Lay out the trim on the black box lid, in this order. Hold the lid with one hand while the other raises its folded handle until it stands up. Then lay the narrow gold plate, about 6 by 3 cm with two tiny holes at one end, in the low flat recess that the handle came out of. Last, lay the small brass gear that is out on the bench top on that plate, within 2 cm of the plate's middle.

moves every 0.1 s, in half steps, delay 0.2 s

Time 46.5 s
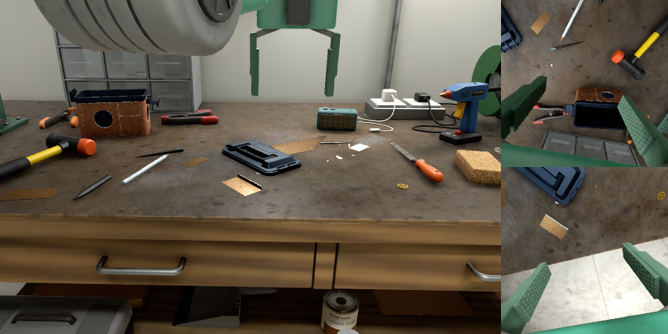C522 R517529397500600500600500498104e485492312 L434518456500600500400500502104e395478373

hold
B500495500
B500484500
B500469500
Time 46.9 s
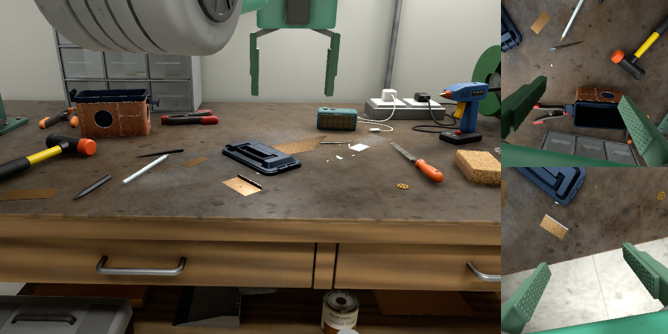C522 R517529397500600500600500498104e485492312 L434518456500600500400500502104e395478373

B500455501
B500446501
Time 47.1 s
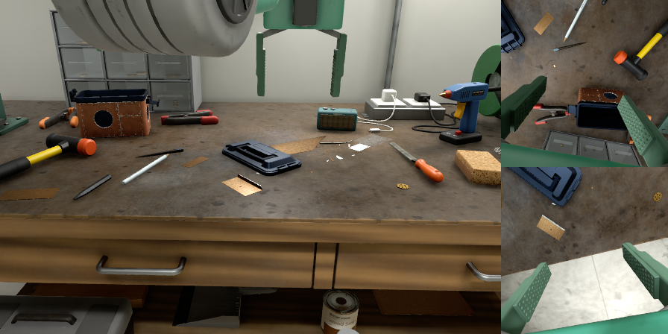C522 R521529397500600500600500498104e488492312 L439518456500600500400500502104e397478373

B500444501
B500447501
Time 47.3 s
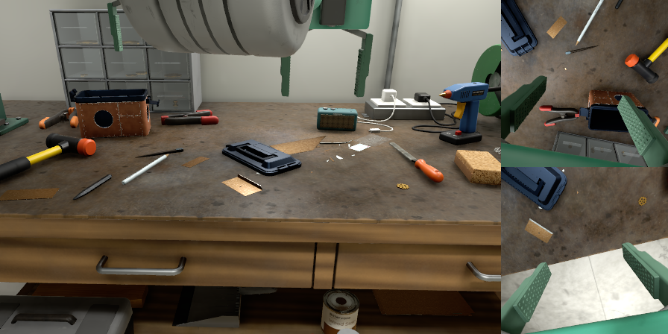C522 R532529397500600500600500498104e497492312 L449518455500600500400500502104e407478373

B500454500
B500466500
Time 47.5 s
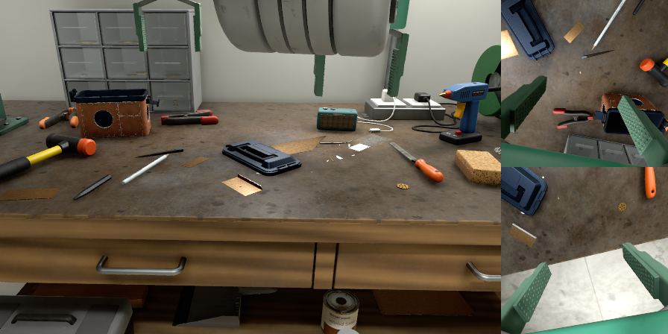C522 R545529397500600500600500498104e510492312 L462518455500600500400500502104e419478372

B500481500
hold
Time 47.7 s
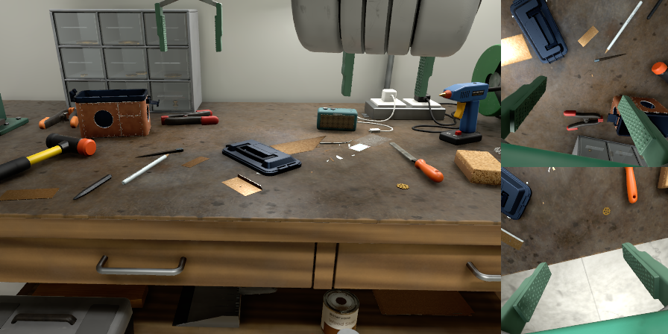C522 R555529397500600500600500498104e521492312 L472518455500600500400500502104e430478372

hold
hold
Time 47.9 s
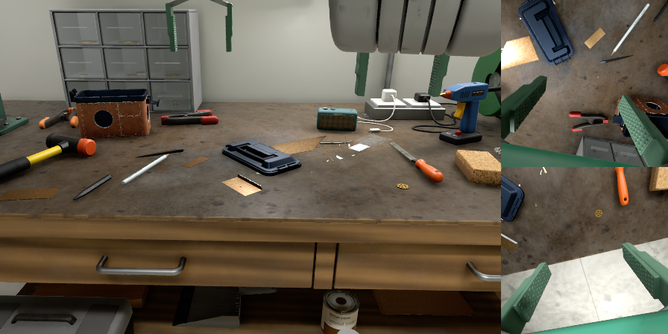C522 R558529397500600500600500498104e526492312 L475518455500600500400500502104e435478372

hold
hold
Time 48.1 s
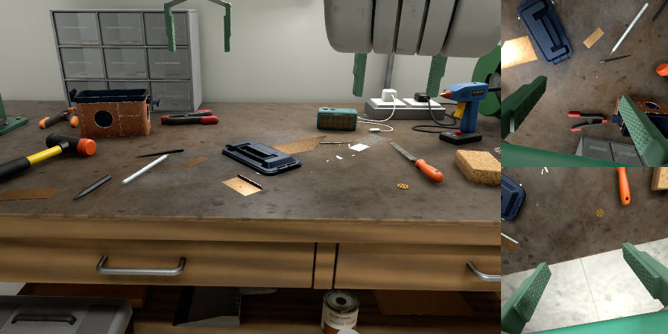C522 R557529397500600500600500498104e526492312 L474518455500600500400500502104e435478372

R491506505503496500500 L505510496500518500460
R482512514504490501500e502524501 L512520491500536500460e501502496
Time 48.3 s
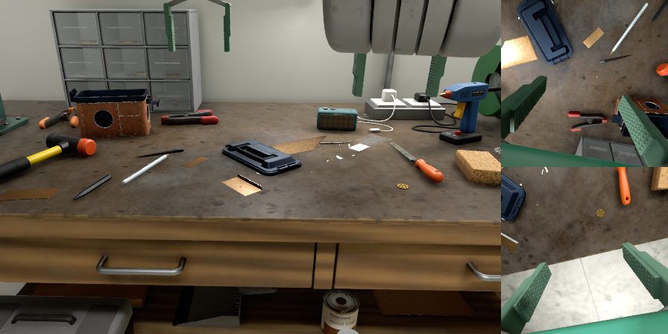C522 R557529397500600500600500498104e525492312 L474518455500600500400500502104e435478372

R471518521507486500500e502520504 L518532486500554500460e504510488
R465520526507484500500 L522536484500564500500
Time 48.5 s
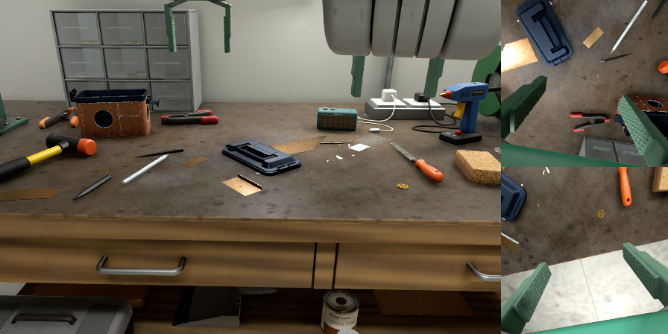C522 R556529397500600501600500500104e525492311 L475519455500600500400500509104e435478372

R458524528509480502500 L525538484500570500460
R454528533512478501500 L522540484500572500460
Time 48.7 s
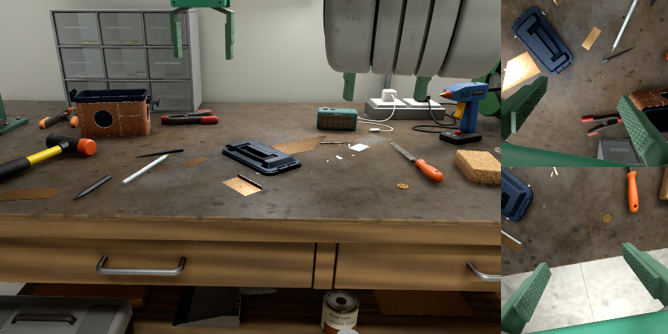C522 R553531400500600503600500505104e526495312 L477522453500600500404500529098e435479371

R453528535512478501500 L522540484500572500460
R452530533510478503500 L523540483500572500460
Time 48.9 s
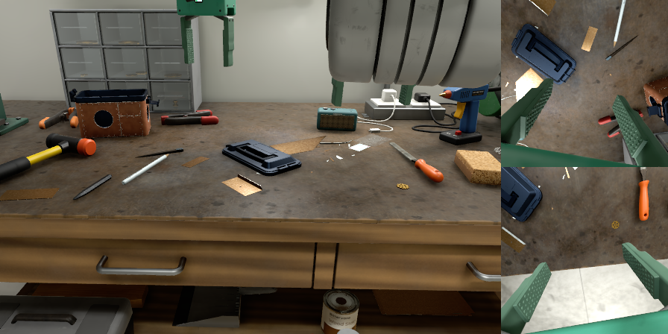C522 R549534403499600506599500512104e526496311 L479526451500600500414500552081e436480370

R453530535510476503500 L525540484500572500460
R453530535512476504500 L525540484500572500460
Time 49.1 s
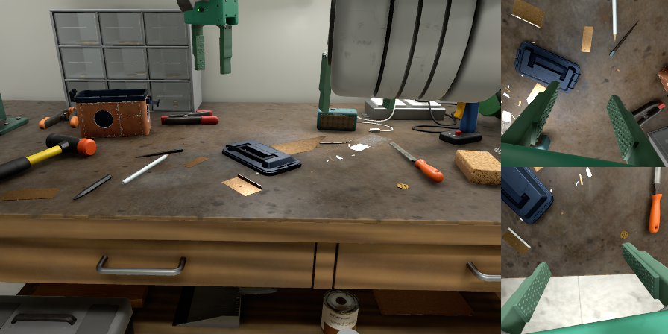C522 R544537406498600510598500520104e526498311 L482530450500600500430500571063e436482368

R452530533512476504500 L523540483500572500465
R453528535512476504500 L523540483500572500500
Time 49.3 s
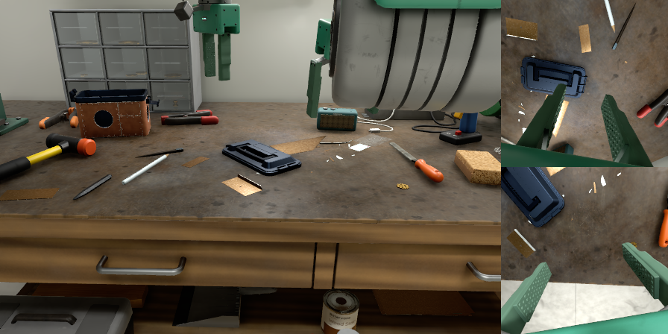C522 R539540410496599513596500528104e526500311 L484534448500600500450500587045e437483367

R453528535510476503500 L524540485500572500500
R453530535509478505500 L525538484501572498500e506500492
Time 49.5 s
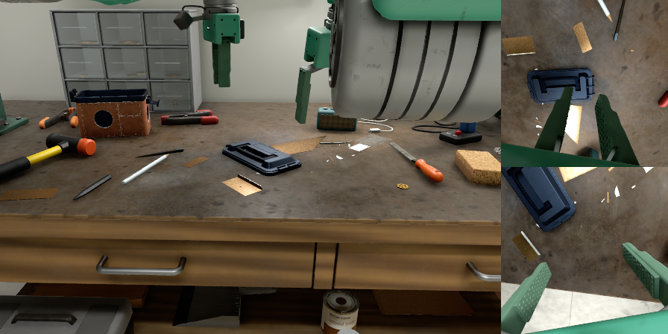C522 R534543413493598516593500536104e526502311 L486538446500600500473500596027e438484366

R450530535511478506500 L524538485501572498500
R452532533510478507500 L522540484500570500500
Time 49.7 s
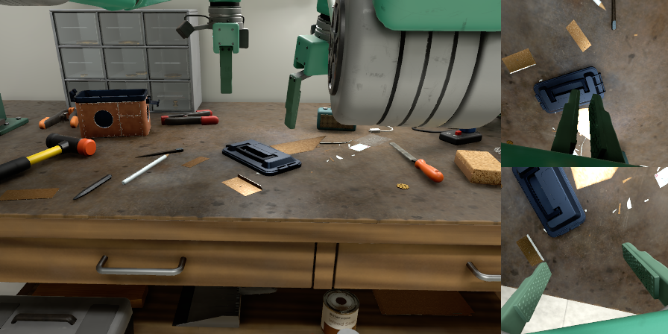C522 R530546417491598519590500544104e527503312 L489542445500600500498500600014e438484365

R457536530510478507500 L523544483500572500500
R464536528509480505500 L525542484500572500500
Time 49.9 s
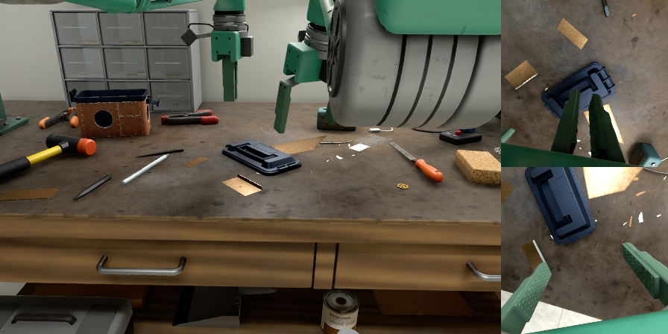C522 R525549420488597521586500550104e527504313 L491546443500600500523500597014e439484364

R473540519508486503500 L523550483500572500500
R483540512503492502500 L522556484500566500500
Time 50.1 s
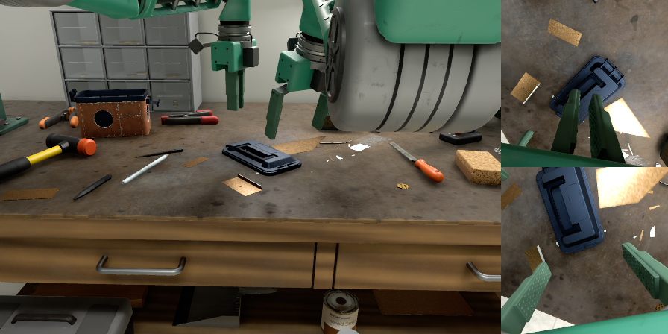C522 R521553423484596523582500557104e527505315 L494550442500600500546500589014e440485364

R492536507 L517560488500548500500
R496528502 L509558495500528500500
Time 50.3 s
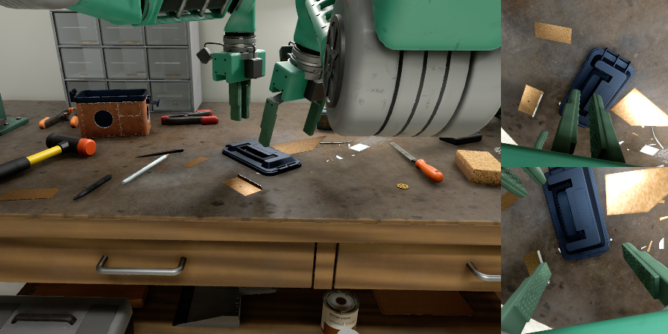C522 R518557425482595524580500560104e527506315 L496556440500600500567500575014e441485363

R500516500 L504538498501512498500
hold
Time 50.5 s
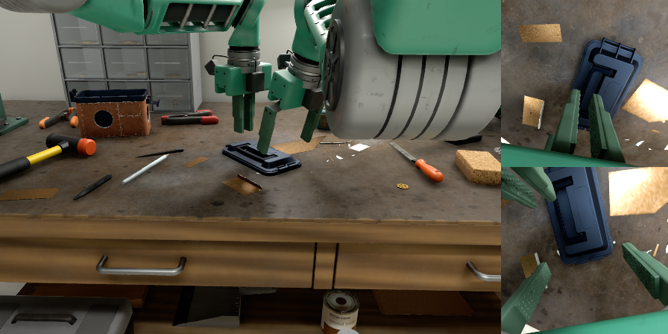C522 R518560426481595524579500561104e527507316 L497562439499600500577501564014e442486363

hold
hold
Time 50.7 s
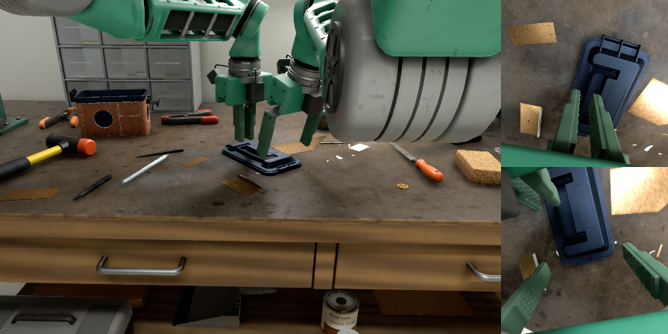C522 R517562425481595524579500561104e527507316 L498565439500600500579500561014e442487364

R500500500
R499504502 L499504502
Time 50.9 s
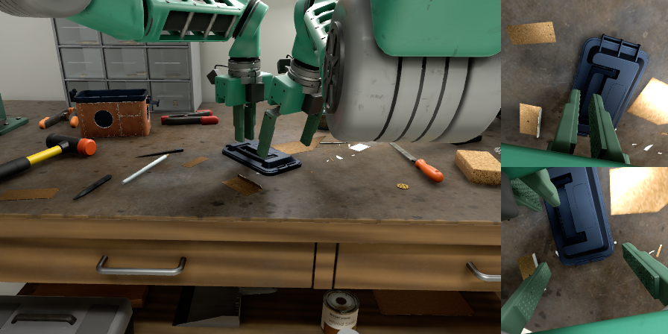C522 R518561426481595524579500561104e527507316 L498565439500600500579500561014e442488363

R495524509 L499520504
R492542514 L498538506
R490546513 L499542504
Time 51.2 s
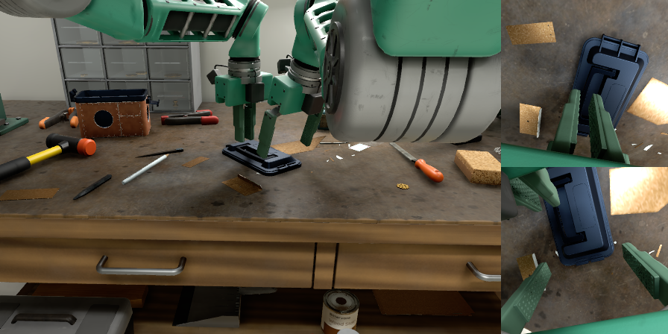C522 R517562426481595524579500561104e527507316 L498565439500600500579500561014e442488363

R493534510 L499536502498502499500
R495524506 L500524500
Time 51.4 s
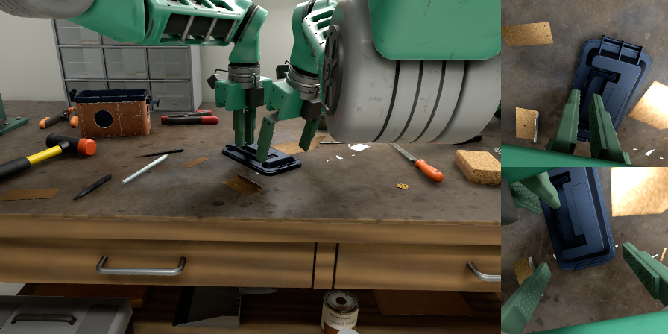C522 R517566427481595524579500561104e527508317 L498569440500600500579500561014e443488364

R498516506 L500516500500500500500
R499510502 L500510500
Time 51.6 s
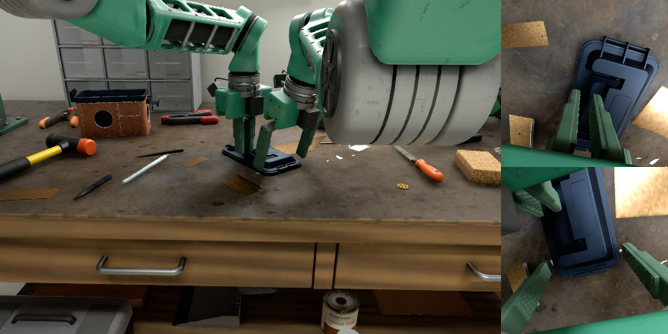C522 R516570428481595524579500561104e527509318 L498573440500600500579500561014e443488365

hold
hold
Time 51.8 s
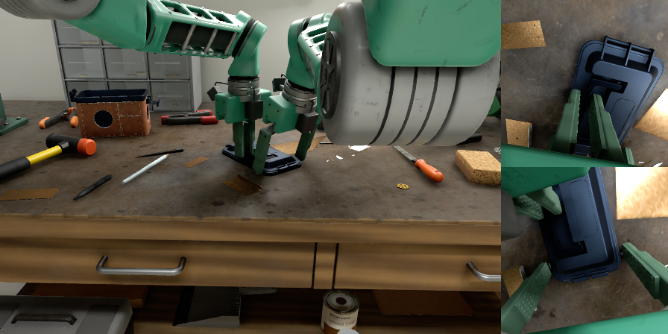C522 R516571429481595524579500561104e527509319 L498574440500600500579500561014e443488366

R500500500502500501460
R500500500502500501460
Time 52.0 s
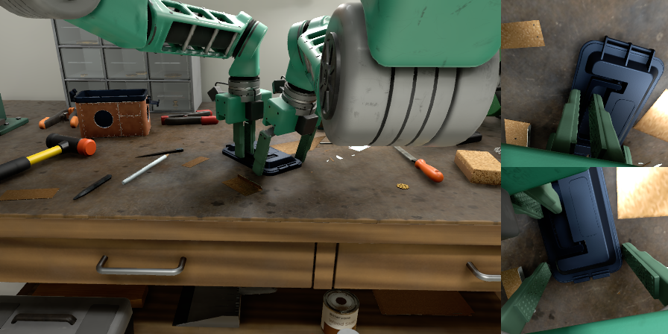C522 R516572429481595524579500561104e527509319 L498574440500600500579500561014e444488366

R500500500500500500460
hold
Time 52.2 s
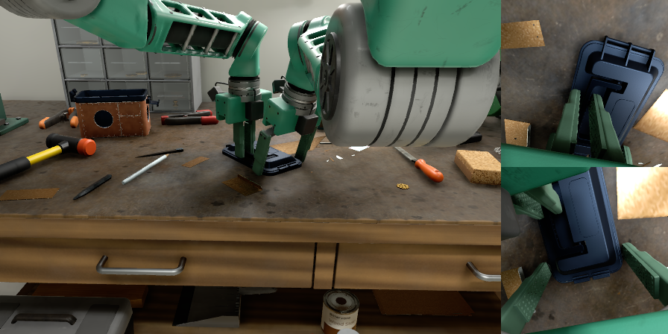C522 R515572429481595525579500561104e527509319 L498574440500600500579500561014e444488366

R500500500500500500460
R500498500500500500490
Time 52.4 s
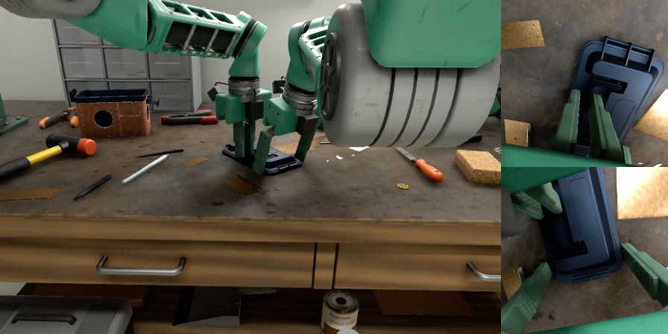C522 R516572429481595525579500561099e527509318 L498574440500600500579500561014e444488366

R500498500500500500490
R500498500500500500490
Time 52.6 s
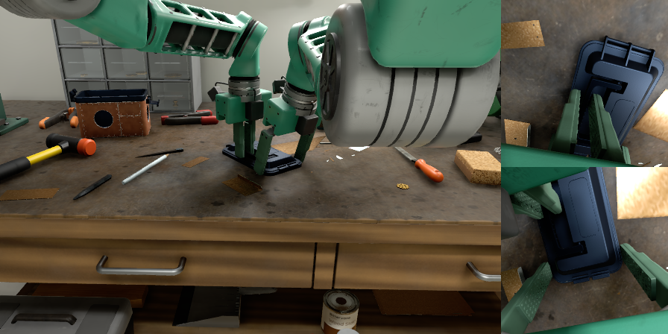C522 R516572429481595525579500561098e527509319 L498574440500600500579500561014e444488366

hold
L503504502
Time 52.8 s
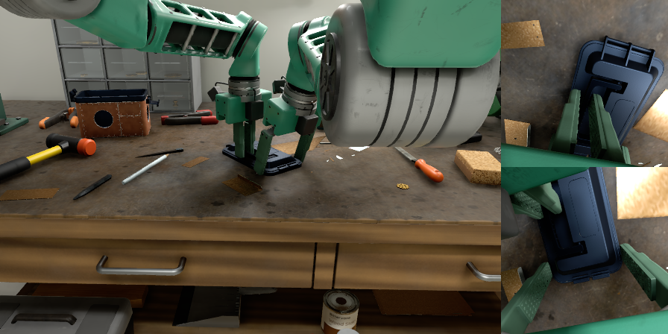C522 R516572429481595525579500561098e527509319 L498574440500600500579500561014e444488366

L508504506
L508498506
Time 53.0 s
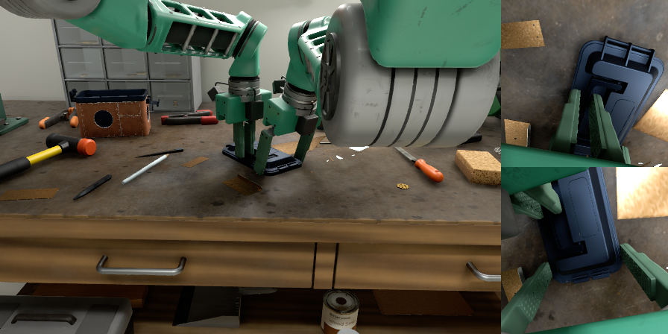C522 R516572429481595525579500561098e527509319 L498574440500600500579500561014e444488366

L504490501
L503482500
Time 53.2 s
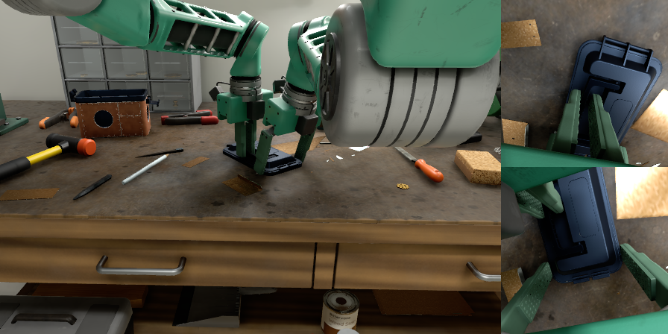C522 R516572429481595525580500560098e527509319 L499574441500600500579500561014e444487367

L505476504
L510472507
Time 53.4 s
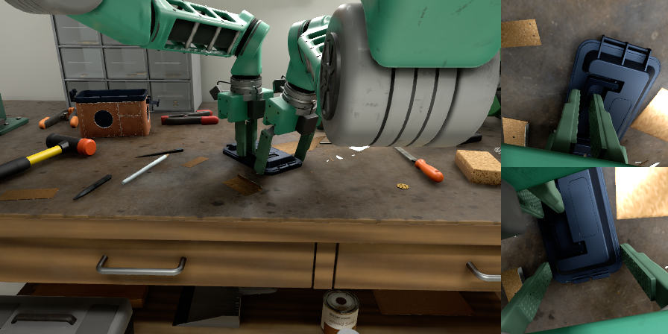C522 R516572429481595525580500560098e527509319 L499573441500600500579500561015e445487367

L513472510
R497502498 L519476515
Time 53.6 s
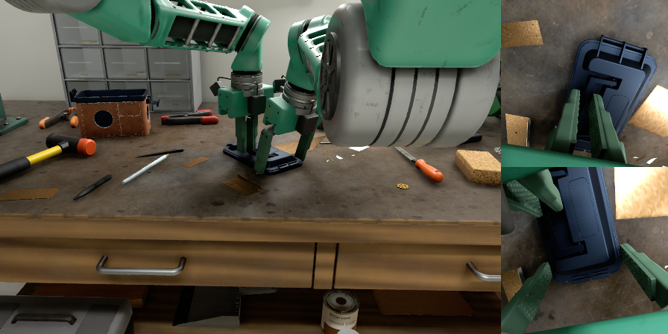C522 R516572429482595525580500560098e527509319 L499571441500600500579500561015e444486367

L524482518
L528492519
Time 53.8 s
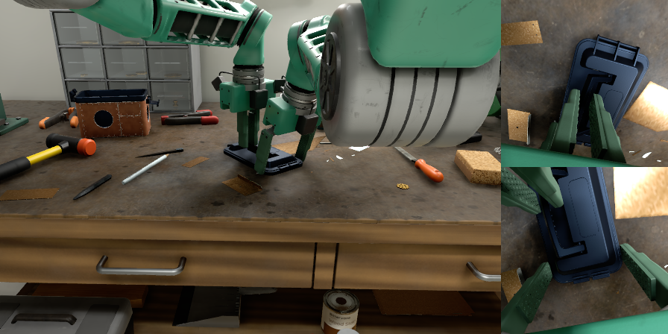C522 R516572429482595525580500560098e527509319 L500568442500600500579500561015e445485367

L527502518
L519502515
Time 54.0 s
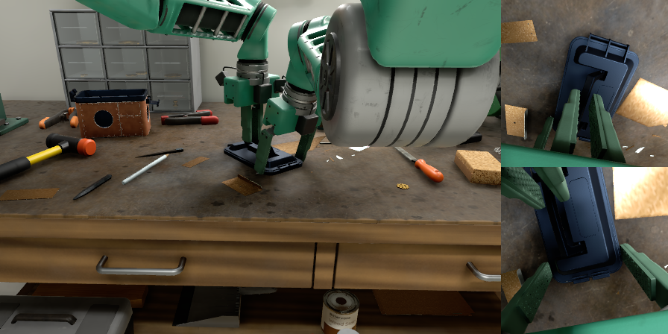C522 R516572429481595525580500560098e527509319 L502566444500600500579500561014e447483369

L511498511
L506490505
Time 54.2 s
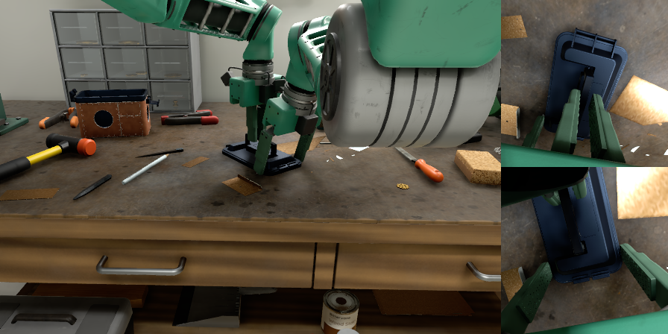C522 R515572429481595525579500561098e527509318 L505567445500600500579500561014e449480372

L503480500e495506494
L500470500e493512492
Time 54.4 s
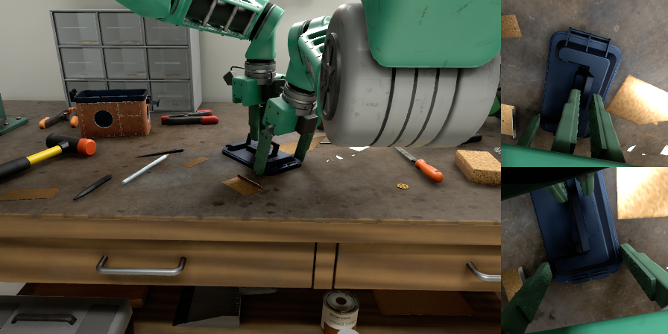C522 R515572429481595525579500561098e527509318 L506567446500600500579500561014e451477374

L500466500
L500476500
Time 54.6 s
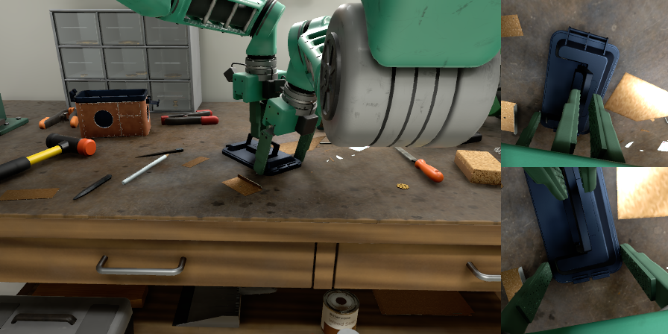C522 R515572429481595525579500561098e527509318 L506564446500600500579500561014e451478373

L500490500
hold
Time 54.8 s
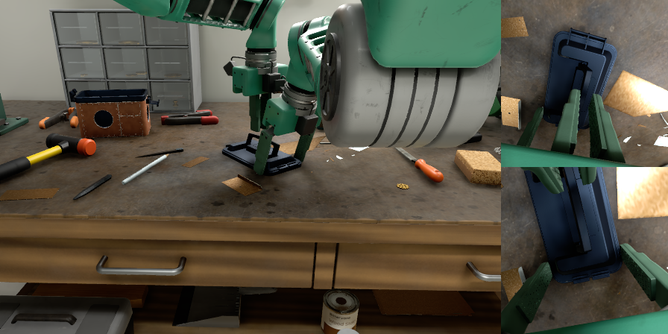C522 R515572429481595525579500561098e527509318 L506561446500600500579500561014e450479372

hold
hold
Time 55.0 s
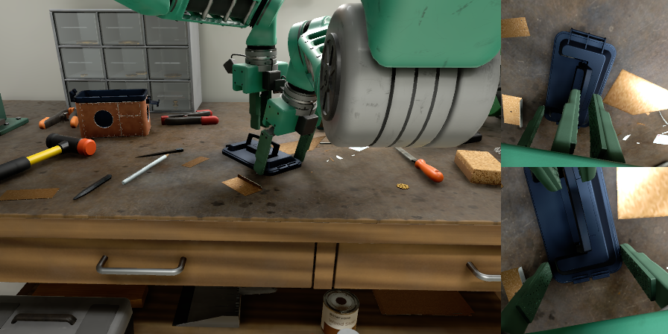C522 R515572429481595525579500561098e527509318 L506561446500600500579500561014e450479372

R500500500500500500510 L485498496500514500538
L472498491500528500500
L454498485500544500500
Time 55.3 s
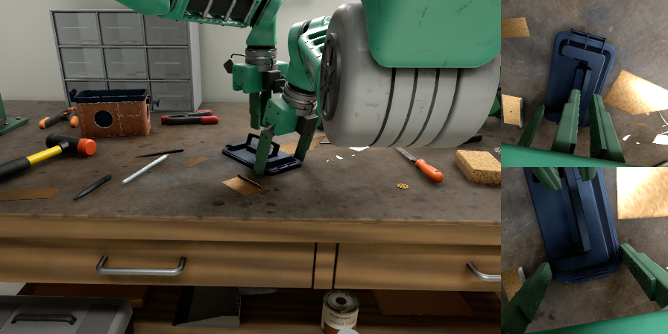C522 R515572429481595525579500561098e527509318 L506561446500600500579500561014e450479372

L443498482500556500500
L436496481500562500500
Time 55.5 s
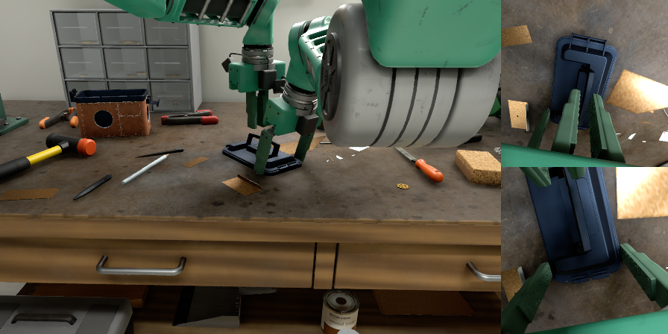C522 R515572429481595525579500561098e527509318 L503560445500600500585500553014e448481371

R501496498 L433496479499564502500
R506474495 L433496479499566502500
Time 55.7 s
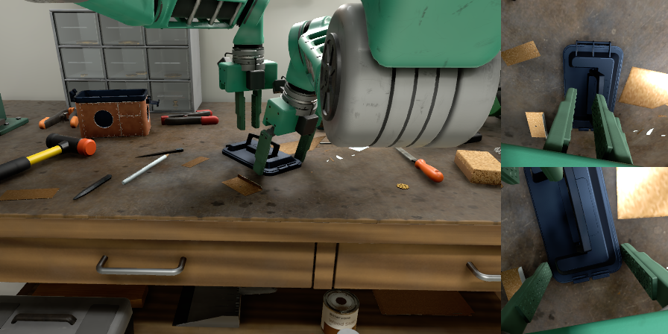C522 R516572429481595525579500561104e527509318 L498560444500600500593500537027e444485367

R514448488497500498460 L433496479500566500500
R530428480490500493460 L436496478500566500500
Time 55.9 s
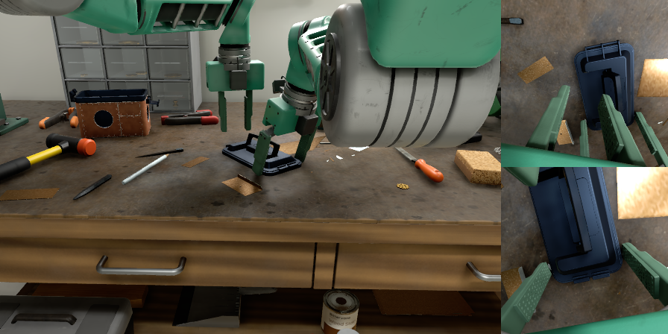C522 R515572429481595525579500561104e527509318 L491559442500600500599500516045e439488363

R552424475484500488460 L436500478500566500500
R583448468483498487500 L441516482499562502500
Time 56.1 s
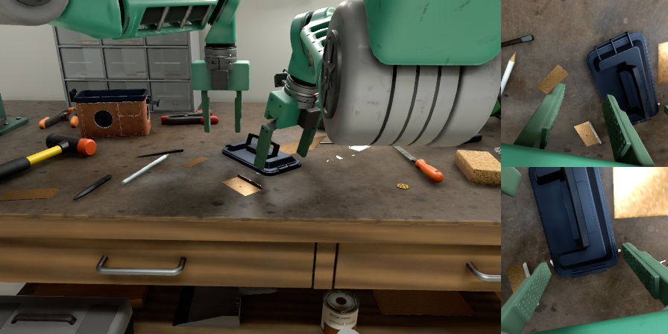C522 R517567428481595524579500561104e527508318 L485559440500600500600500493052e435490359

R606484458484498488460 L449536484499554502500
R619506453486498489460 L470550490499538502500
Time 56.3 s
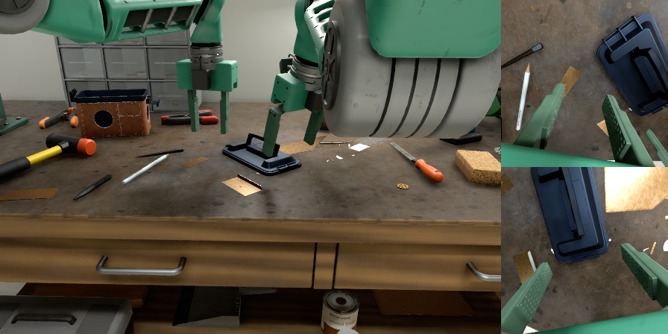C522 R521559425485597520579500561096e527507318 L478559437500600500596500470052e431492355

R622508453486498489460 L488552496500520500500
R621508454486498489461 L499534502
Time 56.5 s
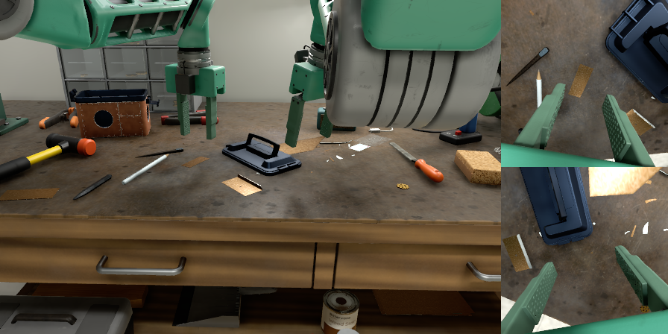C522 R531557421489598514579500561079e527505319 L473562436500600500588500452052e428493353

R619510453486500489500
R617522453489500489500
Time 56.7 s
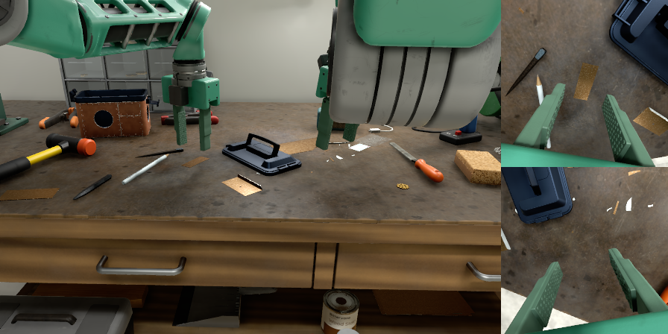C522 R544557417492599510578500562064e528505319 L471567435500600500584500445052e427495352

R604532459490498490500
R568550474492498494500
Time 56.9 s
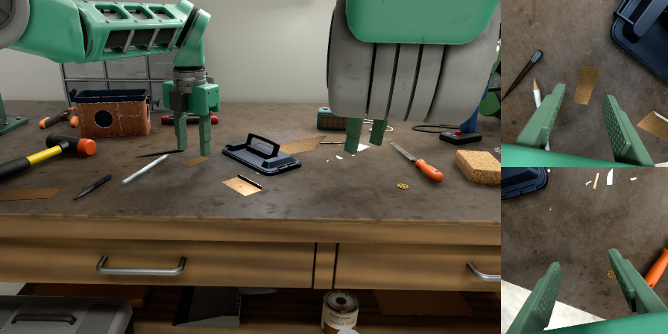C522 R555558412495600505578501562064e528504319 L471569435500600500583500445052e427495352

R531560489
R507544498
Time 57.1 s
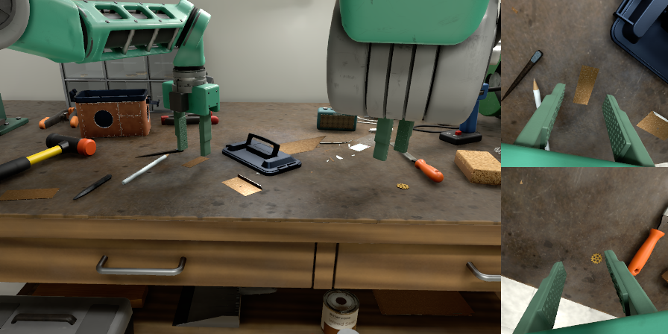C522 R566561408498600502578500562050e529504320 L471569435500600500583500445052e427495352

R501518498500500497500
hold
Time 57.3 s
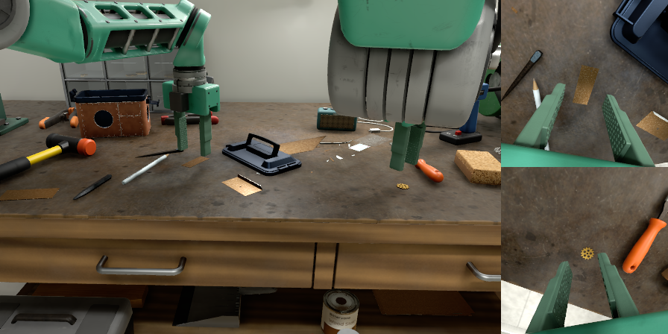C522 R570567406499600500578501563032e529505321 L471569435500600500583500445052e427495352

hold
hold
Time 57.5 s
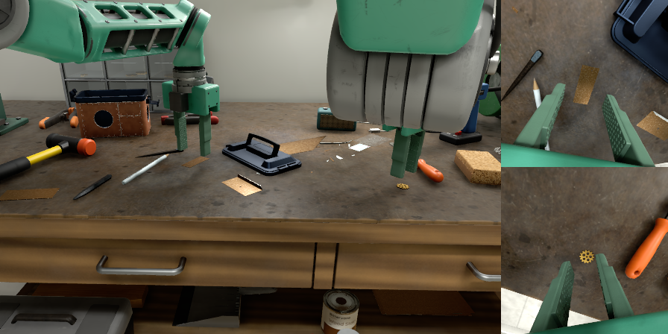C522 R570569406499600500578500563031e529506321 L471569435500600500583500445052e427495352

R503516500 L502518501500502500482
R504532501 L504536505
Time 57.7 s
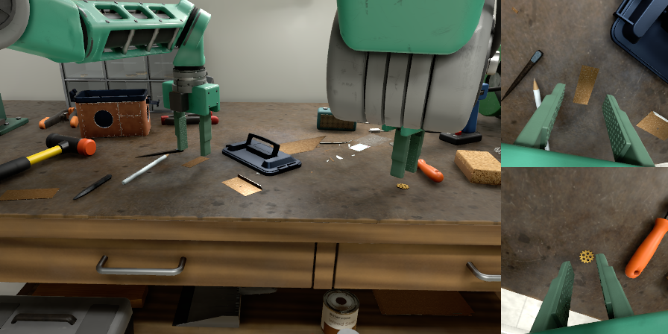C522 R570569406500600500578500563031e529506321 L471569435500600500583500445052e427495352

R506538499 L502540504
R504530501 L500530503
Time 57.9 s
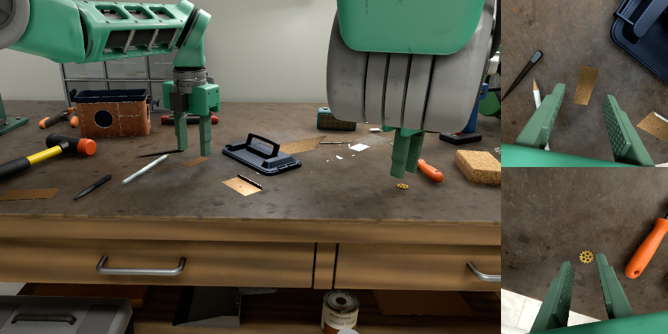C522 R570570406500600500578500563031e529506321 L471570436500600500583500445052e427495352

R500520500 L500520500
R500514500500500500485 L500514500500500500478
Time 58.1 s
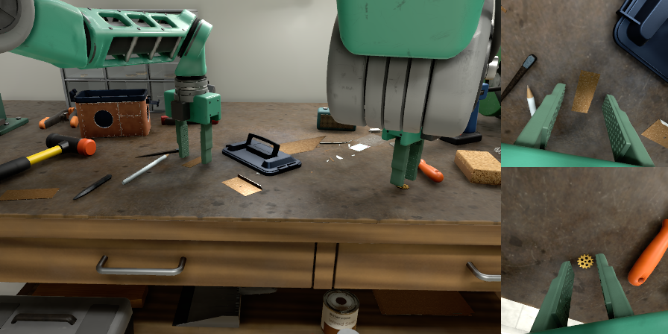C522 R571574406500600500578500563031e529507321 L472574436500600500583500444050e428496354

L501512498
hold
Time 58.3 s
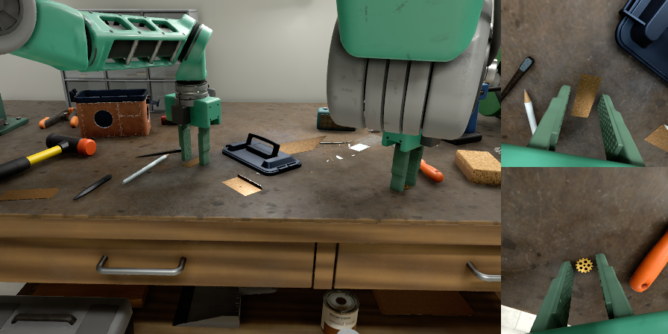C522 R571576406500600500578500563031e530507321 L472576436500600500583500444035e428496354

R498510499 L500508497
hold
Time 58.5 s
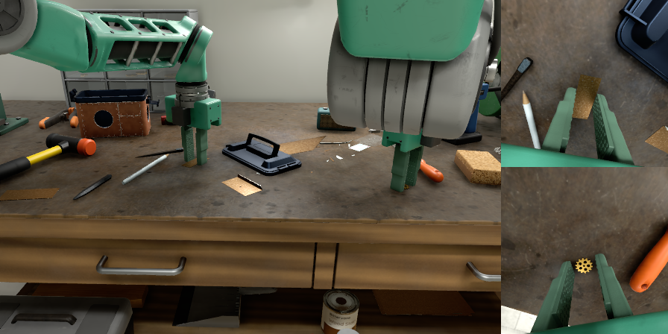C522 R571576406500600500578500563030e530507321 L472576436500600500583500444024e428496354

L497508498500500500495
hold
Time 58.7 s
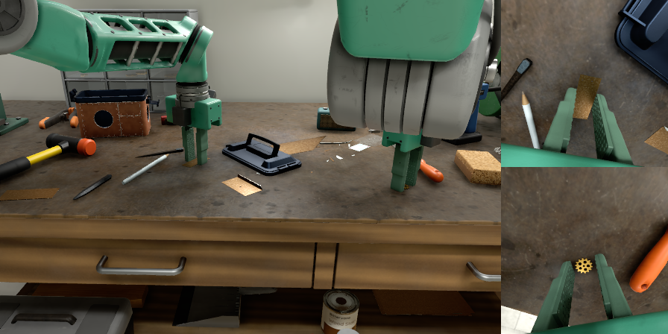C522 R571576406500600500578500563027e530507321 L472576436500600500583500444024e428496354

hold
R497504498500500500494 L498504496
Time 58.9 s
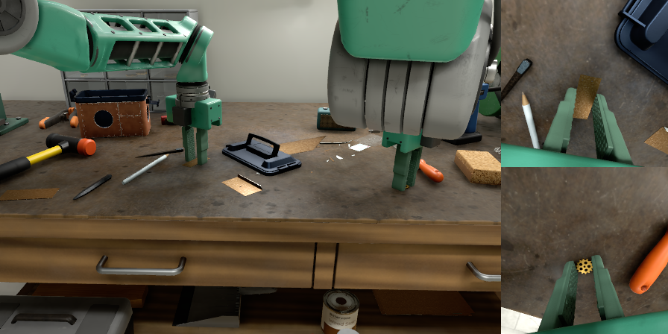C522 R571577407500600500578500563021e530507322 L472576436500600500583500444023e428496354

R494482498500498500500 L501484496500496500500
R490454500500494500500e498484496 L505456496500492500500e498500496
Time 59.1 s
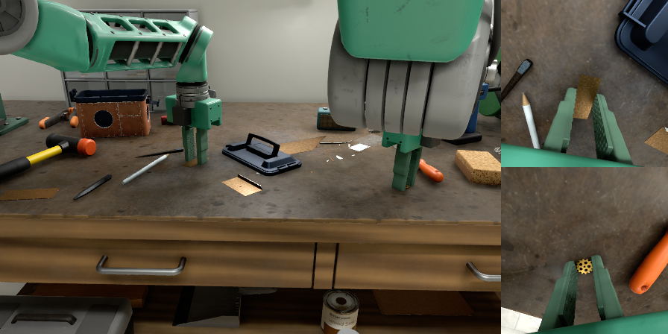C522 R571577407500600500578500563021e530507322 L472576437500600500583500444023e428496354

R485422506500482500500e498486499 L517422501500482500500e506478499
R477412513500470500500 L529410502499470502500
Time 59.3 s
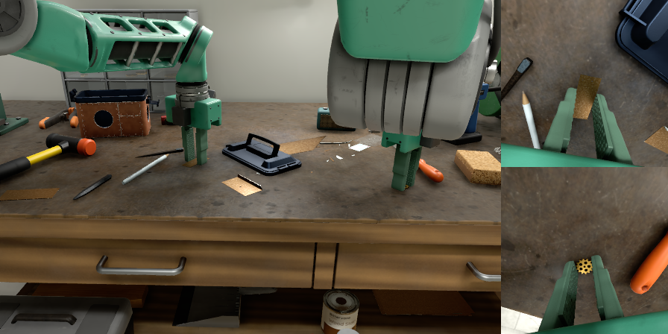C522 R570576406500600500578500563021e530507321 L472576436500600500583500445023e428496354

R464436518500452500500 L540434500499452502500
R455470519499438502500 L550470501500438500500
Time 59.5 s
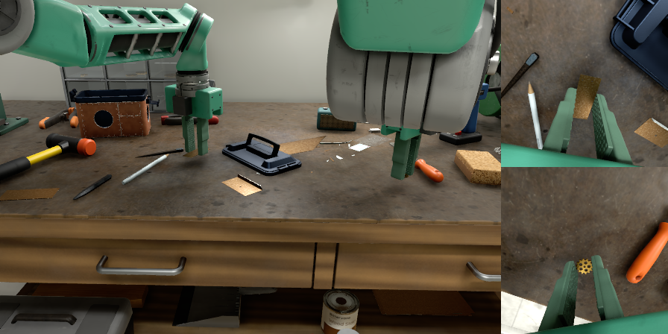C522 R569569407500600500574500567021e529506321 L473569436500600500586500449023e428495353

R450490519499430502500 L556492500500430500500
R450496522500428500500 L557496501500428500500
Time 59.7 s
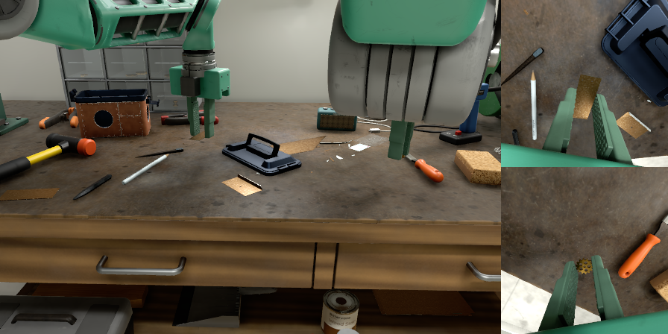C522 R566561408500600500563499577021e529504321 L477561436500600500593500463023e430492354

R449500524500426500500 L558498499500428500500
R450500522500428500500 L558502499501428498500
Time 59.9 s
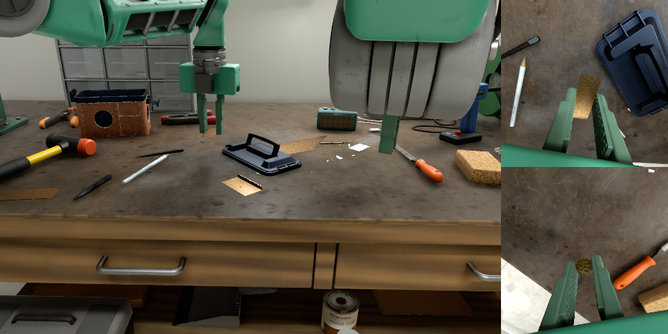C522 R561560410500600500543500590021e529504322 L482560436499600500599501486023e433492356

R450500522500428500500 L557506501501428498500
R451500521502430501500 L552514502500430497500
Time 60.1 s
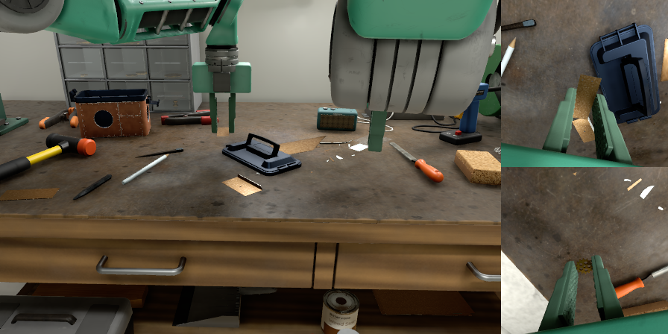C522 R556560413500600500519500598021e529503322 L488560436499600500599501511023e436491358

R455500519500438503500 L537530501500446500500
R465500516499450502500 L521544499500462500500
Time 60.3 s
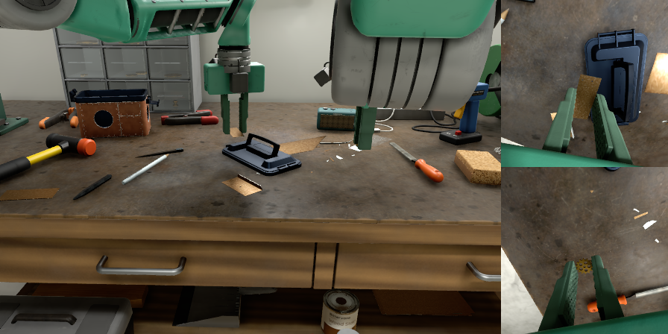C522 R551560415501600500494500600021e529503323 L494560436500600500594500535023e439490360

R480498510500472500500 L508534499
L502514501501494498500
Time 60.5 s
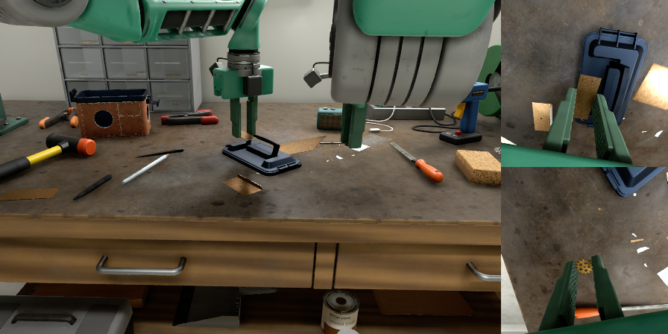C522 R546560417500600500472500596021e529502324 L498562436500600500584500554023e442490361

hold
R500502500500500500500
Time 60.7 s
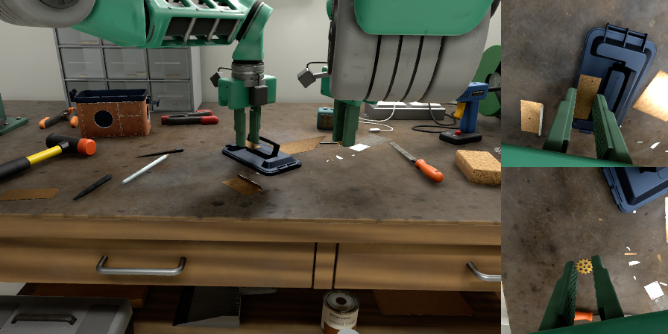C522 R544559418500600500460500592021e529502325 L499567436500600500580501560023e442490362

hold
hold
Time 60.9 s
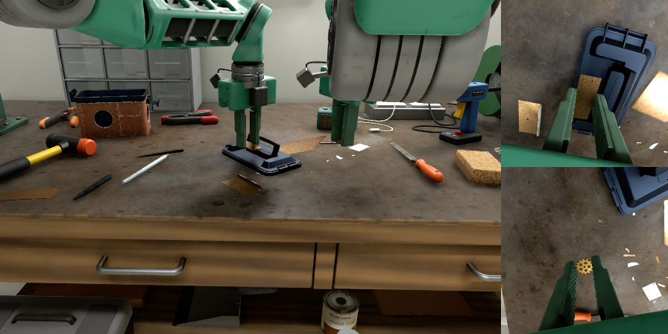C522 R544559418500600500460500592021e529502325 L500567436500600500580500560023e442490362

L498516499
L498532499
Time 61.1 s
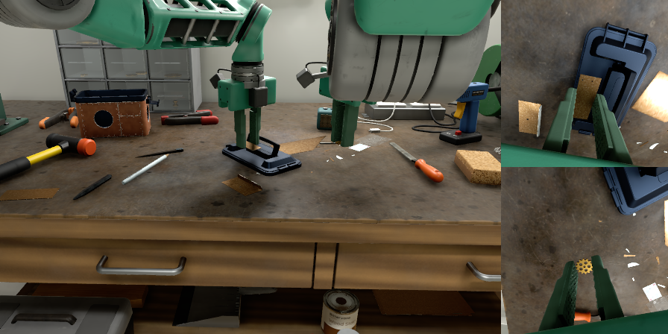C522 R544560418500600500460500592021e529502325 L499567436500600500580500560023e442490362

L498536499
L499526502
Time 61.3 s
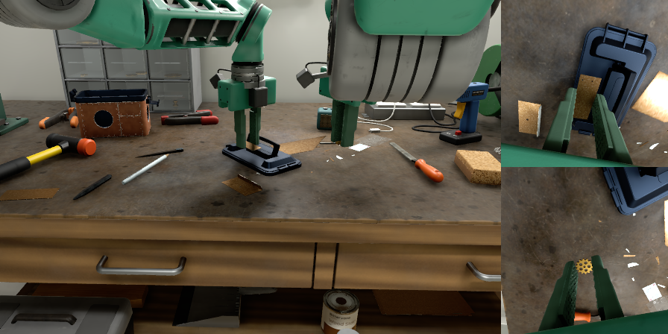C522 R544560418500600500460500592021e529502325 L499568436500600500580500560023e442490362

L500516503
L500508500500500500510
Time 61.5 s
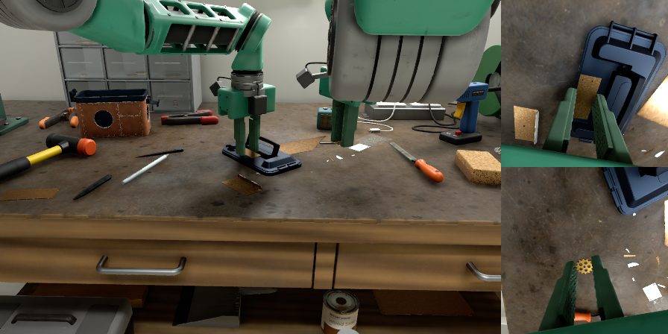C522 R544560418500600500460500592021e529502325 L499572436500600500580500560023e443491362

L500504500499500502505
hold
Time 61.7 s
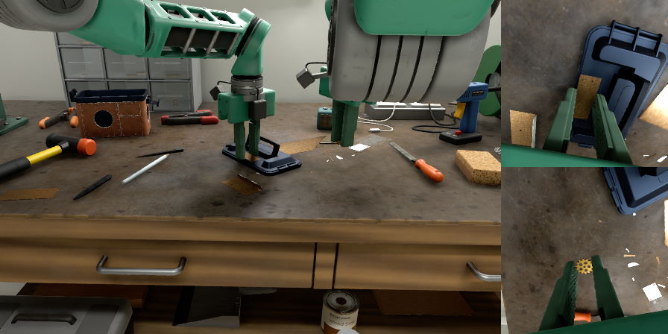C522 R544560418500600500460500592021e529502325 L499573436500600500580500560023e443491363

hold
hold
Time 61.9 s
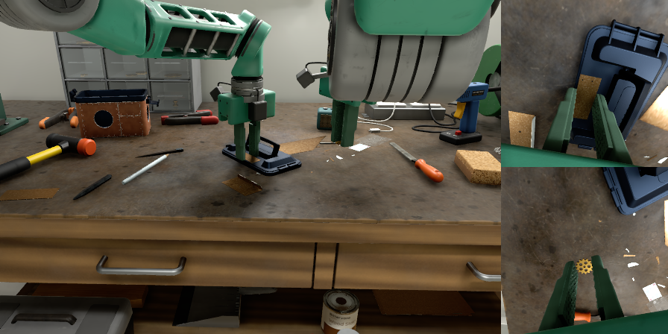C522 R544560418500600500460500592021e529502325 L499574436500600500580500560023e443491363

hold
L498498499
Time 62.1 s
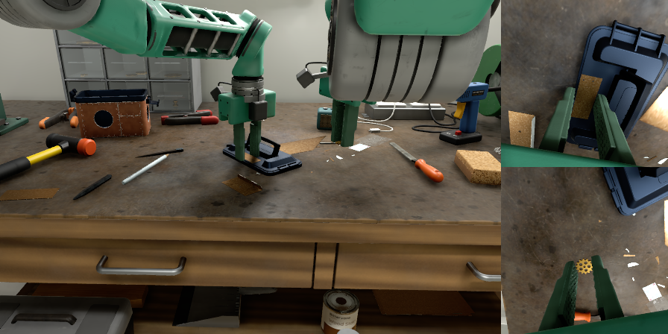C522 R544560418500600500460500592021e529502325 L499574436500600500580501560028e443490363

L498478499
R497500500 L494454498500500500540
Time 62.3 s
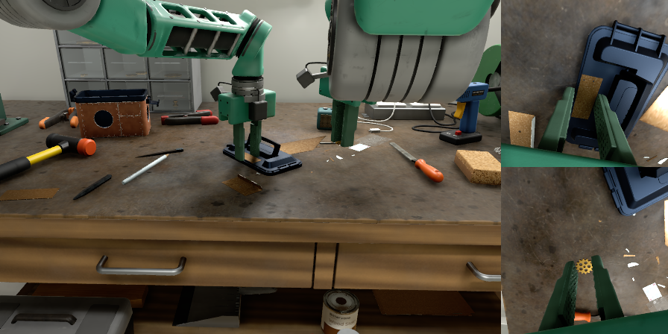C522 R544560418500600500460500592021e529502325 L499574436500600500580501560028e443491363

R481500508 L481428495501500498540
R458500516500498500500 L459422488500500500540
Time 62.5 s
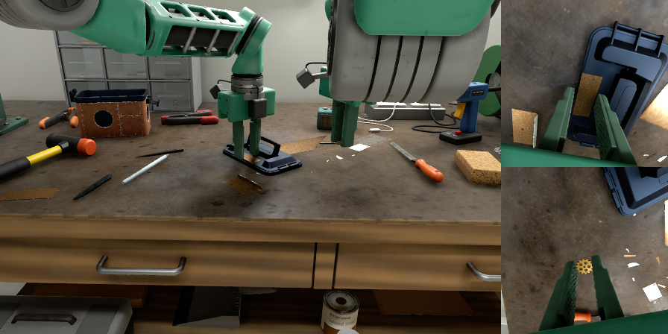C522 R544560418500600500460500592021e529502325 L499571436500600500580501560028e443491363

R432500526 L430438479500500500540
R415498535500496500500 L408458472499500502540
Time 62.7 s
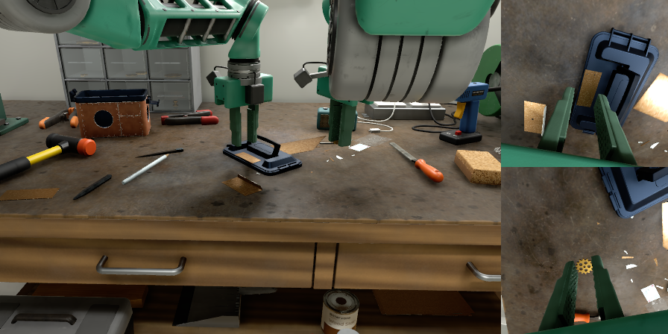C522 R542560419500600500460500592021e529502325 L497563436500600500580500560031e441491361

R405500538 L394472467499500502540
R401502540502496501500 L393474468499500502540
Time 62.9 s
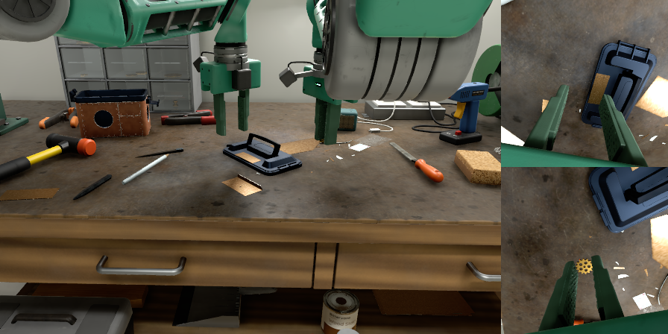C522 R534560422500600500459500591021e528502327 L489557433500600501580499560047e436493357

R401500540 L393476468497500500540
R401500540502496501500 L396478471497500500534
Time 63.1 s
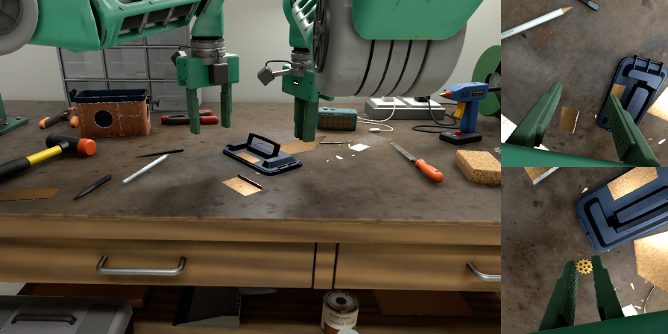C522 R525560426500600499458501591021e527502331 L479555430500600501580500560065e430496351

R404504540 L404480474
R412514536500496500500 L420482476
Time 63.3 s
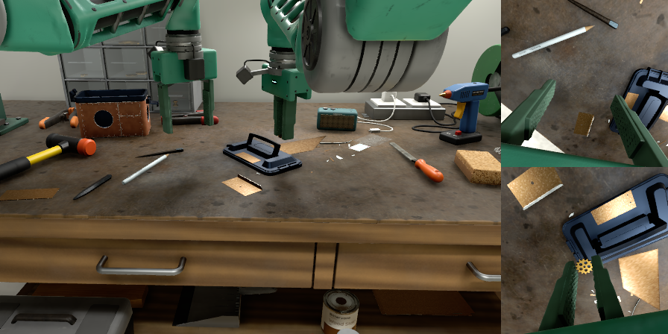C522 R515560430500600500457500590021e526502335 L468552427500600500580500560083e424498346

R441530525 L451490485
R470540512
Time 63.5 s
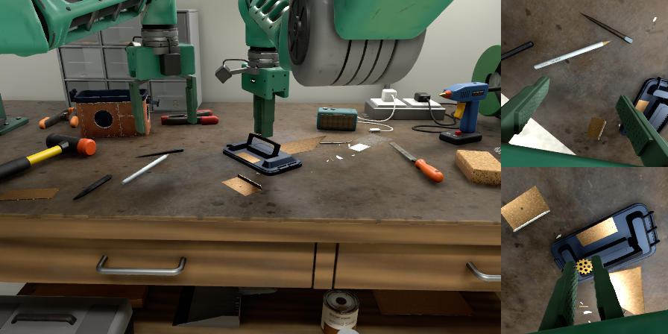C522 R505561434500600500456500590021e523502340 L459550425500600500580500560101e420499341

R493532502
hold
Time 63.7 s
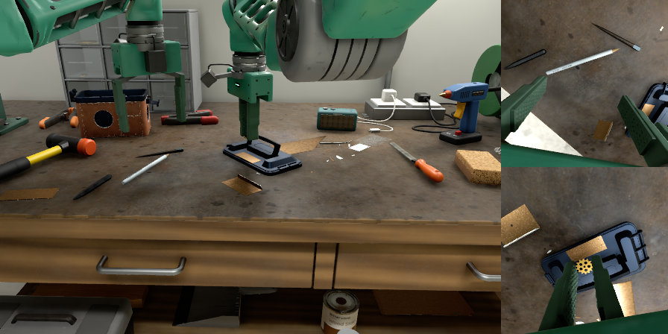C522 R500564436500600500455501589021e521501344 L455549423500600500580500560104e418499338

hold
hold
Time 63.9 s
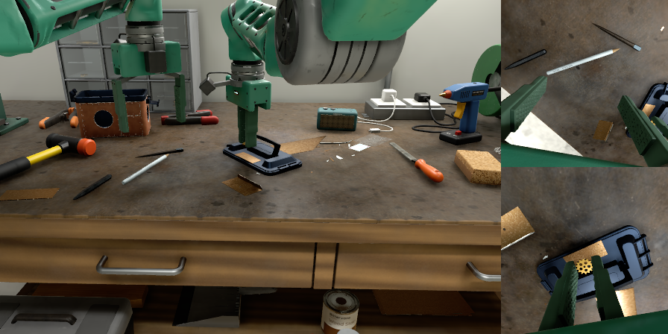C522 R499567436500600500455500589021e521502344 L455549423500600499580500560104e417499338

R502516501
R503530502500498500500
R504534501
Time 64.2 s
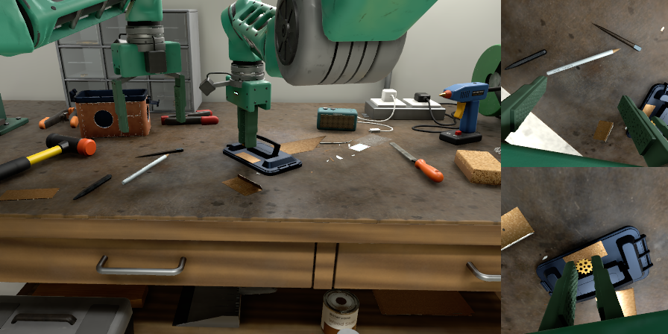C522 R499567436500600500455500589021e521502344 L455549423500600499580500560104e418499338

R503526500
R500516500
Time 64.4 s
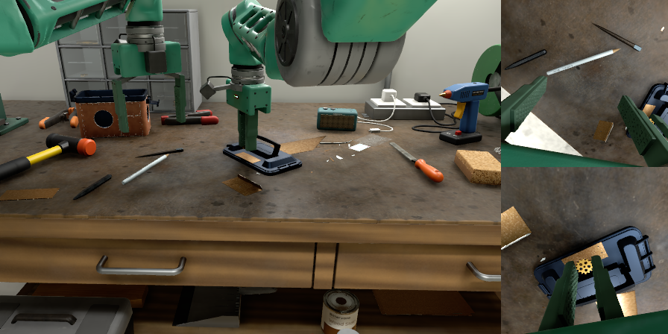C522 R500570436500600500455500589021e521503344 L455549423500600499580501560104e418499338

R500510500500500500510
R499502502500500500506
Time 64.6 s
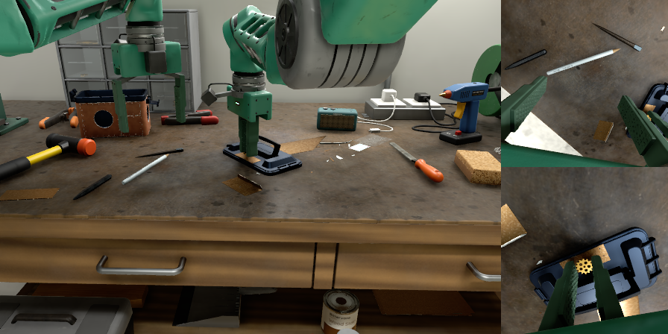C522 R500572436500600500454500589021e521503344 L455549423500600499580501560104e418499338

hold
R500500500
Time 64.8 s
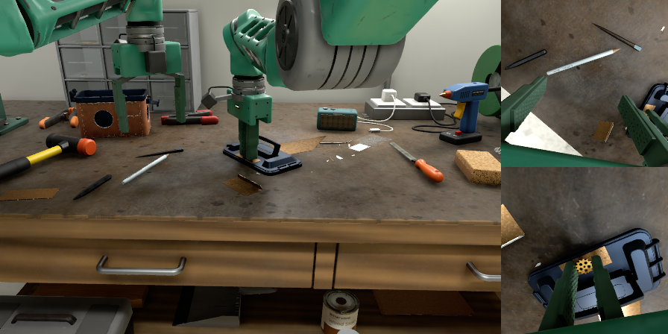C522 R500573436500600500454500589021e521503344 L455549423500600499580501560104e418499338

R501498498
R504480498
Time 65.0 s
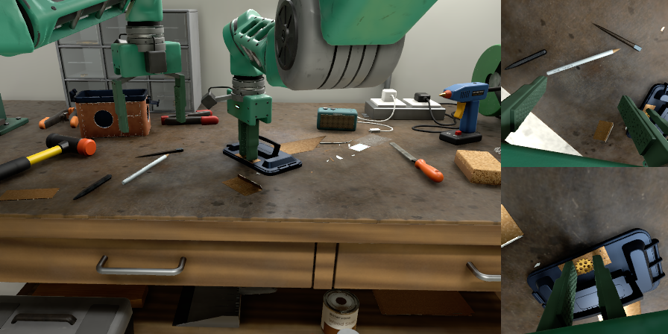C522 R500573436500600500454500589027e521503345 L455549423500600499580501560104e418499338

R508454499500500500540
R517428498500500500540
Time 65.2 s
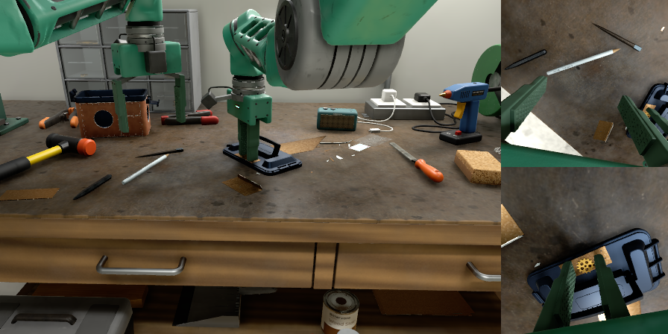C522 R500573436500600500454500589027e521503344 L455549423500600499580501560104e418499338

R529416492500500500540
R549416485500500500540
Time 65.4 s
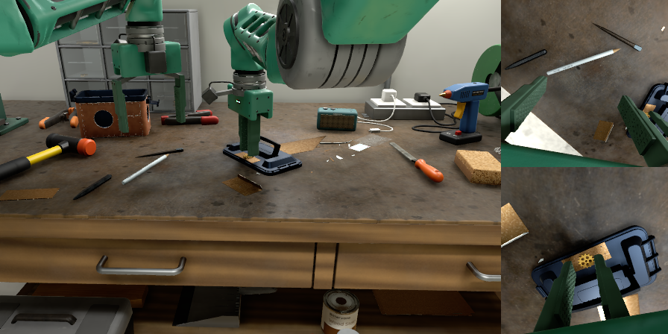C522 R500569436500600500454500589027e521503344 L455549423500600499580501560104e418499338

R566426480500500500540
R569440480498500499540e516480479 Le500502500
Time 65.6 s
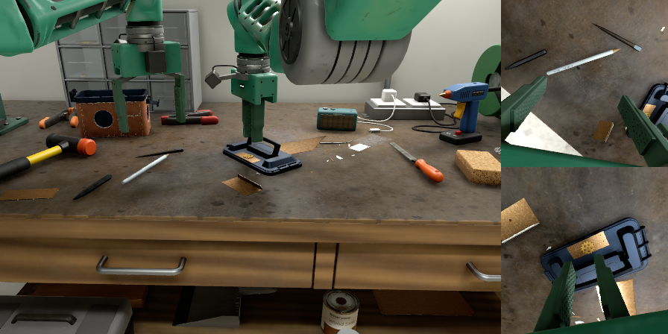C522 R503561436500600500454500589028e522501343 L455549423500600499580501560104e418499338

R558452484498500499540
R535472491497500500540
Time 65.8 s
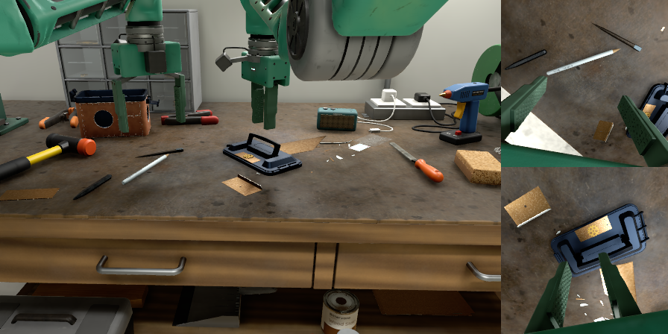C522 R509553434500600501454499589043e524500340 L455549423500600499580501560104e418499338

R515490497500500500540
R503500500500500500534
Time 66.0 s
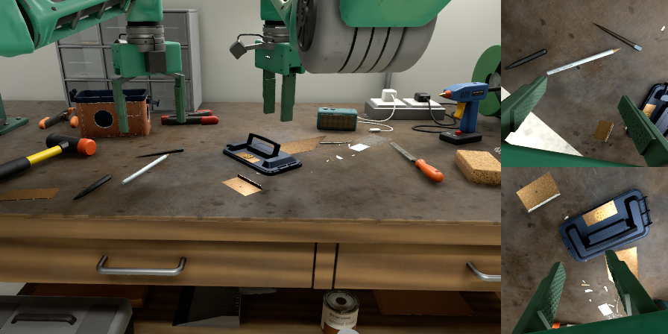C522 R515548432500600500454500589061e525498339 L455549423500600499580501560104e418499338

R500500500
hold
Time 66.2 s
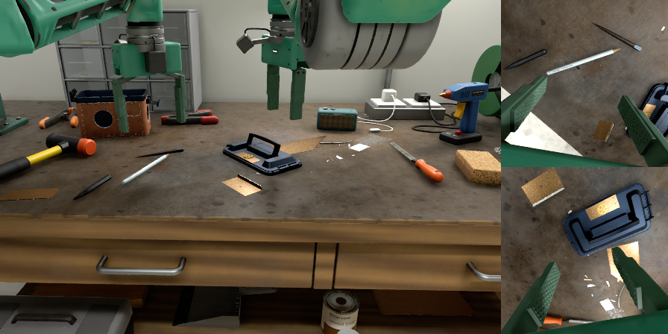C522 R517547431500600500454500589079e525498338 L455549423500600499580501560104e418499338

hold
hold
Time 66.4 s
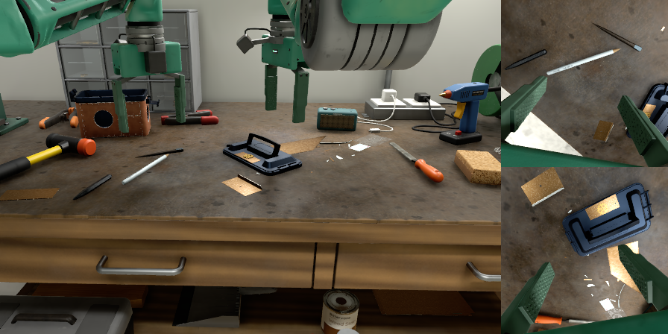C522 R517547431500600500454500589097e525498338 L455549423500600499580501560104e418499338

hold
hold
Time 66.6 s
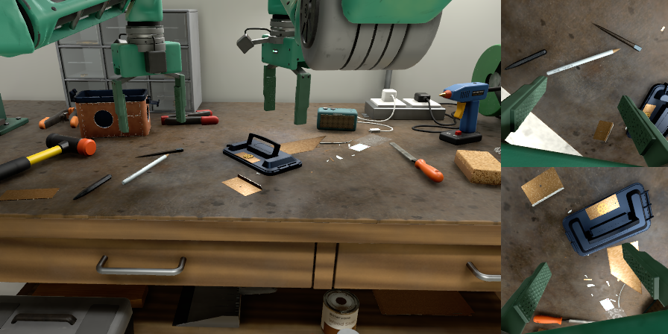C522 R517547431500600500454500589103e525498338 L455549423500600499580501560104e418499338

hold
hold
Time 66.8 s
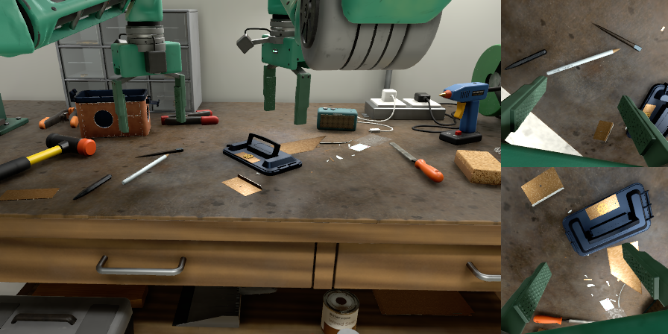C522 R517547431500600500454500589103e525498338 L455549423500600499580501560104e418499338

hold
hold
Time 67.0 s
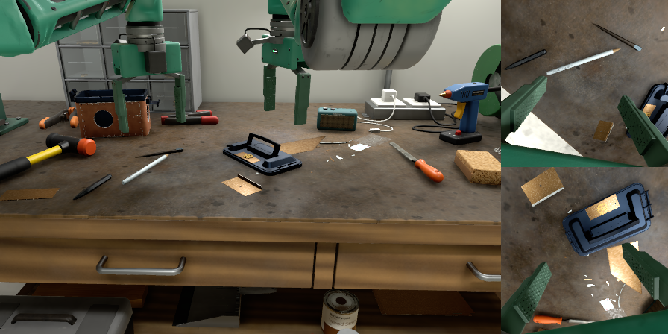C522 R517547431500600500454500589103e525498338 L455549423500600499580501560104e418499338

hold
hold
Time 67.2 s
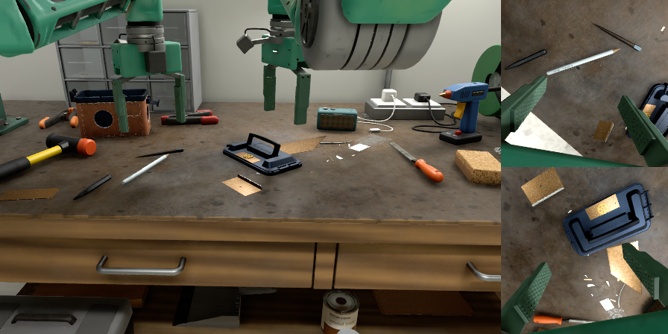C522 R517547431500600500454500589103e525498338 L455549423500600499580501560104e418499338

done
